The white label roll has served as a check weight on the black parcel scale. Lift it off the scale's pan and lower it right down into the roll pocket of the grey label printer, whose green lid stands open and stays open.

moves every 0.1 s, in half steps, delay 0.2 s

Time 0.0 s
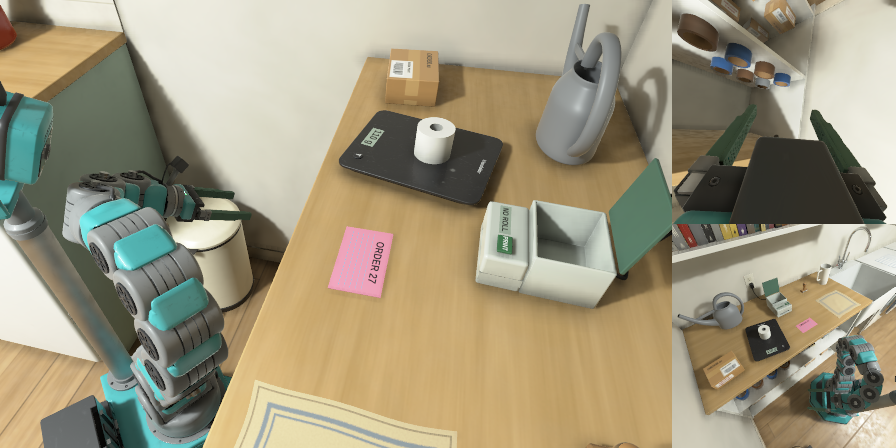C544 R446670442574550546445506583080e427616363

hold
R500494500
R500484500e500484500
R502470498e500468500
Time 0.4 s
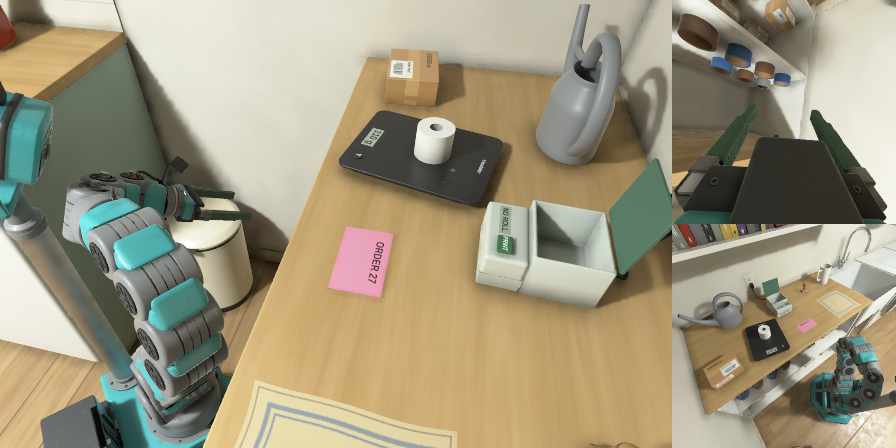C544 R446670442574550546445506583080e427616363

R502456498e500458498
R500448500e502456498
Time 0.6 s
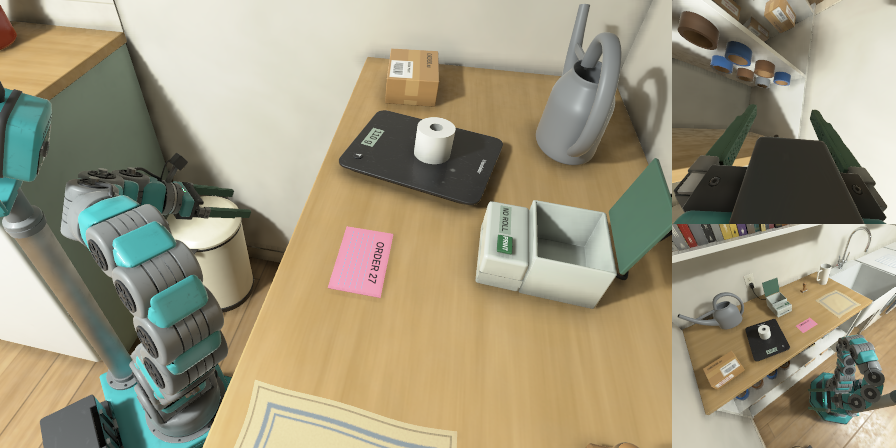C544 R446665442574550546445506583080e427612363

R500450500e502458498
R502458498e500460498
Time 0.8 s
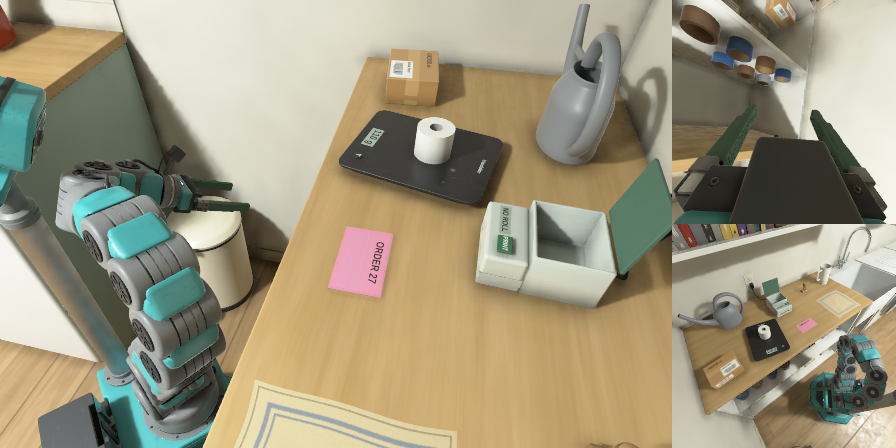C544 R446660442574550546445506583080e427607362

R502460498e500460500
R502458498e500460500
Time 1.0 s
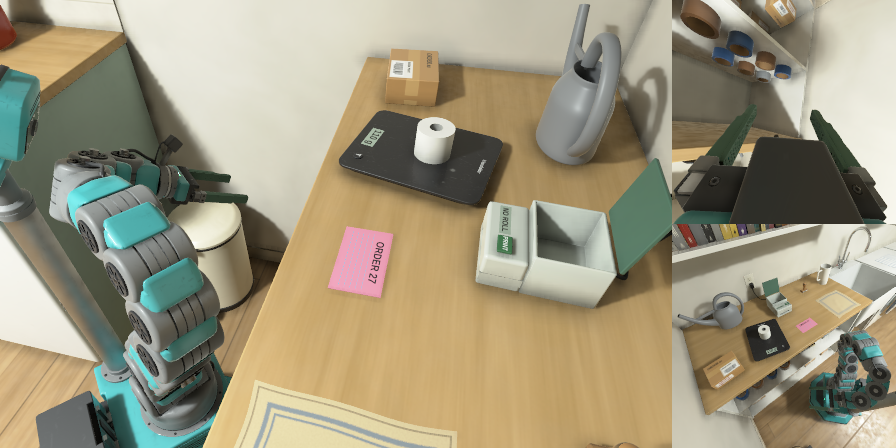C544 R446656442574550546445506583080e427603362

R502460498e500460500
R500460498e500460500
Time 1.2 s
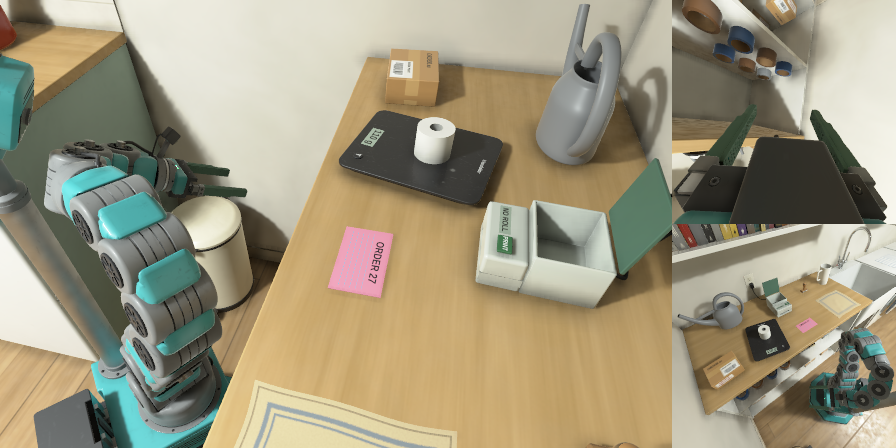C544 R446651442574550546445506583080e427598362

R500462500e498460500
R502470500e498462502
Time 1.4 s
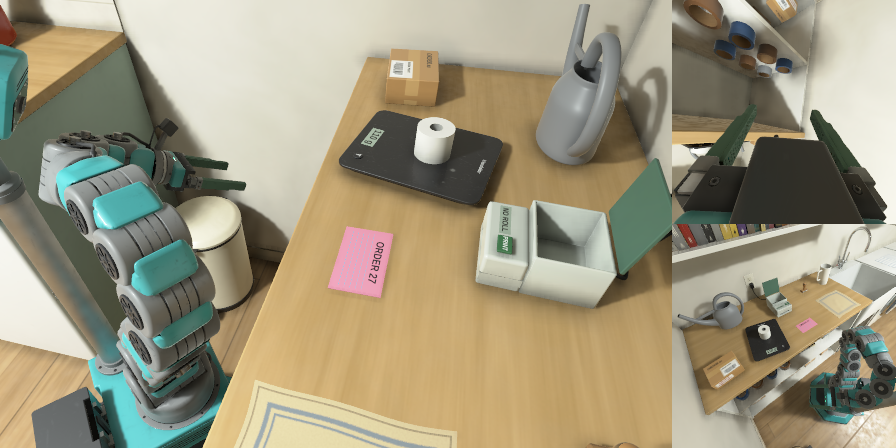C544 R446646442574550546445506583080e427594362

R502484498e498476502
hold
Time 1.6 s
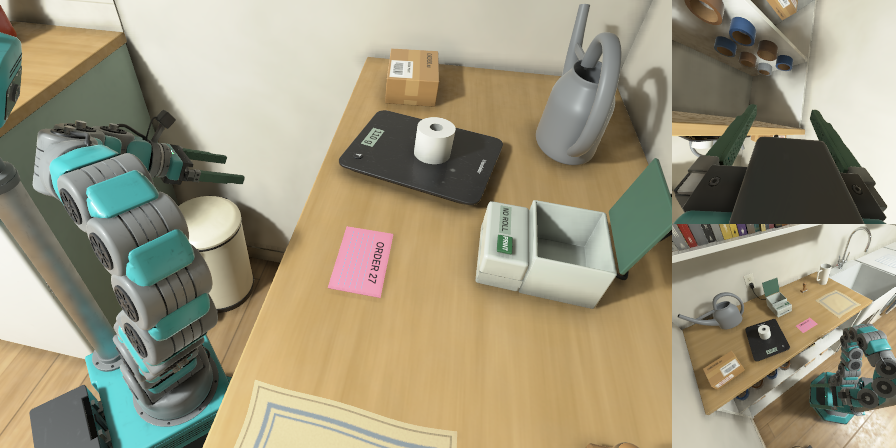C544 R446643442574550546445506583080e427590362

hold
R500498500
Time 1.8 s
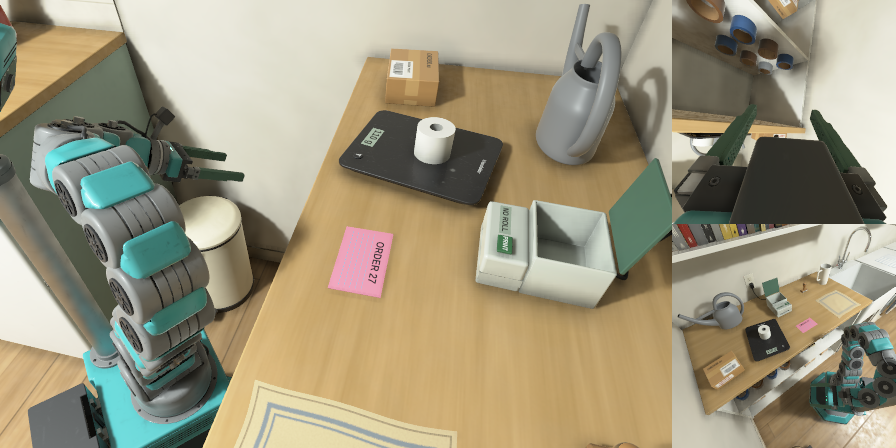C544 R446643442574550546445506583080e426589362

hold
hold
R508496499506504504500e489498489
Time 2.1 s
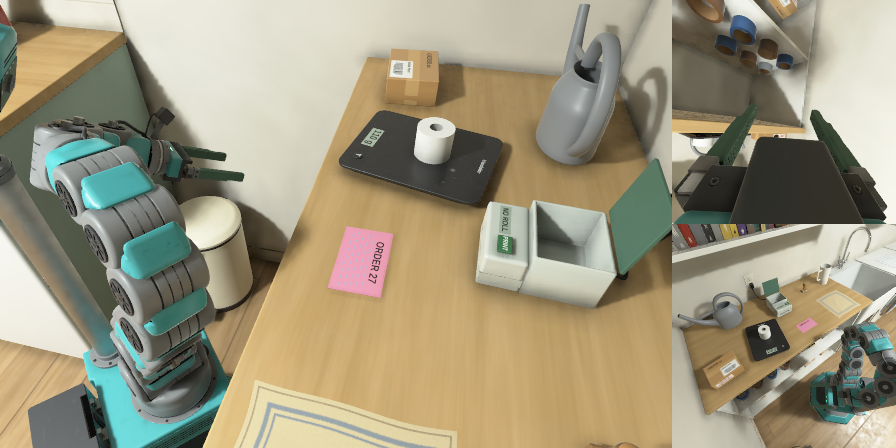C544 R446643442574550546445506583080e427589363

R518494499511512509500e471494478
R526490498517518513500e473494482
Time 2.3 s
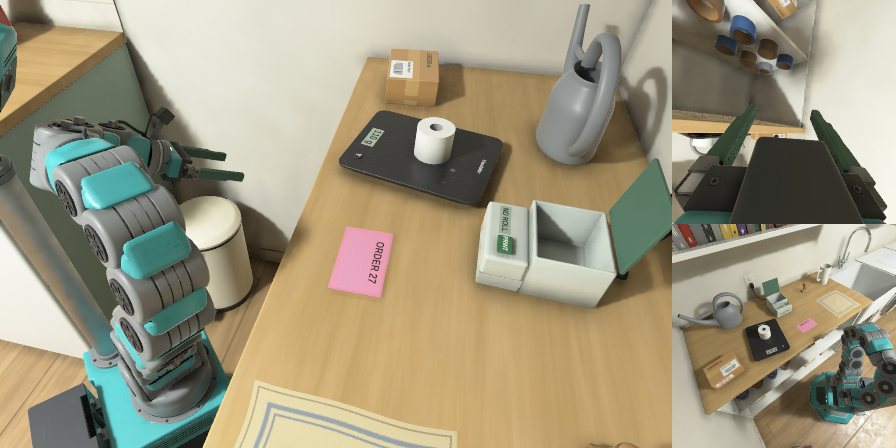C544 R447642442574550546446504584080e425588361

R530486496521520516500
R530486496523522516500
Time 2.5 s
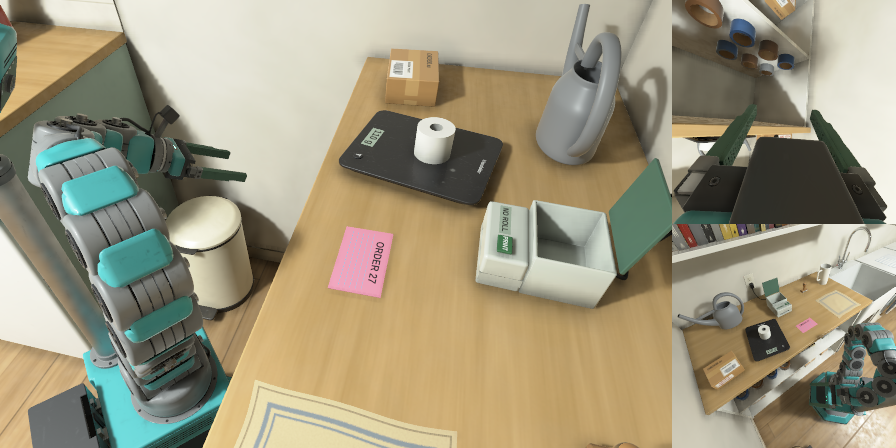C544 R450641442575551543452496588080e422588360

R530486496523522516500
R528484496523522516500
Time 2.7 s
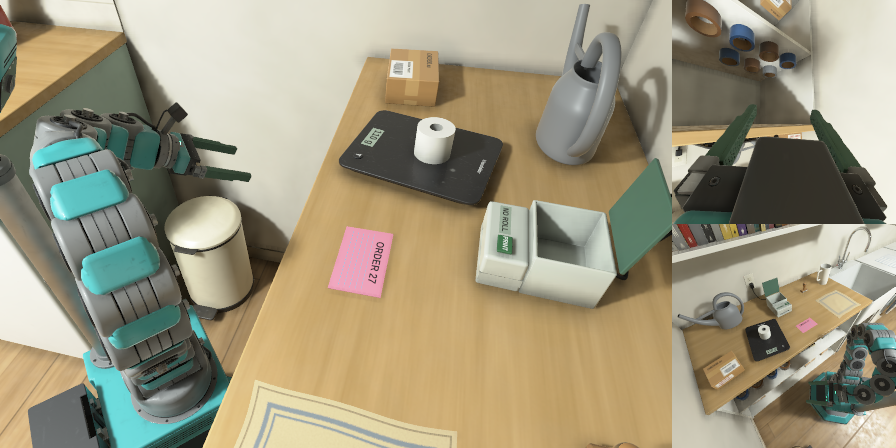C544 R453640442575552541460485591080e422587359

R528480494523524516500
R526480494523524516500
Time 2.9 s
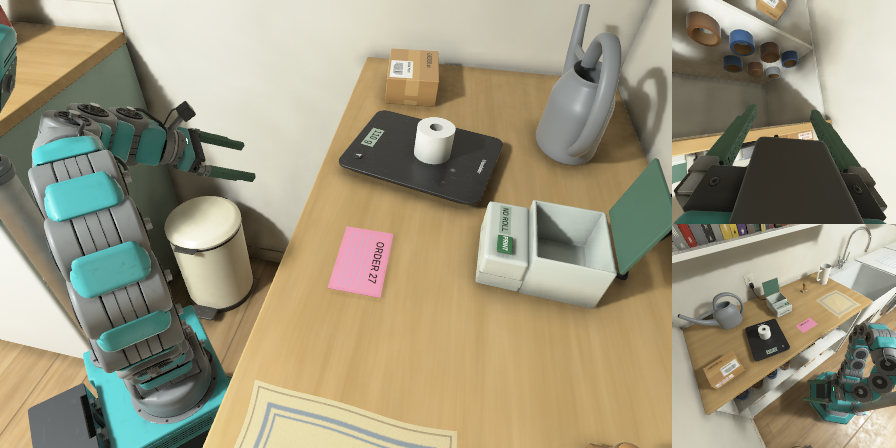C544 R457638441575553539472473592080e422586358

R524480496523522514500
R524480496523522514500
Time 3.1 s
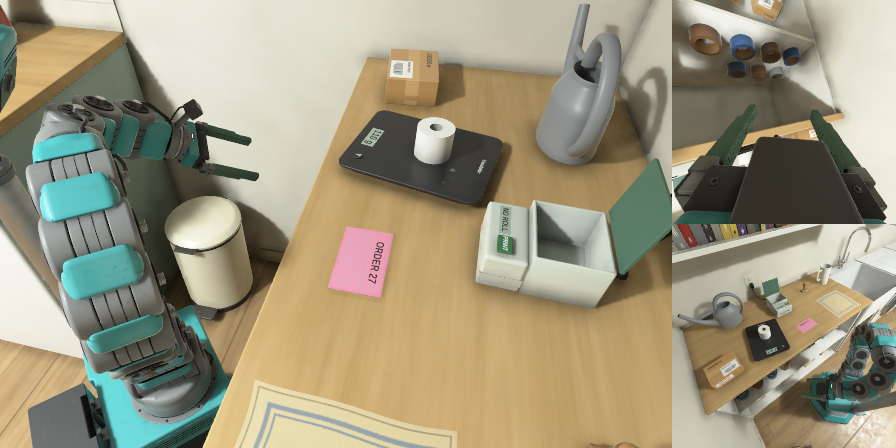C544 R459636441575554537480465592080e421585358

R523480494523522514500
R523478494525522514500
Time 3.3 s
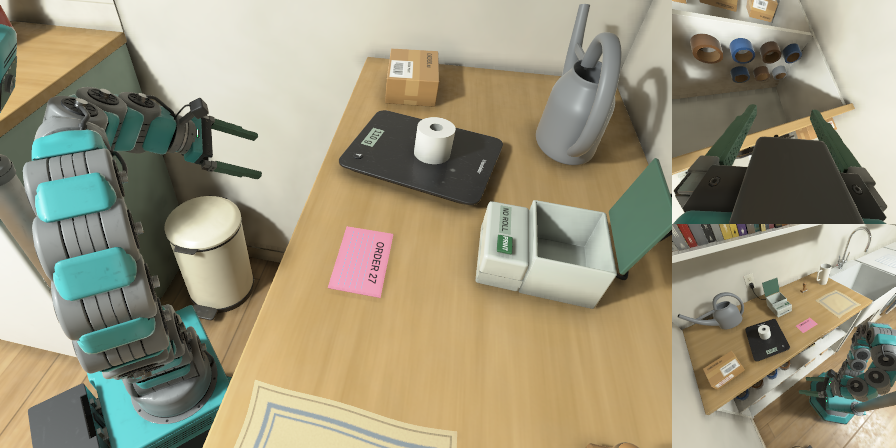C544 R462634440575555535490457590080e421585357

R523474494525524514500e504492498
R523474494523524514500
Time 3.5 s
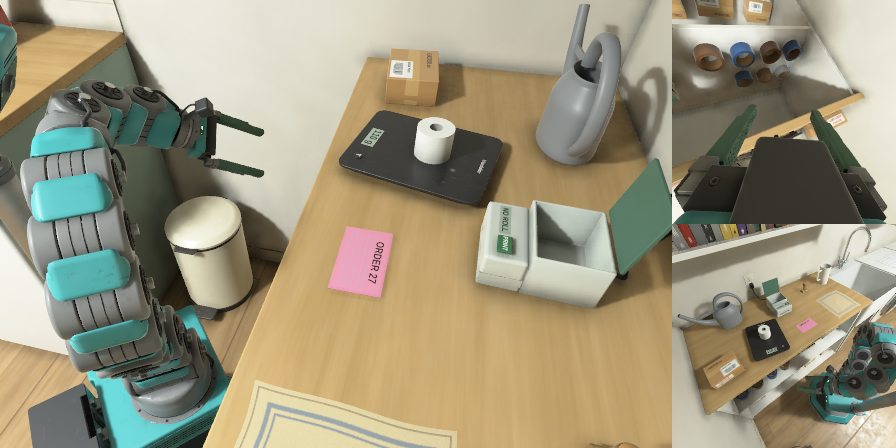C544 R464631440575557534501448585080e421584357

R523476494523522512500
R523476494525524512500
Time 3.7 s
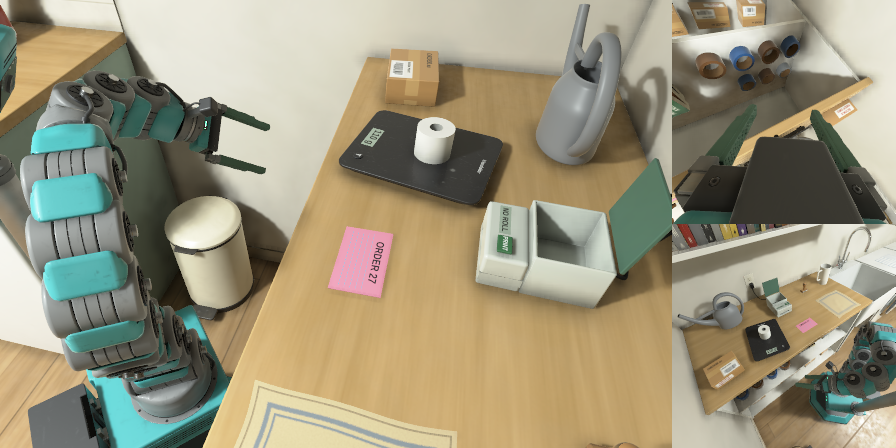C544 R466628439575558532512441580080e422583357

R523474494525524512500
R523472494525522512500
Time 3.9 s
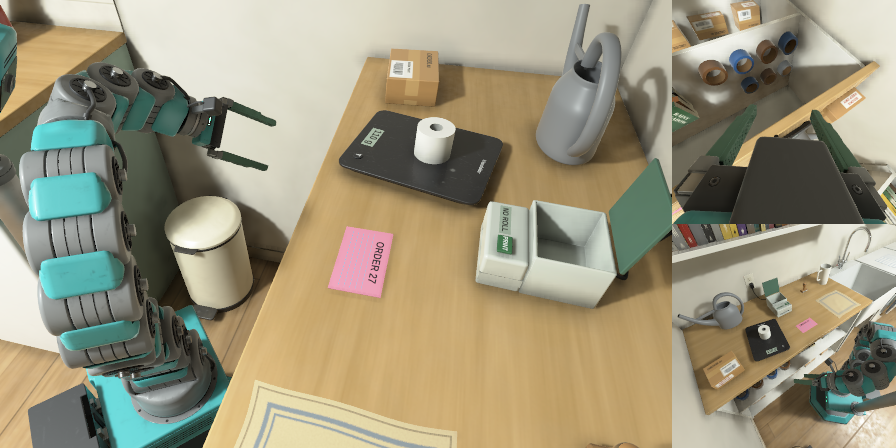C544 R469626439575559530522435572080e421582357

R521472491525522512500
R523474492525524512500
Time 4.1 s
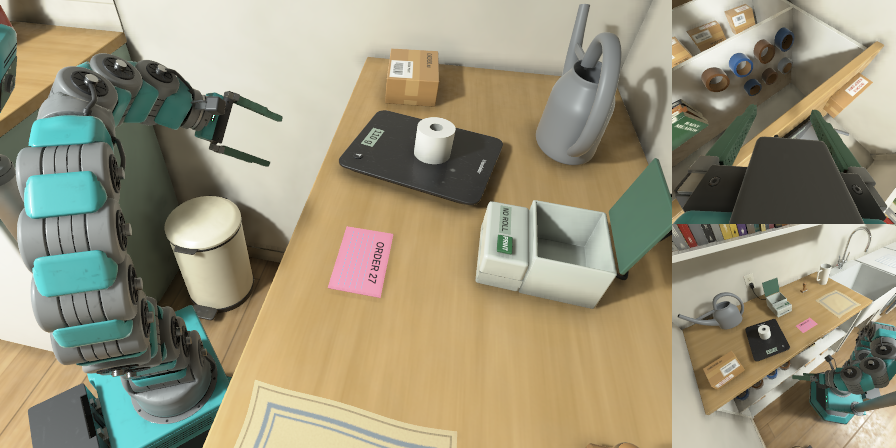C544 R471623438575560530531429563080e421581357

R523472492525524512500
R523472494525522512500
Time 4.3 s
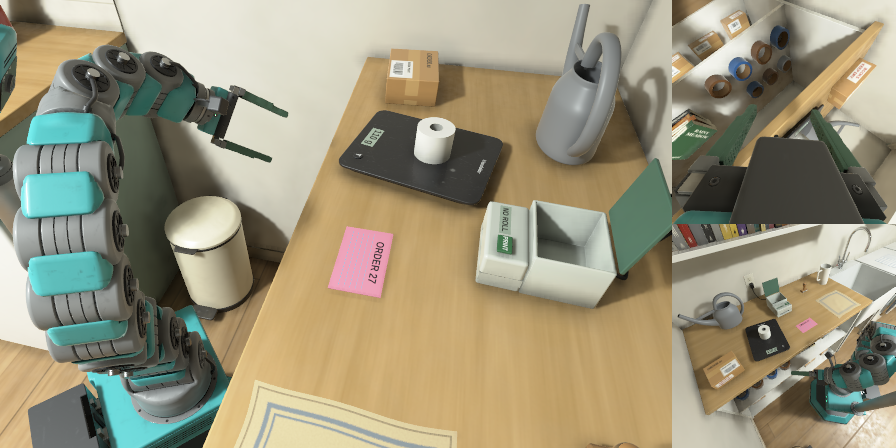C544 R473620437574561528540426553080e421580357

R523474494523522512500e508492503
R525474492523524512500e508492505
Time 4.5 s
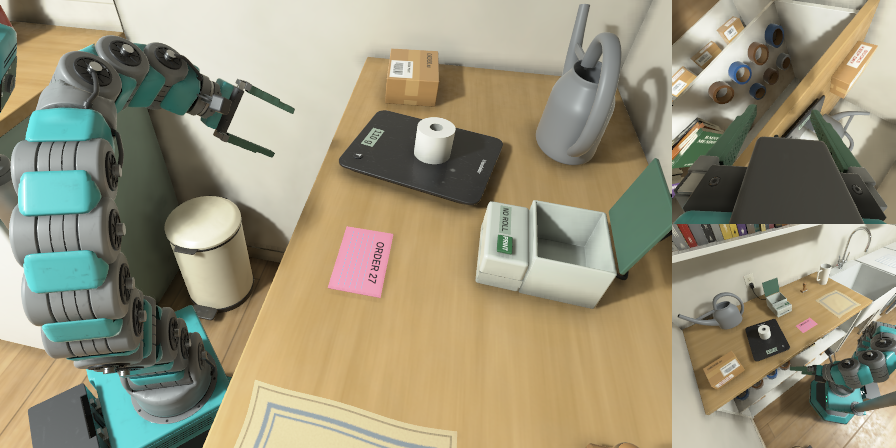C544 R476617437574562528549423542080e421579357

R526474494525524512500e504492504
R526474494525524510500e504492504
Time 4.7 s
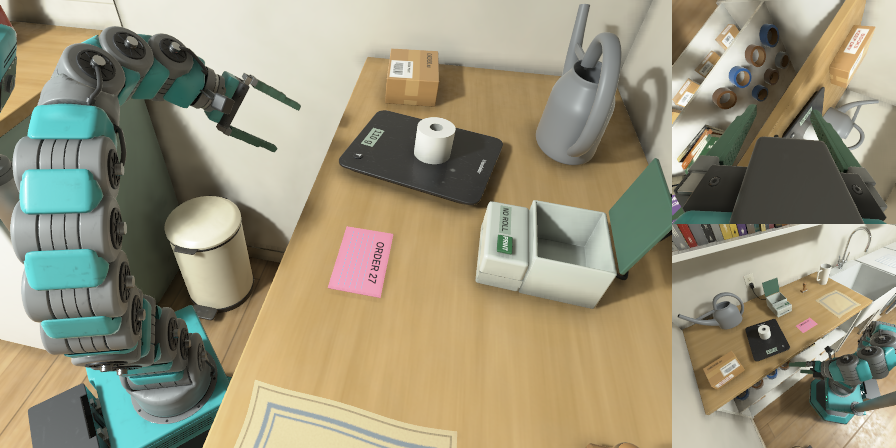C544 R479613436573563527558423527080e423578357

R527474492523524510500
R529474492525524510500
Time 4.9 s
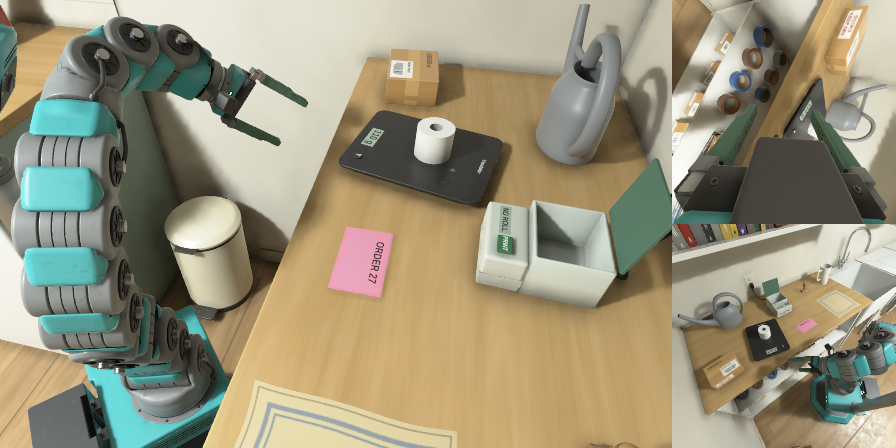C544 R482610435572564526563423514080e423577358

R531474492525524510500
R531476492525524510500
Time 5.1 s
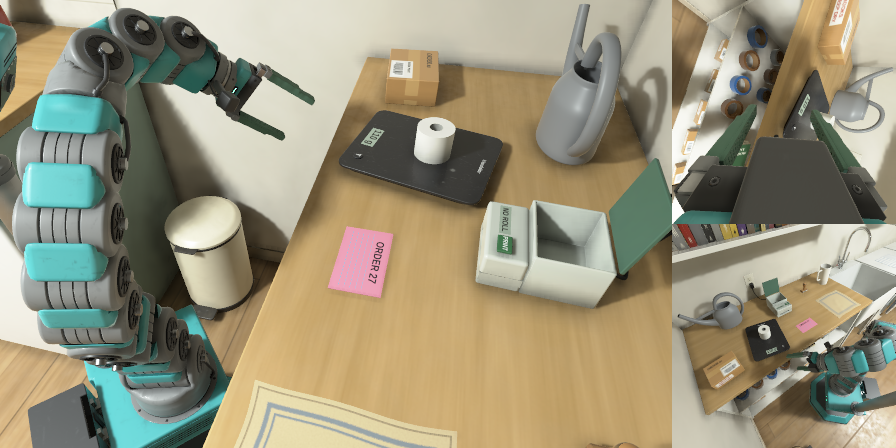C544 R485607434572565525567426500080e424576359

R533476492525524510500
R535476490525524510500
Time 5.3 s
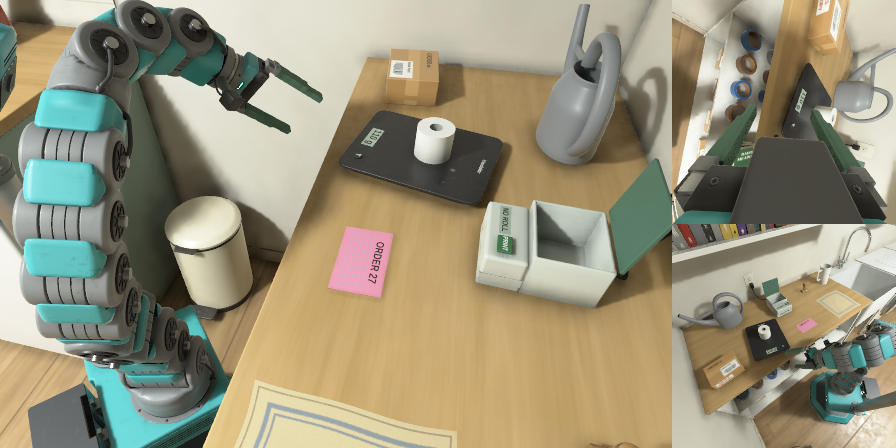C544 R488606434571565525569428490080e425575359

R535480490523524510500
R535484490523524510500
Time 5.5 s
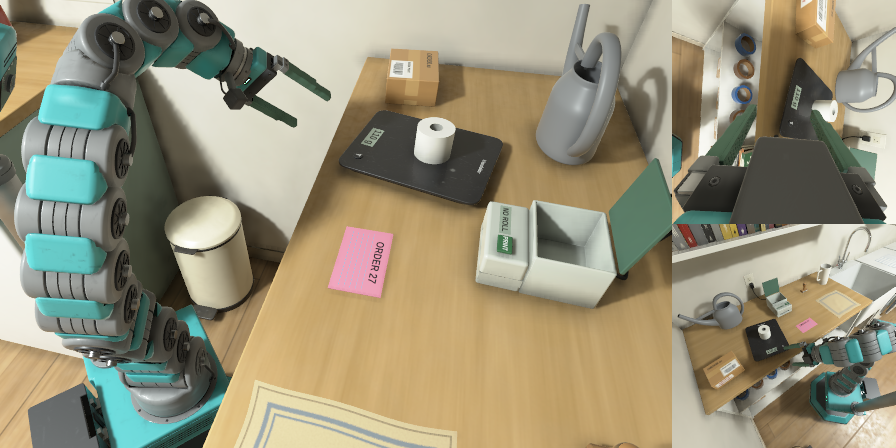C544 R491603433571566525570433477080e426574360

R537484489523526510500
R539484487523526510500
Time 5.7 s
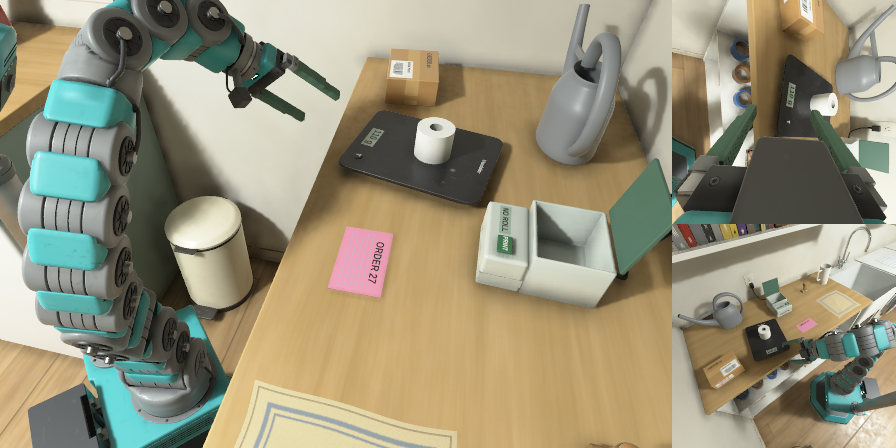C544 R495601432570567524571439464080e427574361

R541486487524524508500
R543488487524526508500
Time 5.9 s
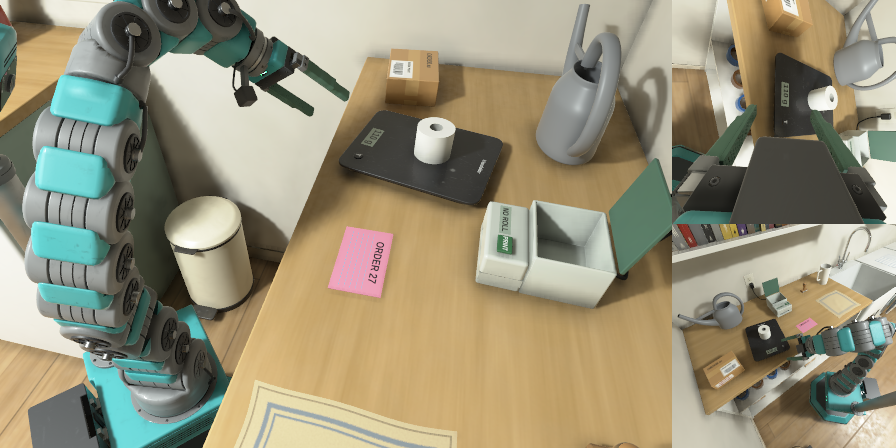C544 R501599430569568523568447449080e429573363

R543490487523526510500
R543494485523526510500
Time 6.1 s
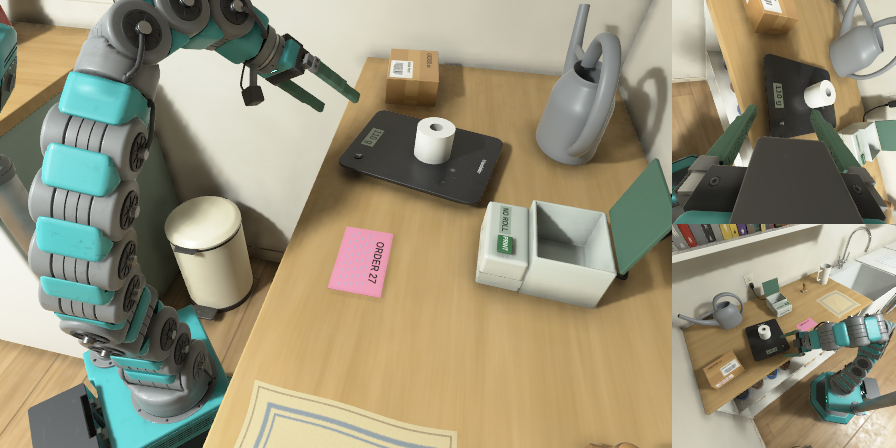C544 R505598429569569522564455438080e431573364

R545496485521526510500
R545496483521526510500
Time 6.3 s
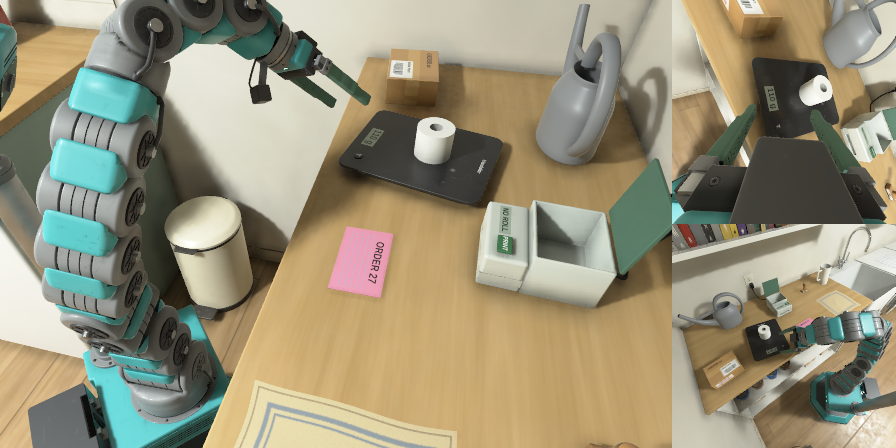C544 R510597427568570521559464428080e433572365

R545496483521528510500
R545500481521528510500
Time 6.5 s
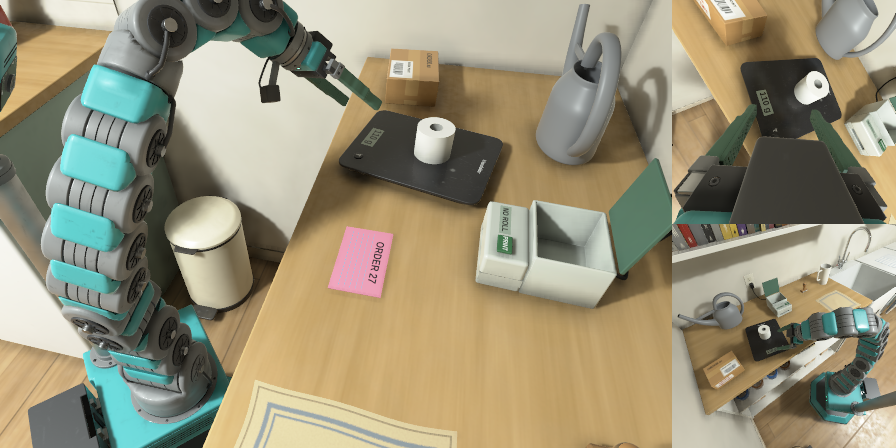C544 R515597426567571520553473420080e436572367

R545502481521528510500
R545502481519528511500
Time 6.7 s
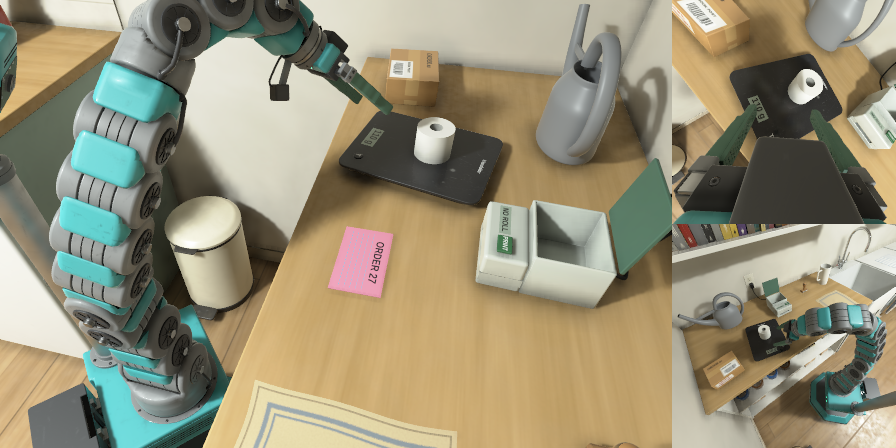C544 R521597424566573519545482413080e439572369

R543504481519528511500
R537504483517524509500
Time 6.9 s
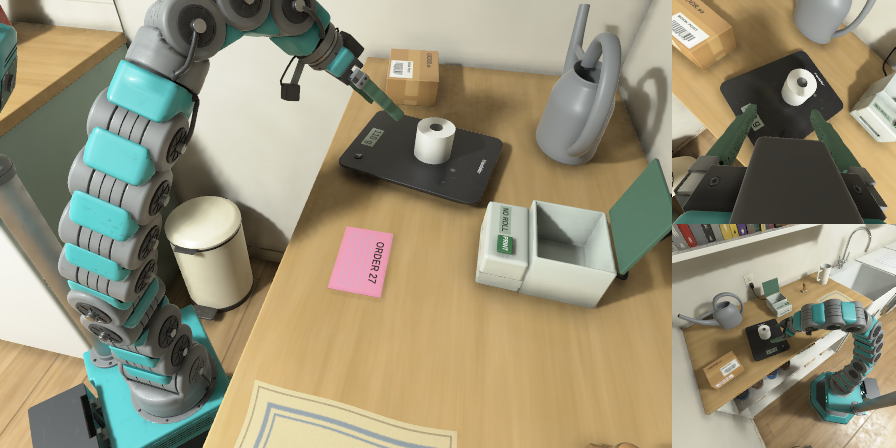C544 R526597422564575517536490407080e442573371

R529504486514520507500
R519502491508514505500
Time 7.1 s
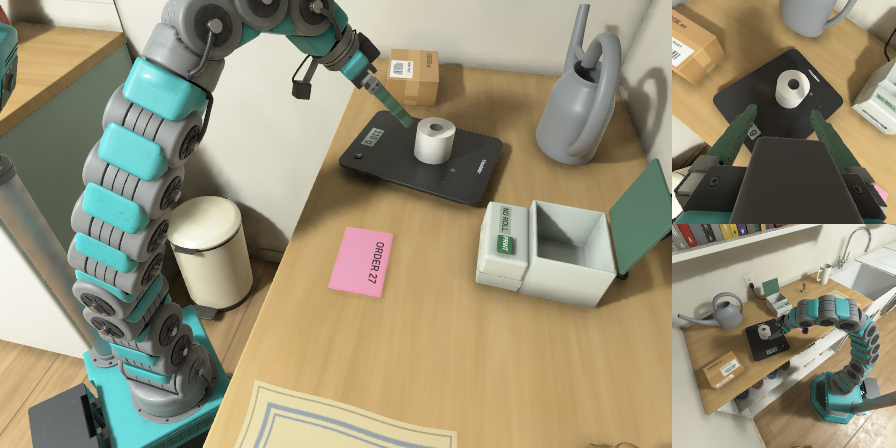C544 R529598421563576517530496405080e445573373

R509498493
R500498496
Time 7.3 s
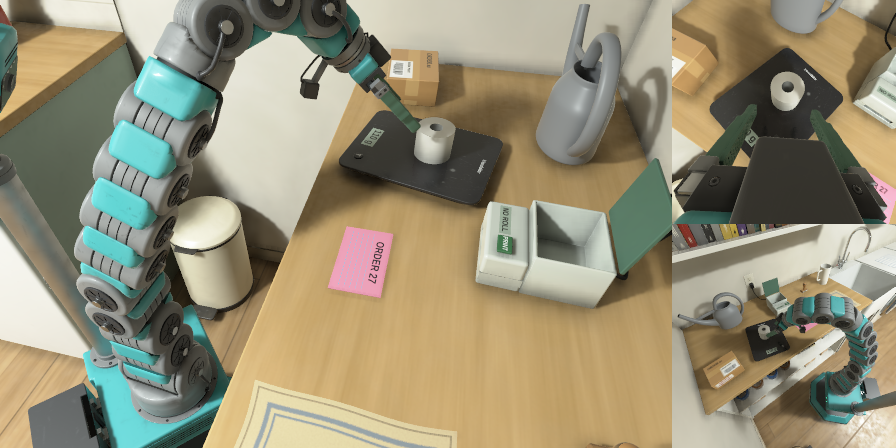C544 R531598420562577516524500403080e447573375

hold
hold
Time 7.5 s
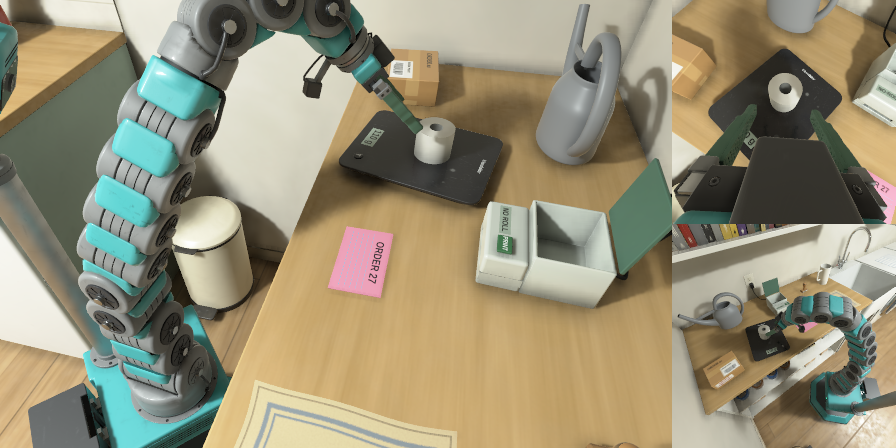C544 R531598420562577515524500403080e447573375

hold
R500498498
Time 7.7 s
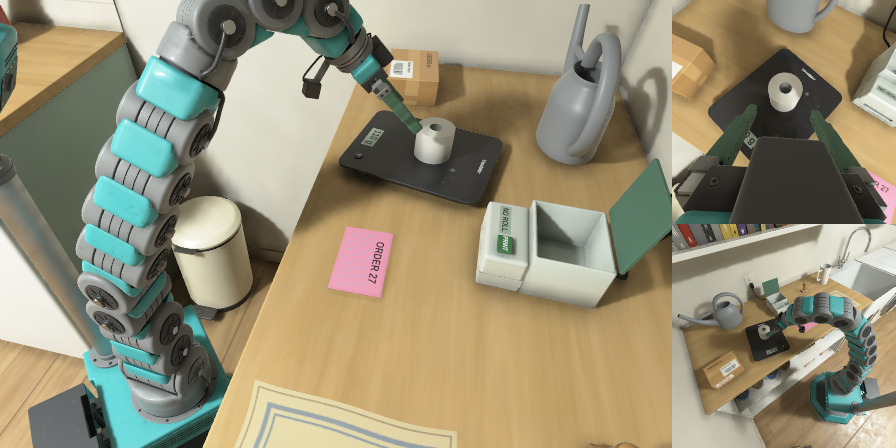C544 R531598420562577515524500403080e447573375

R500496496
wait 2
R516514503500500498500
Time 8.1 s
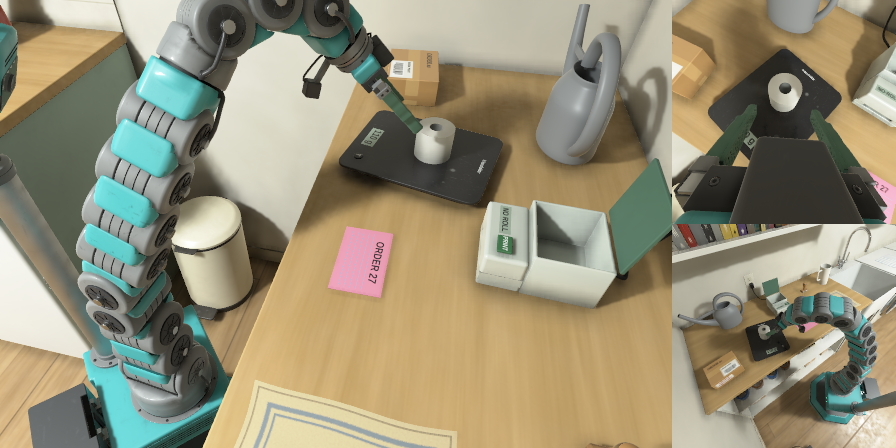C544 R531598419562577515524500403080e447573375

R532528506502500494500
R536532507503500492500e523520480
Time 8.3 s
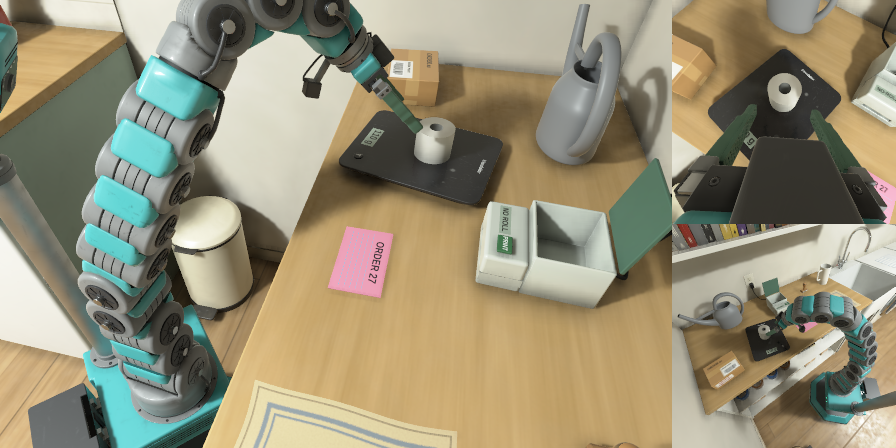C544 R532598420563576515524500403080e448574375

R534530504502498494500e523520484
R536528507502498494500e521516493
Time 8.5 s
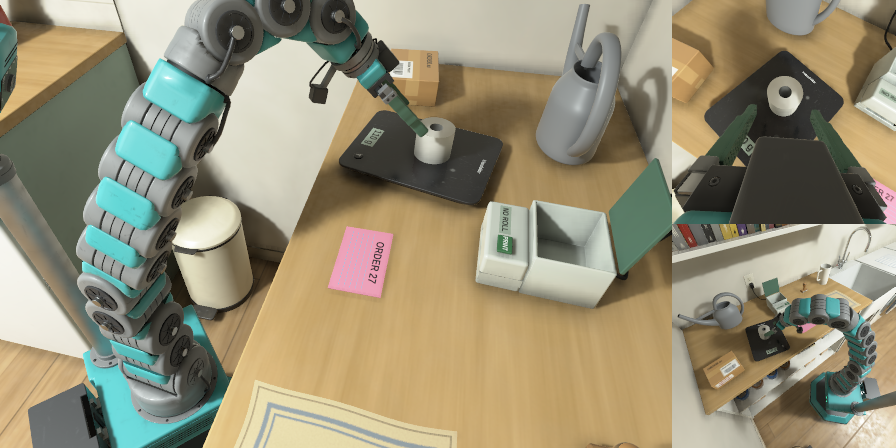C544 R536602421564575516523500403080e450576373

R536526505500500494500e520514495
R530522506500500494500e518514497
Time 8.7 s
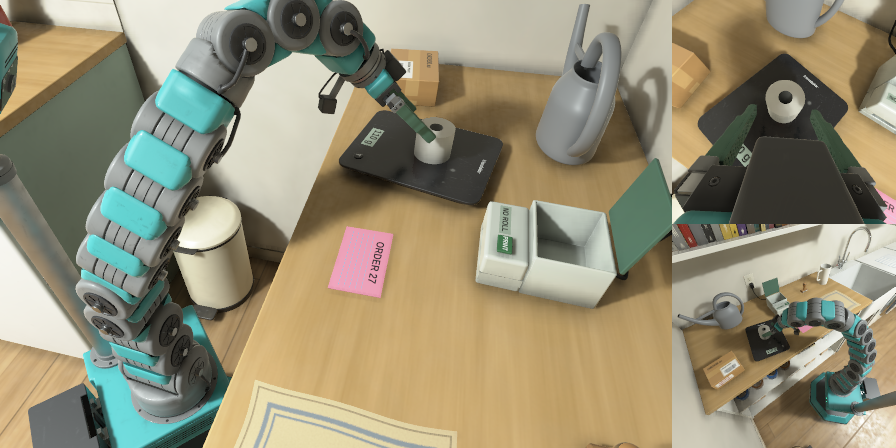C544 R540606422566573517524500403080e453578372

R526522506502500496500e516512499
R524518504
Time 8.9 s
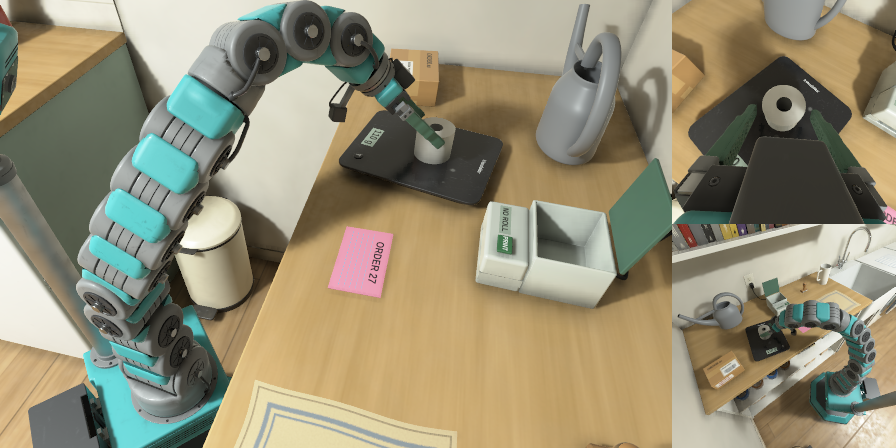C544 R544609423568572517524500403080e455579372

R522512504502500496500
R512504499
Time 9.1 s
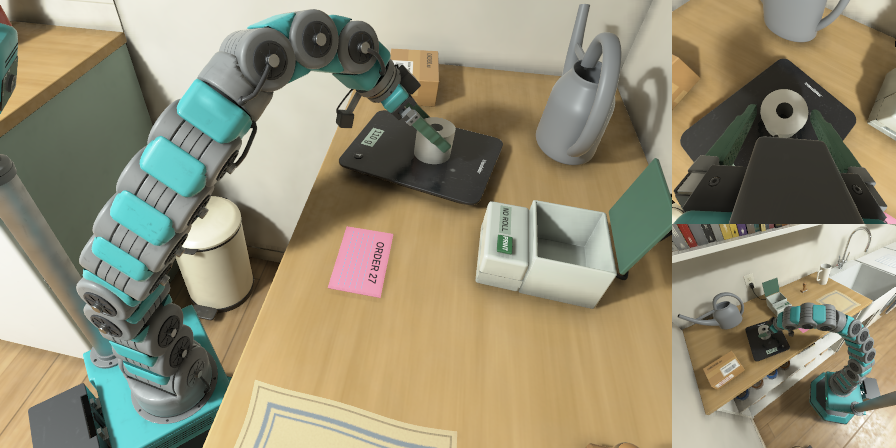C544 R547611424568571517524500403080e457580373

hold
R498498498
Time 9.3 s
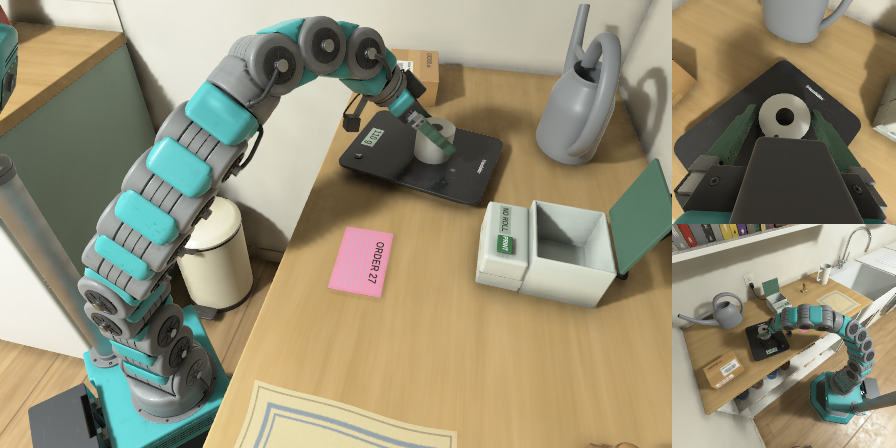C544 R549612424569570517524500403080e458581373

R498498498500500500466
hold
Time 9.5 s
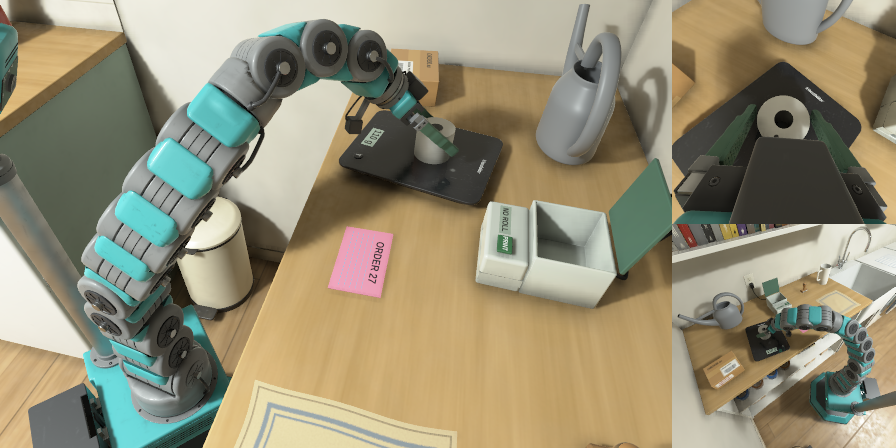C544 R549612424569570517524500403080e457581372

hold
hold
hold
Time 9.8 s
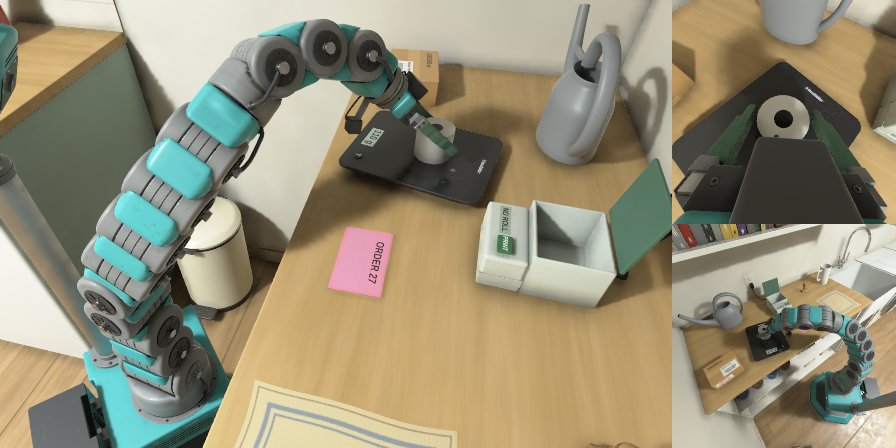C544 R549612424569570517524500403080e457581372

hold
hold
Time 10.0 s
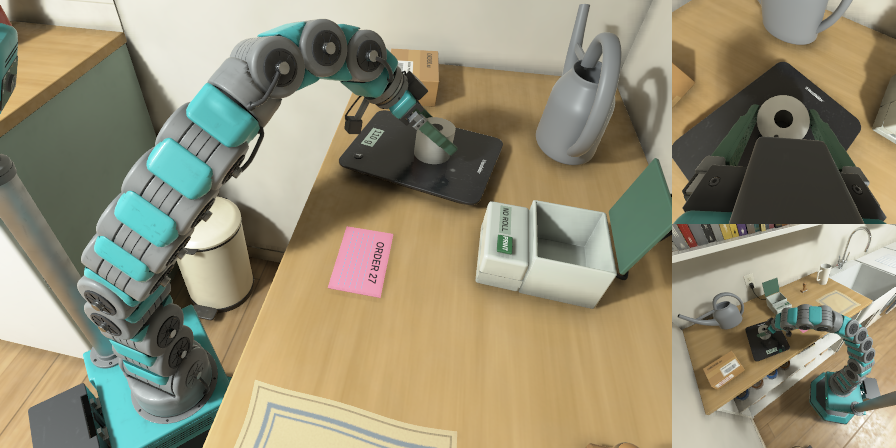C544 R549612424569570517524500403066e457581372

hold
hold
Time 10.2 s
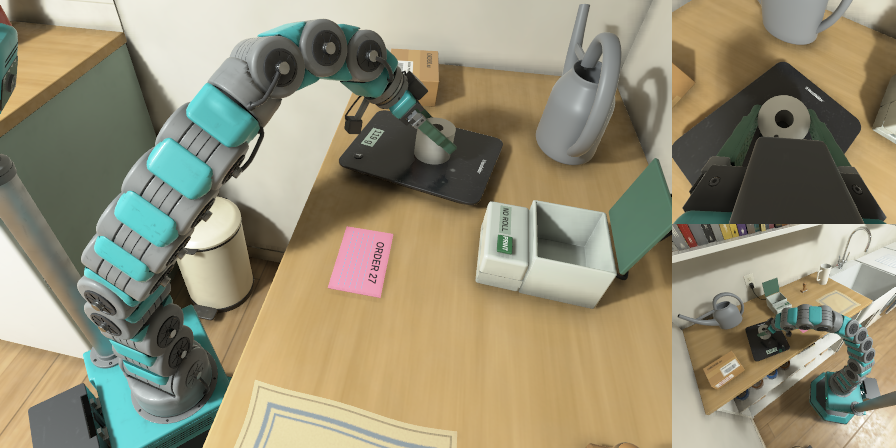C544 R549612424569570517524500403065e457581372

hold
R500474496
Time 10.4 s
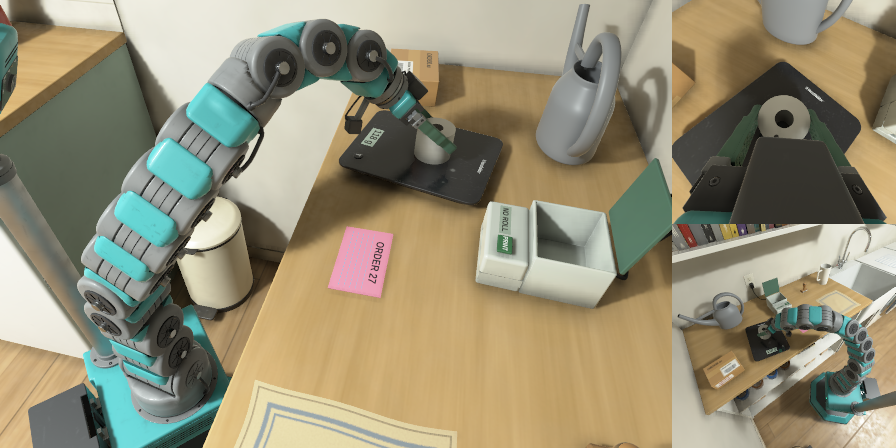C544 R549612424569570517524500403065e457581372

R501448490
R502438470500506500500
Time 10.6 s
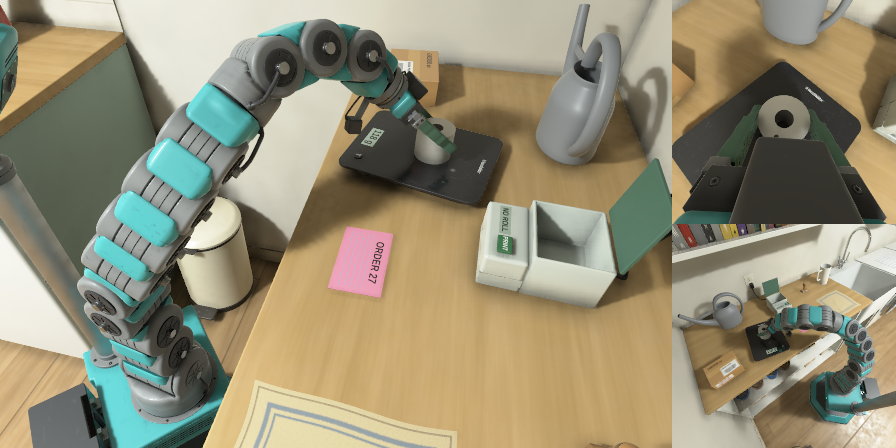C544 R549610423569570517524500403065e457580373

R506440448500514500500
R509452428498518500500
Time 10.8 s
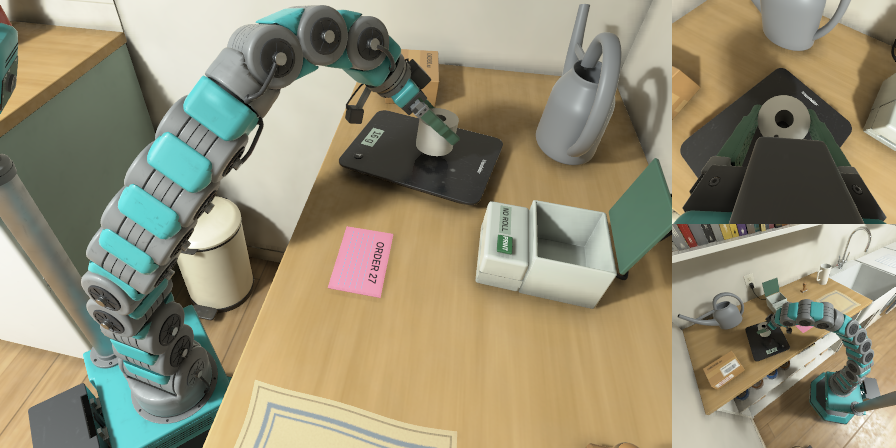C544 R549602419569571516522501402065e457578375

R510460414498522500500
R511470403500524502500
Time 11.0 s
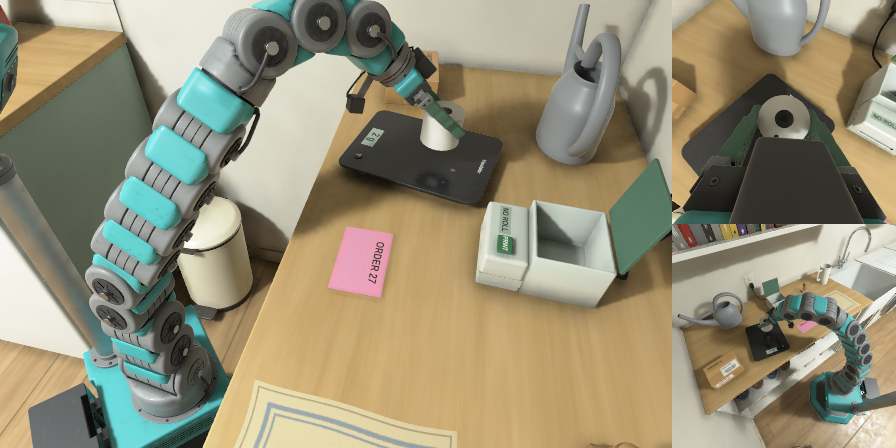C544 R551597411570571511515500401065e456577377

R511480399500526502500
R511488395498526502500
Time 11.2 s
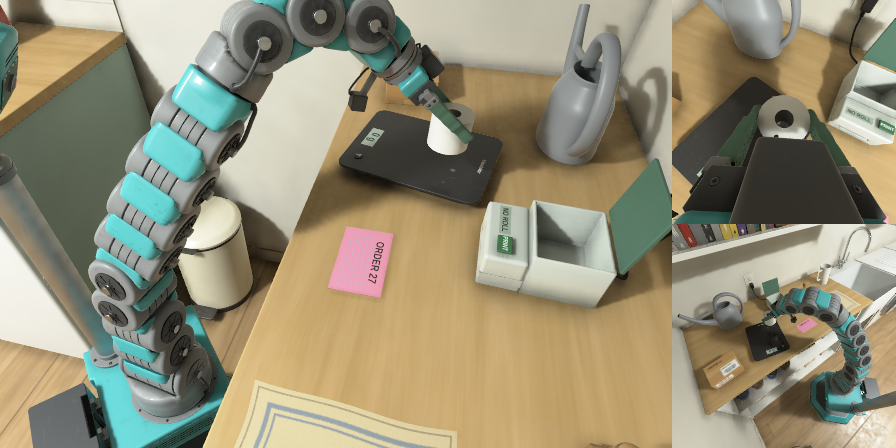C544 R551595403570572506508501400065e456576377

R511492397498526502500
R510496412498522502500
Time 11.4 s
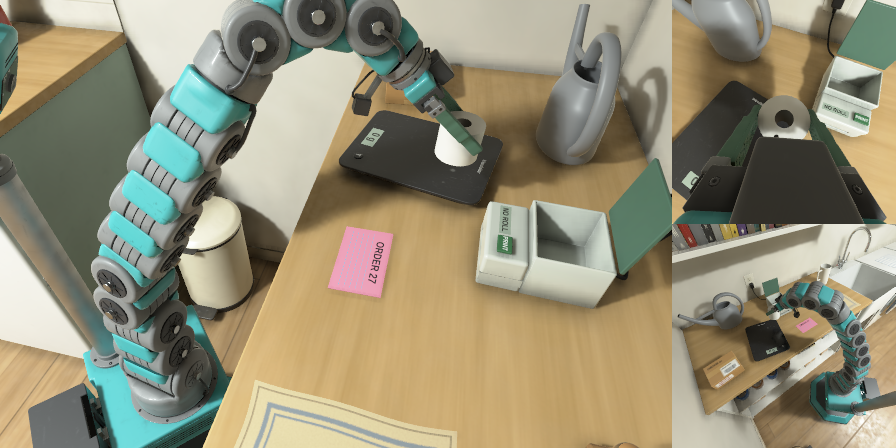C544 R553593389569572498496501400065e457576375

R509498432498516500500
R503498460498510500500
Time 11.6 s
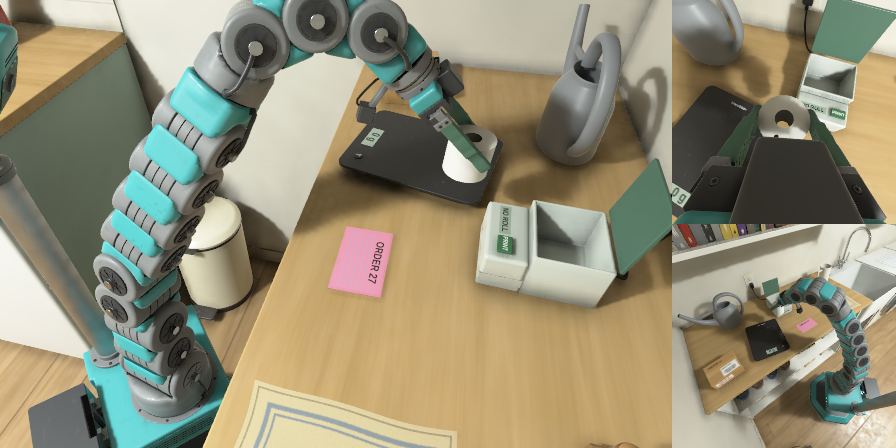C544 R554593382568573494490501400065e458576375

R499498486500504500500
hold
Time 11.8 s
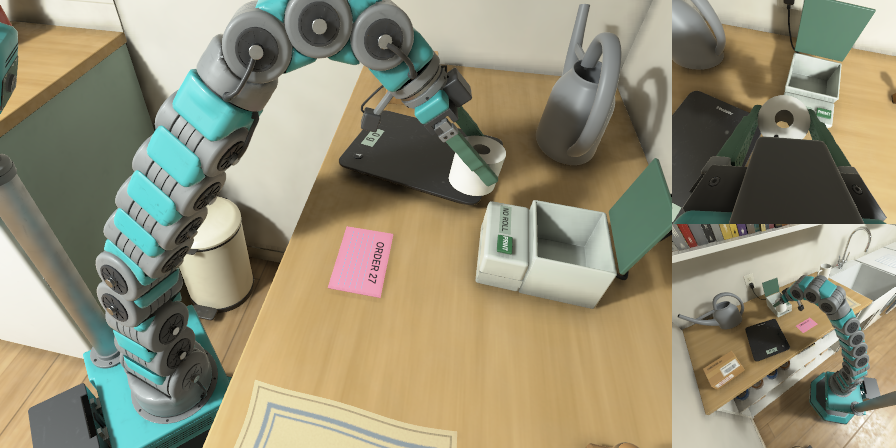C544 R555593377568573490486500401065e458576374

hold
R522498477498508496500
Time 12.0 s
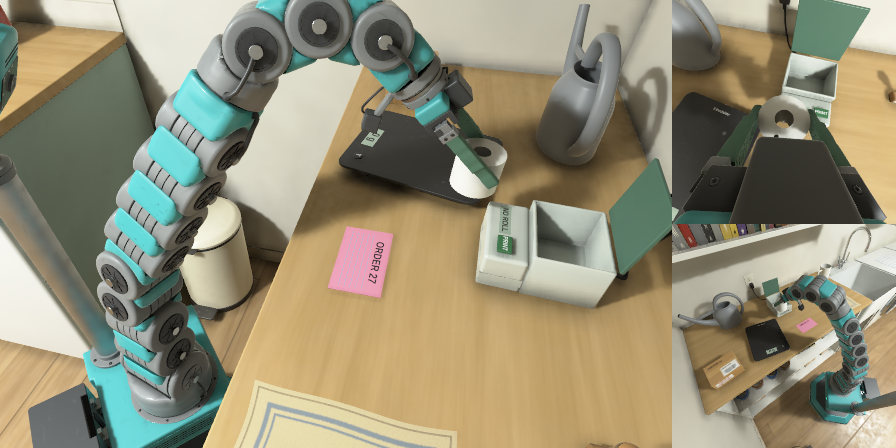C544 R555593377568573490486500401065e458576374

R545496455499516492500
R558498448497518488500e539520517
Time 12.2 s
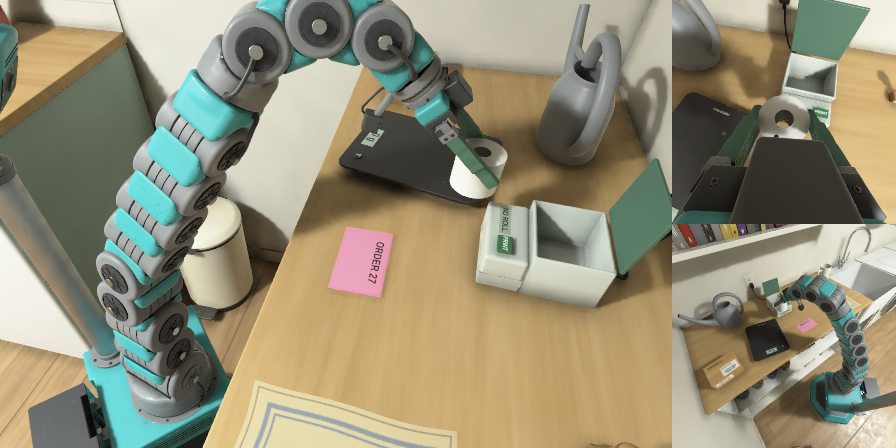C544 R556593375568572488483500401065e460577375

R564496448495516484500e535524509
R564494448495510482500e531522492
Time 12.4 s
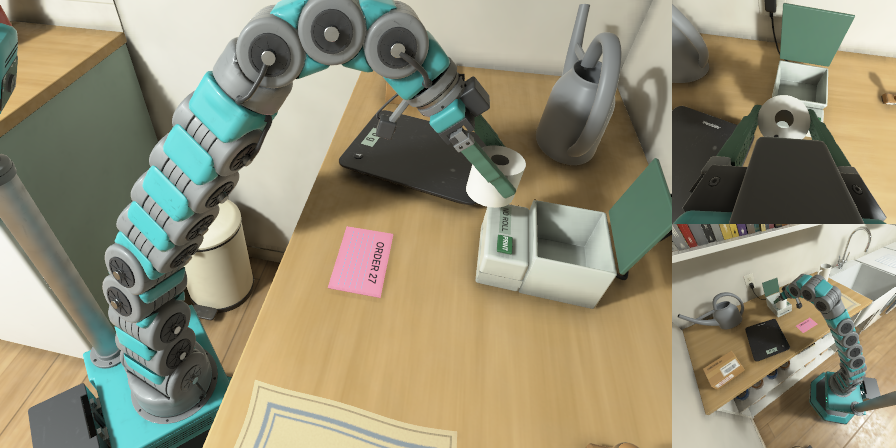C544 R563593370570570483477500403065e465579378

R563498454495504482500e526520476
R557498464495502484500
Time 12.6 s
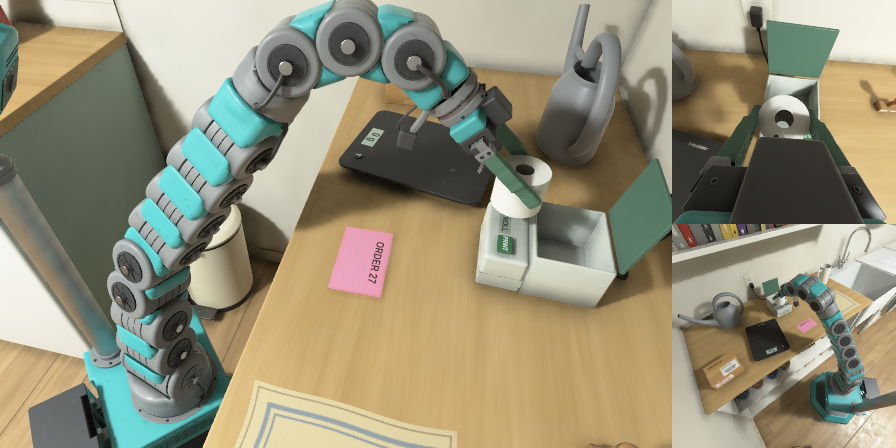C544 R570593364573565480473500404065e469582378

R550500471495500486500
R541506481
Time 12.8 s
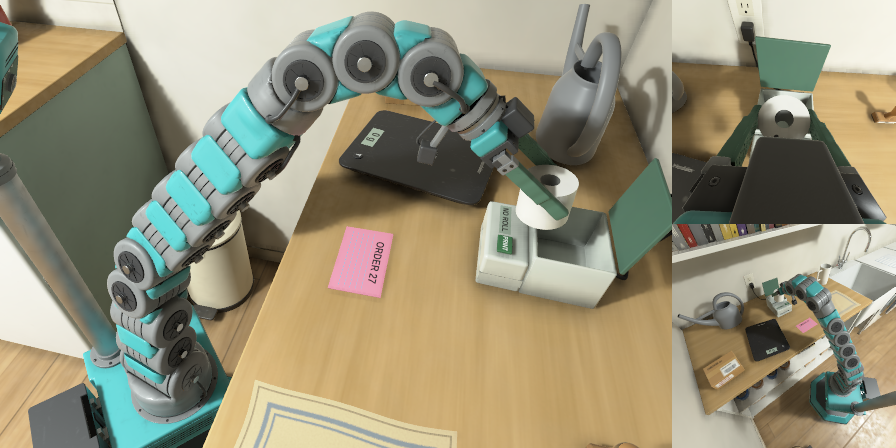C544 R577593360577560478472500404065e472584376

R533514488
R523524494500500500500
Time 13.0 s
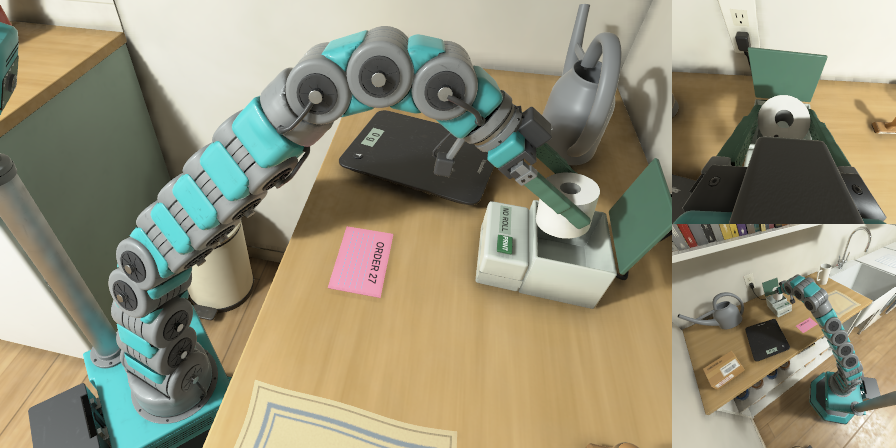C544 R581594358579558478473500404065e475586376

R512532495502500502500
R504538498502500506500
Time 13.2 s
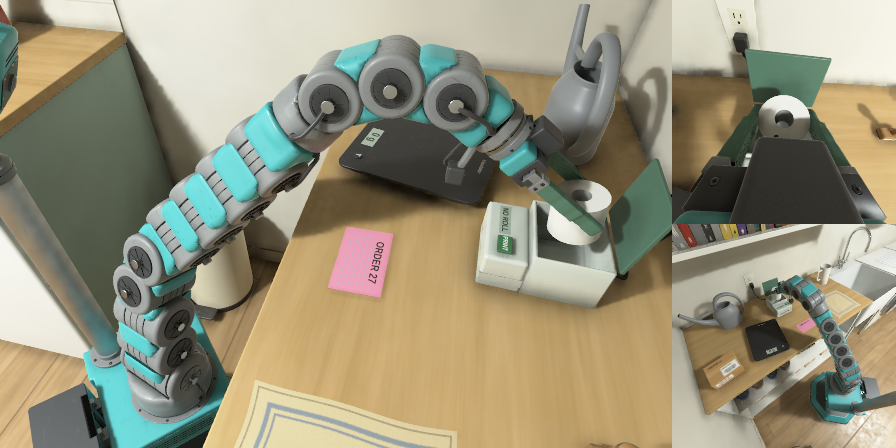C544 R584597357579558477472500404065e477588376

R502542498503500510500
R502544500503500510500
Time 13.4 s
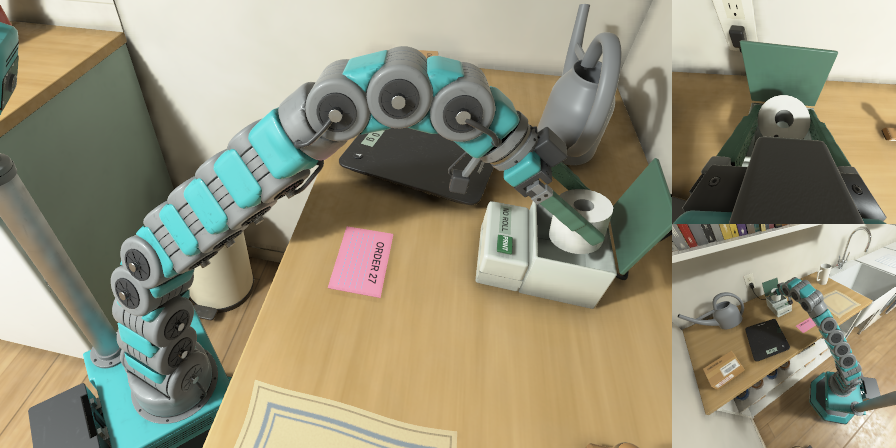C544 R585601357577559478472500404065e478589374

R504544498503500510500
R502538496503500510500
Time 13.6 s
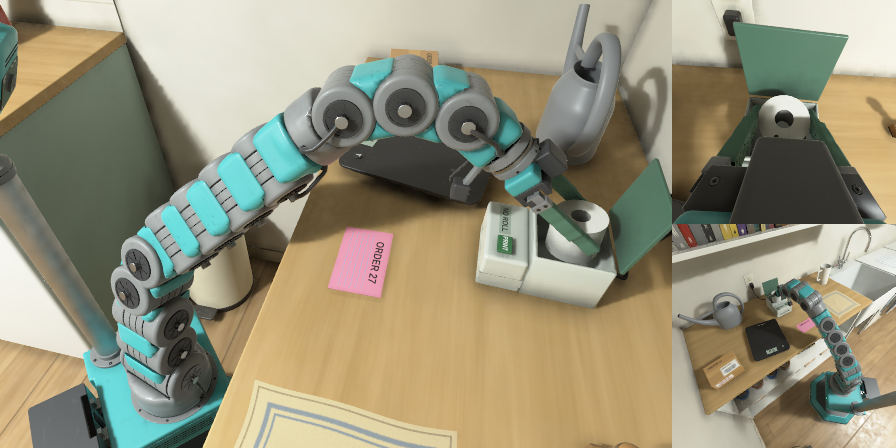C544 R586606357575563478472500404065e479590375

R502534498501500508500
R500526498502500506500
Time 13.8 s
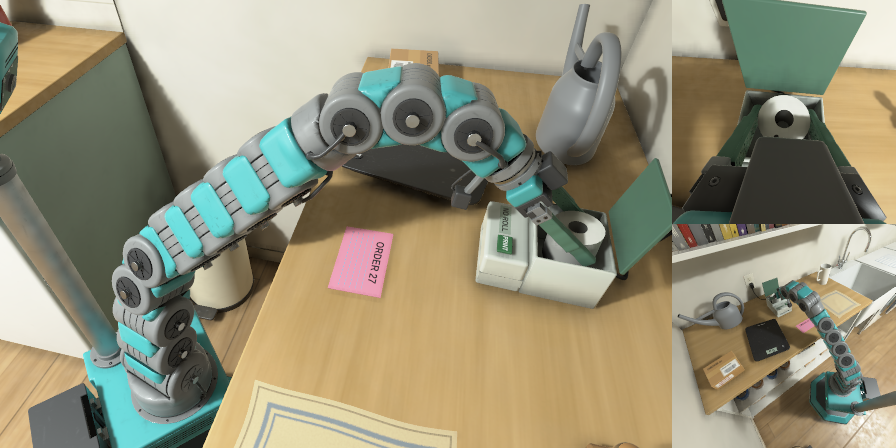C544 R587611356572566479473500404065e482592375

R498520498502500506500
hold
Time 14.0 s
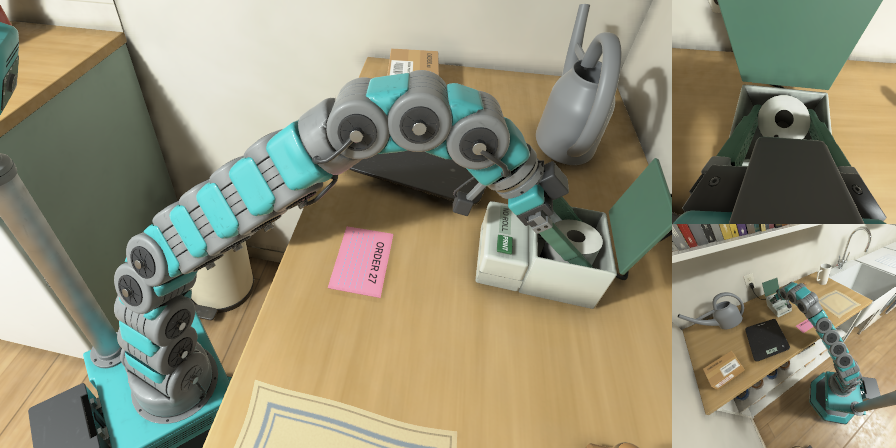C544 R587614356571568480473500404065e483593375

hold
R498498500
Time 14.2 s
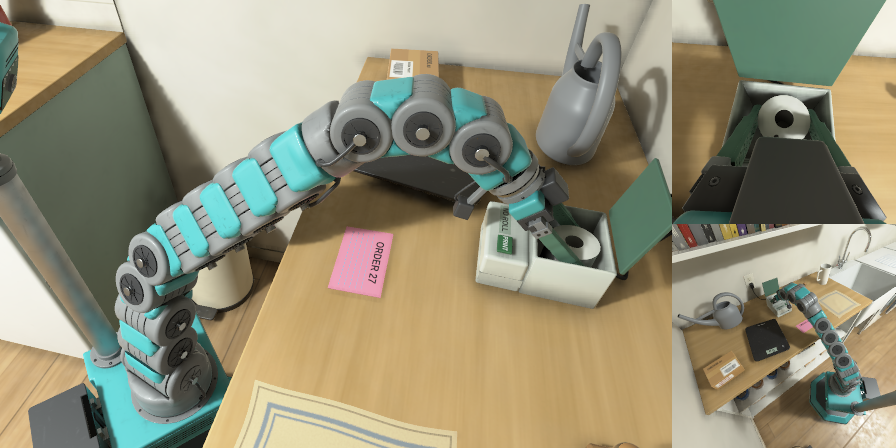C544 R587616356569569480473500404065e483594375

hold
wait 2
R496498502
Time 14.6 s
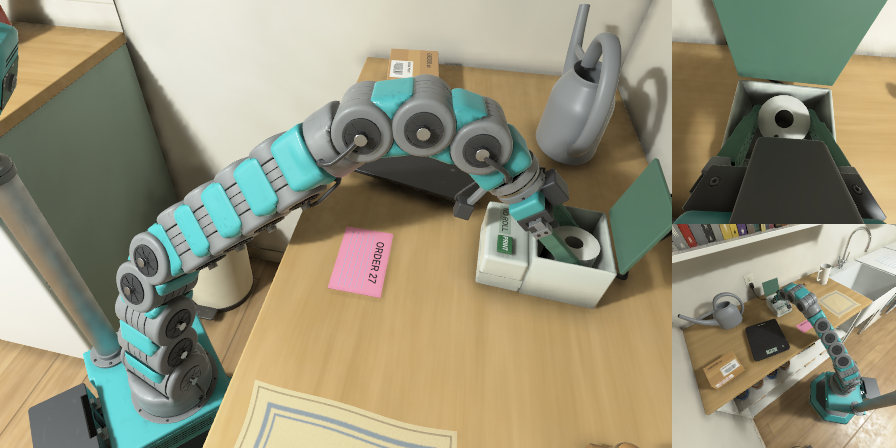C544 R587616356569569480473500404065e484594375

hold
hold
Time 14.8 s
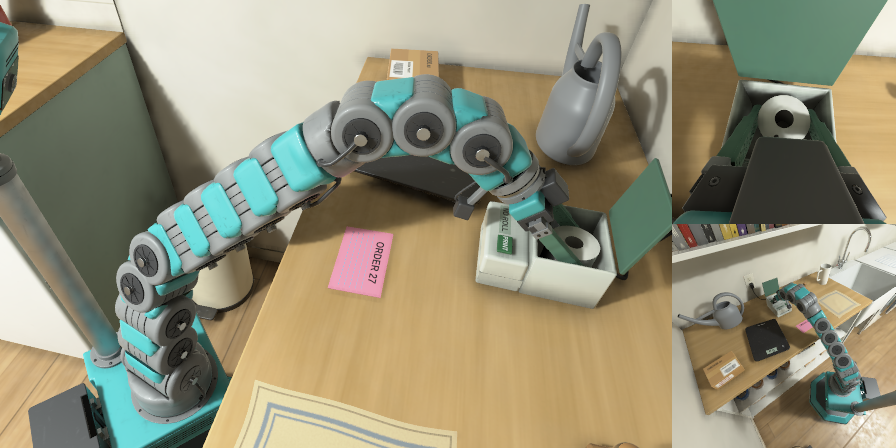C544 R587616357569569480473500404065e483594375

hold
R498498498500500500510
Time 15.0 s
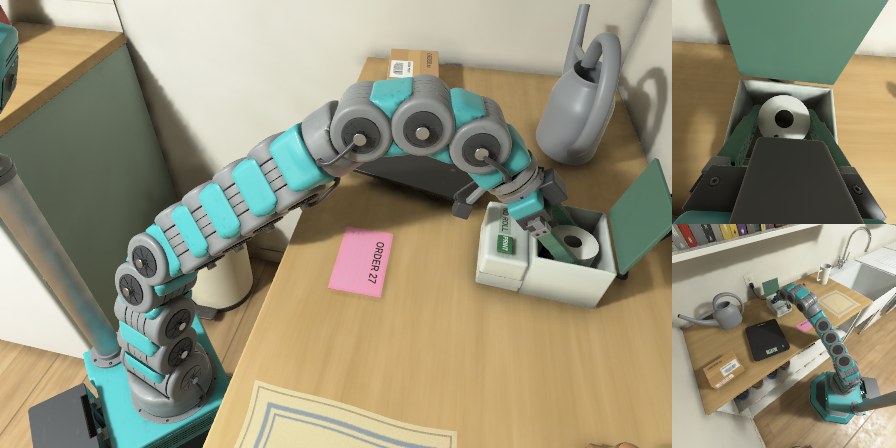C544 R587616357569569480473500404065e483594375

R498498500500500500506
R498498500
hold
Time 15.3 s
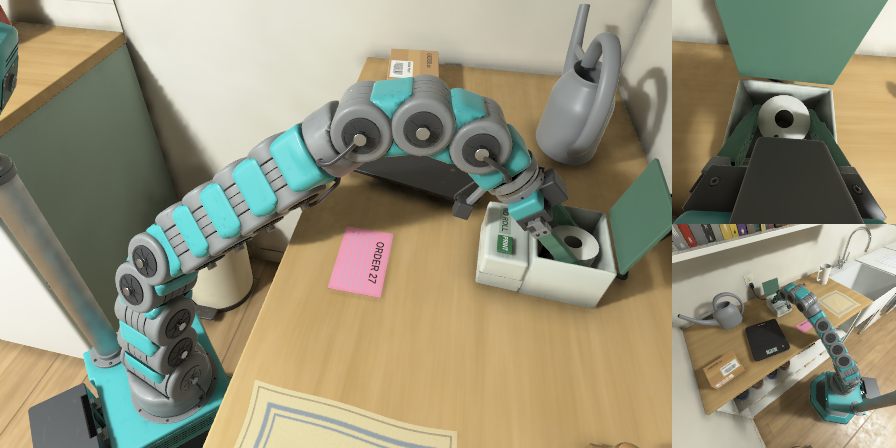C544 R587616356569569480473499404065e483594375

hold
hold
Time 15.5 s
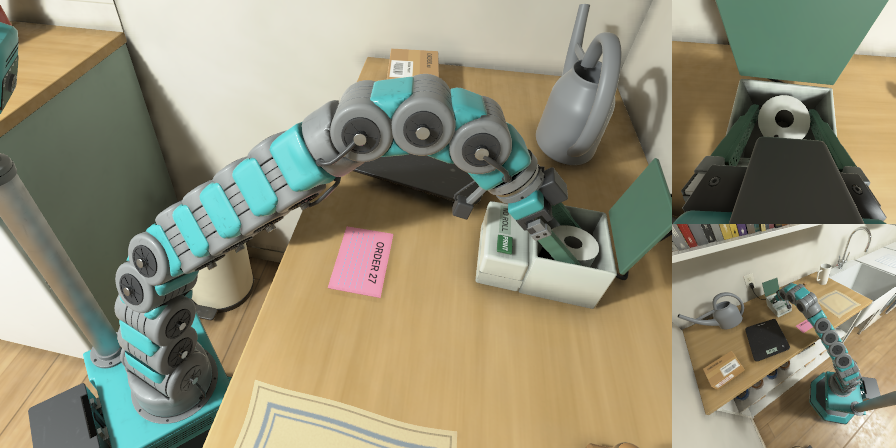C544 R587616357569569480473499404072e483594375

R494490500500500498500
R486472503500500496500
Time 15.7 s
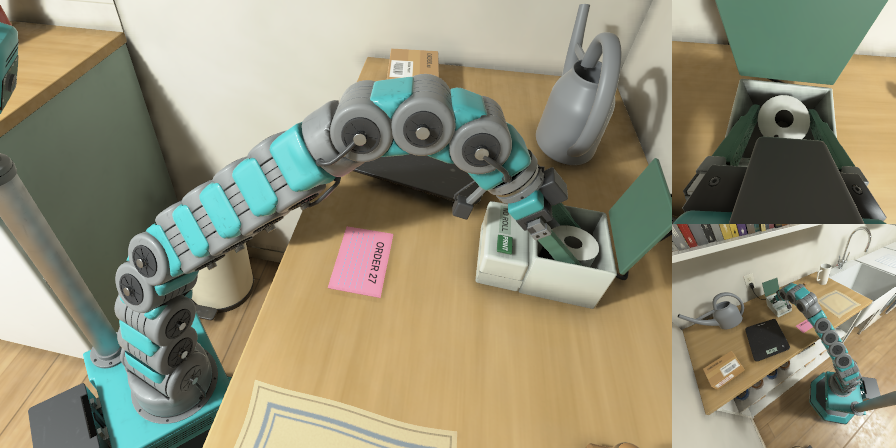C544 R587616357569569480473499404071e483594375

R475460506
R467456508
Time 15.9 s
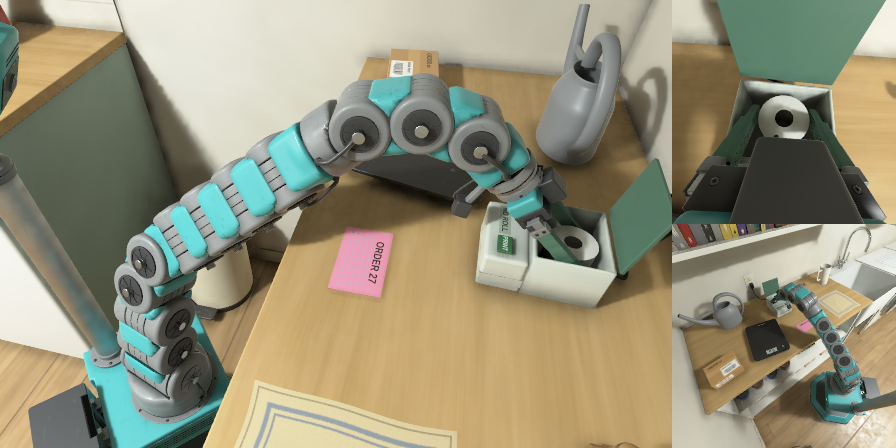C544 R585613357570568480473500404071e481592375

R461456509500500500509
R455456509
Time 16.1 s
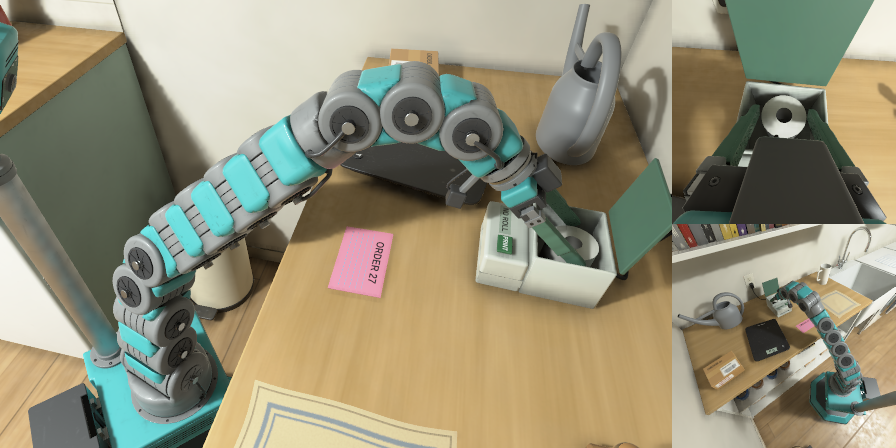C544 R581607358571568480473500404071e479590376

R449456512502500504500
R443460518502500506500
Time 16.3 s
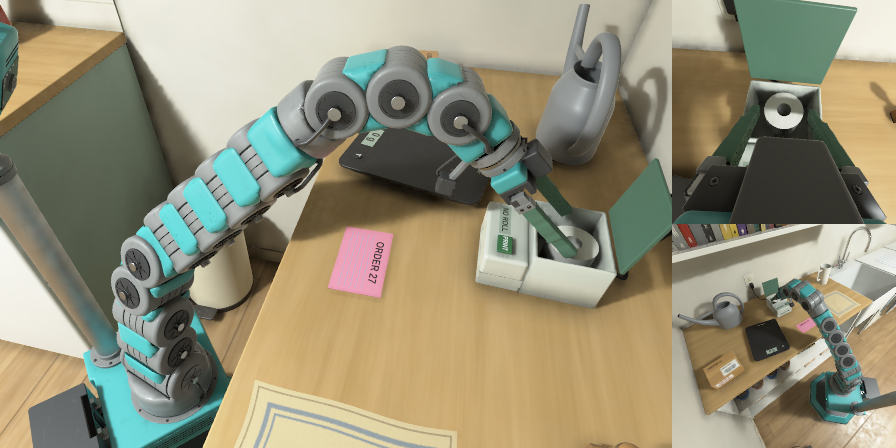C544 R577604359571568480473500404074e475586375

R440468520501500508500e468472506
R439472514503500508500
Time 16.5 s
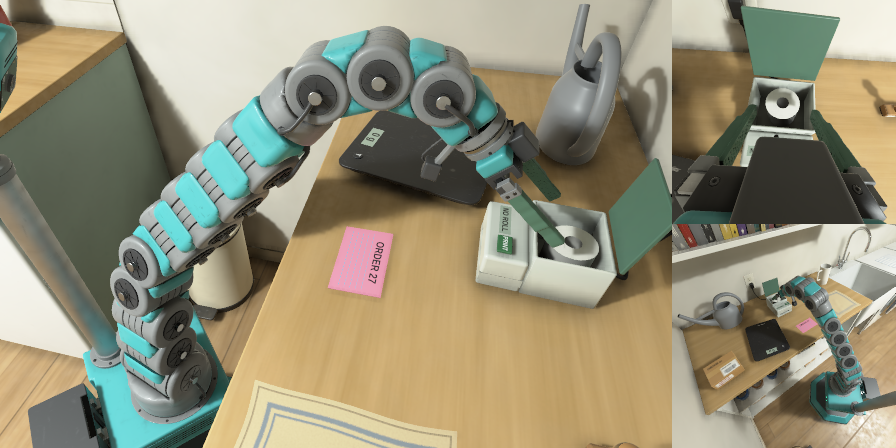C544 R571599361569569480473500404080e472584377

R457486511503500508500
R481496507
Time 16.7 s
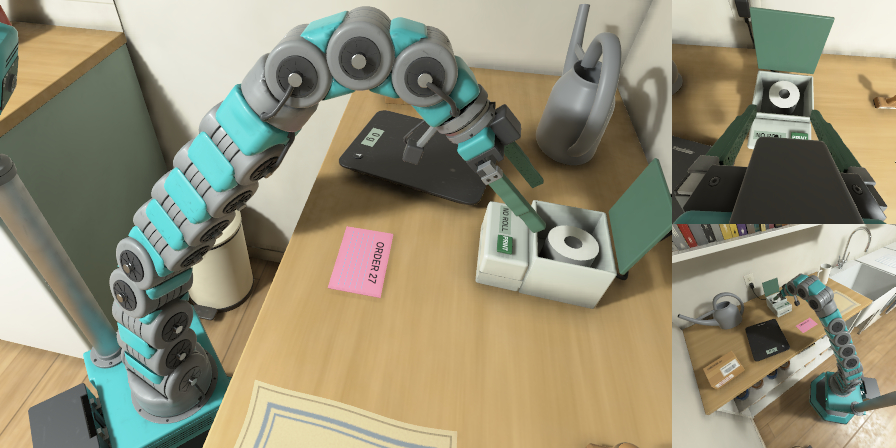C544 R565595362568571481472500404080e468580376

R496500502
hold
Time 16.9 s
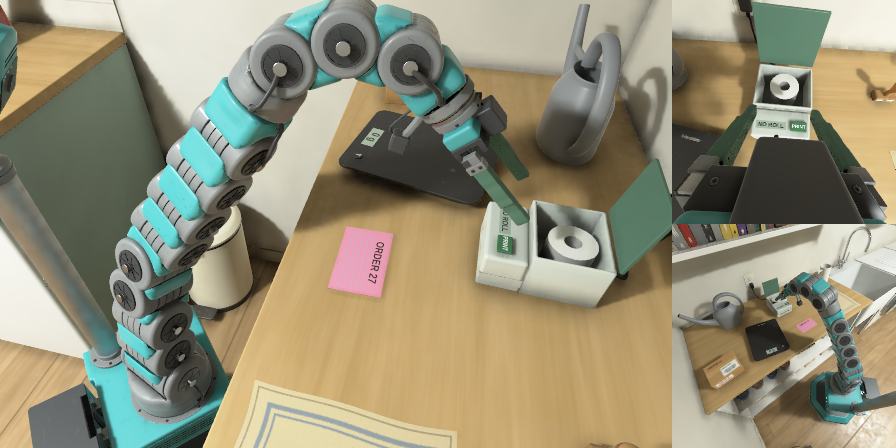C544 R562595364567572481473500404080e467580378

hold
hold
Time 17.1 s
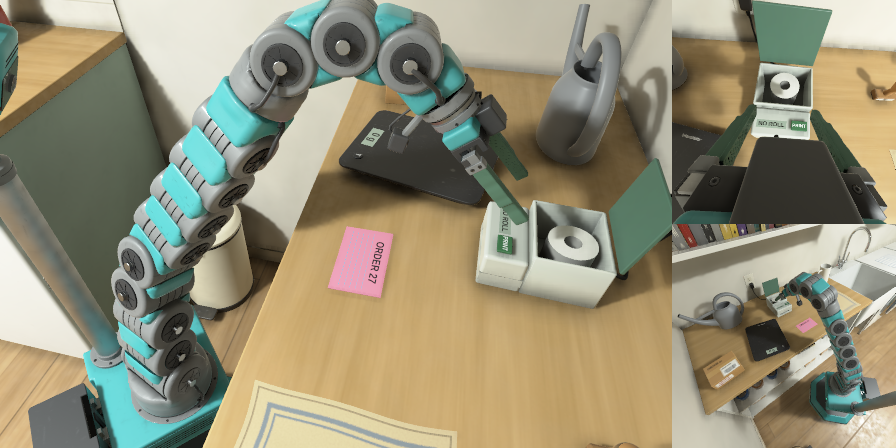C544 R562595364566572481473500404080e467580378

hold
hold
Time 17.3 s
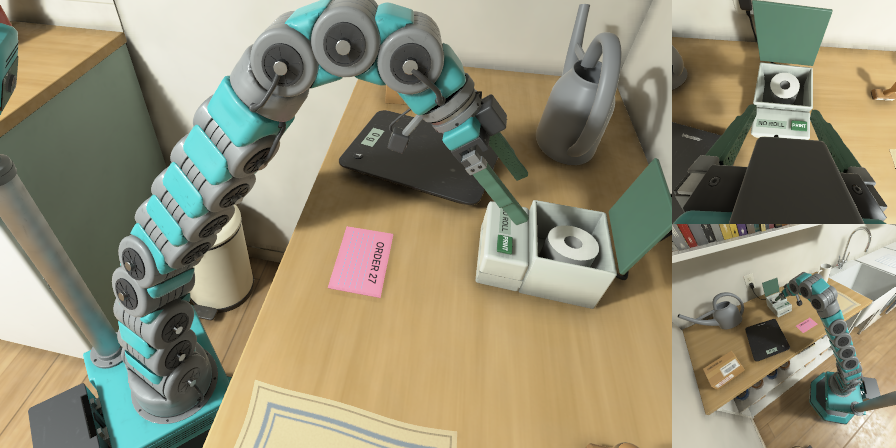C544 R562595364566573481473500404080e468580378

hold
hold
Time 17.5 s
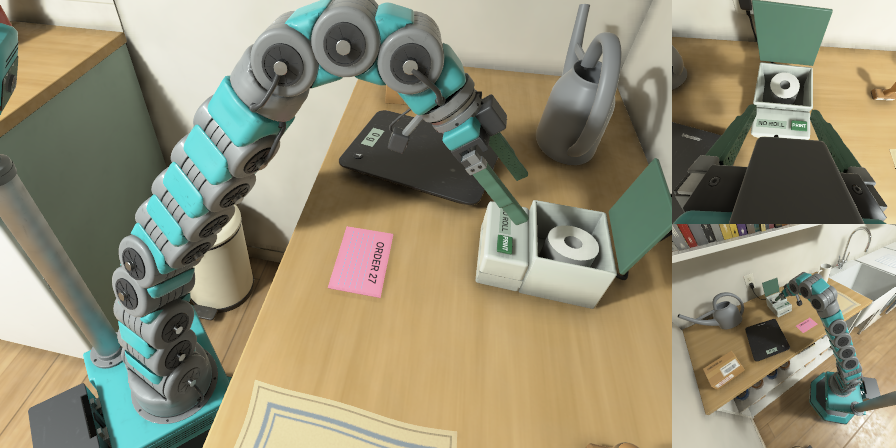C544 R562595364566573481473500404080e468580378

hold
hold
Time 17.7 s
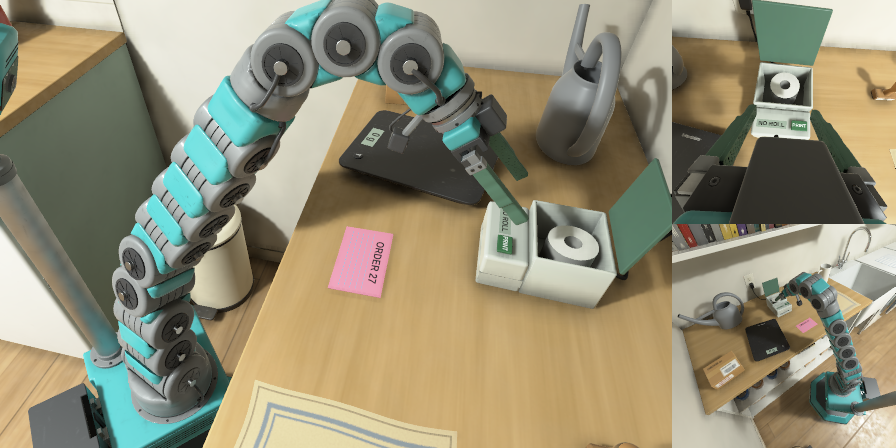C544 R562595364566573481473500404080e468580378

hold
hold
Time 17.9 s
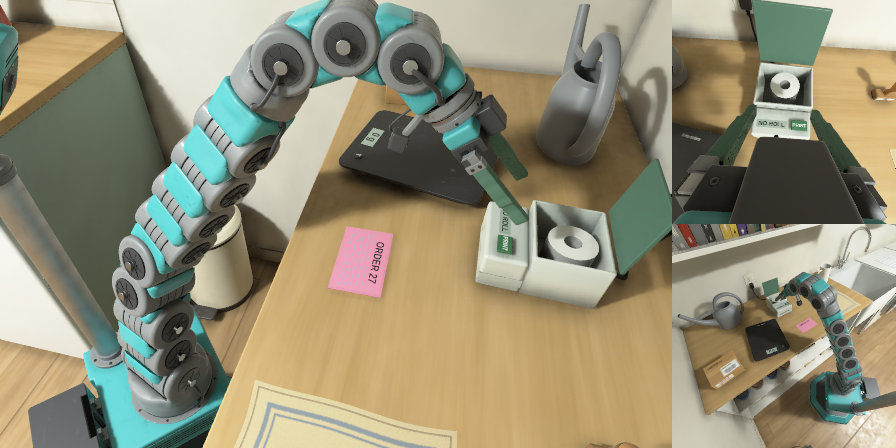C544 R562595364566573481473500404080e468580378

done
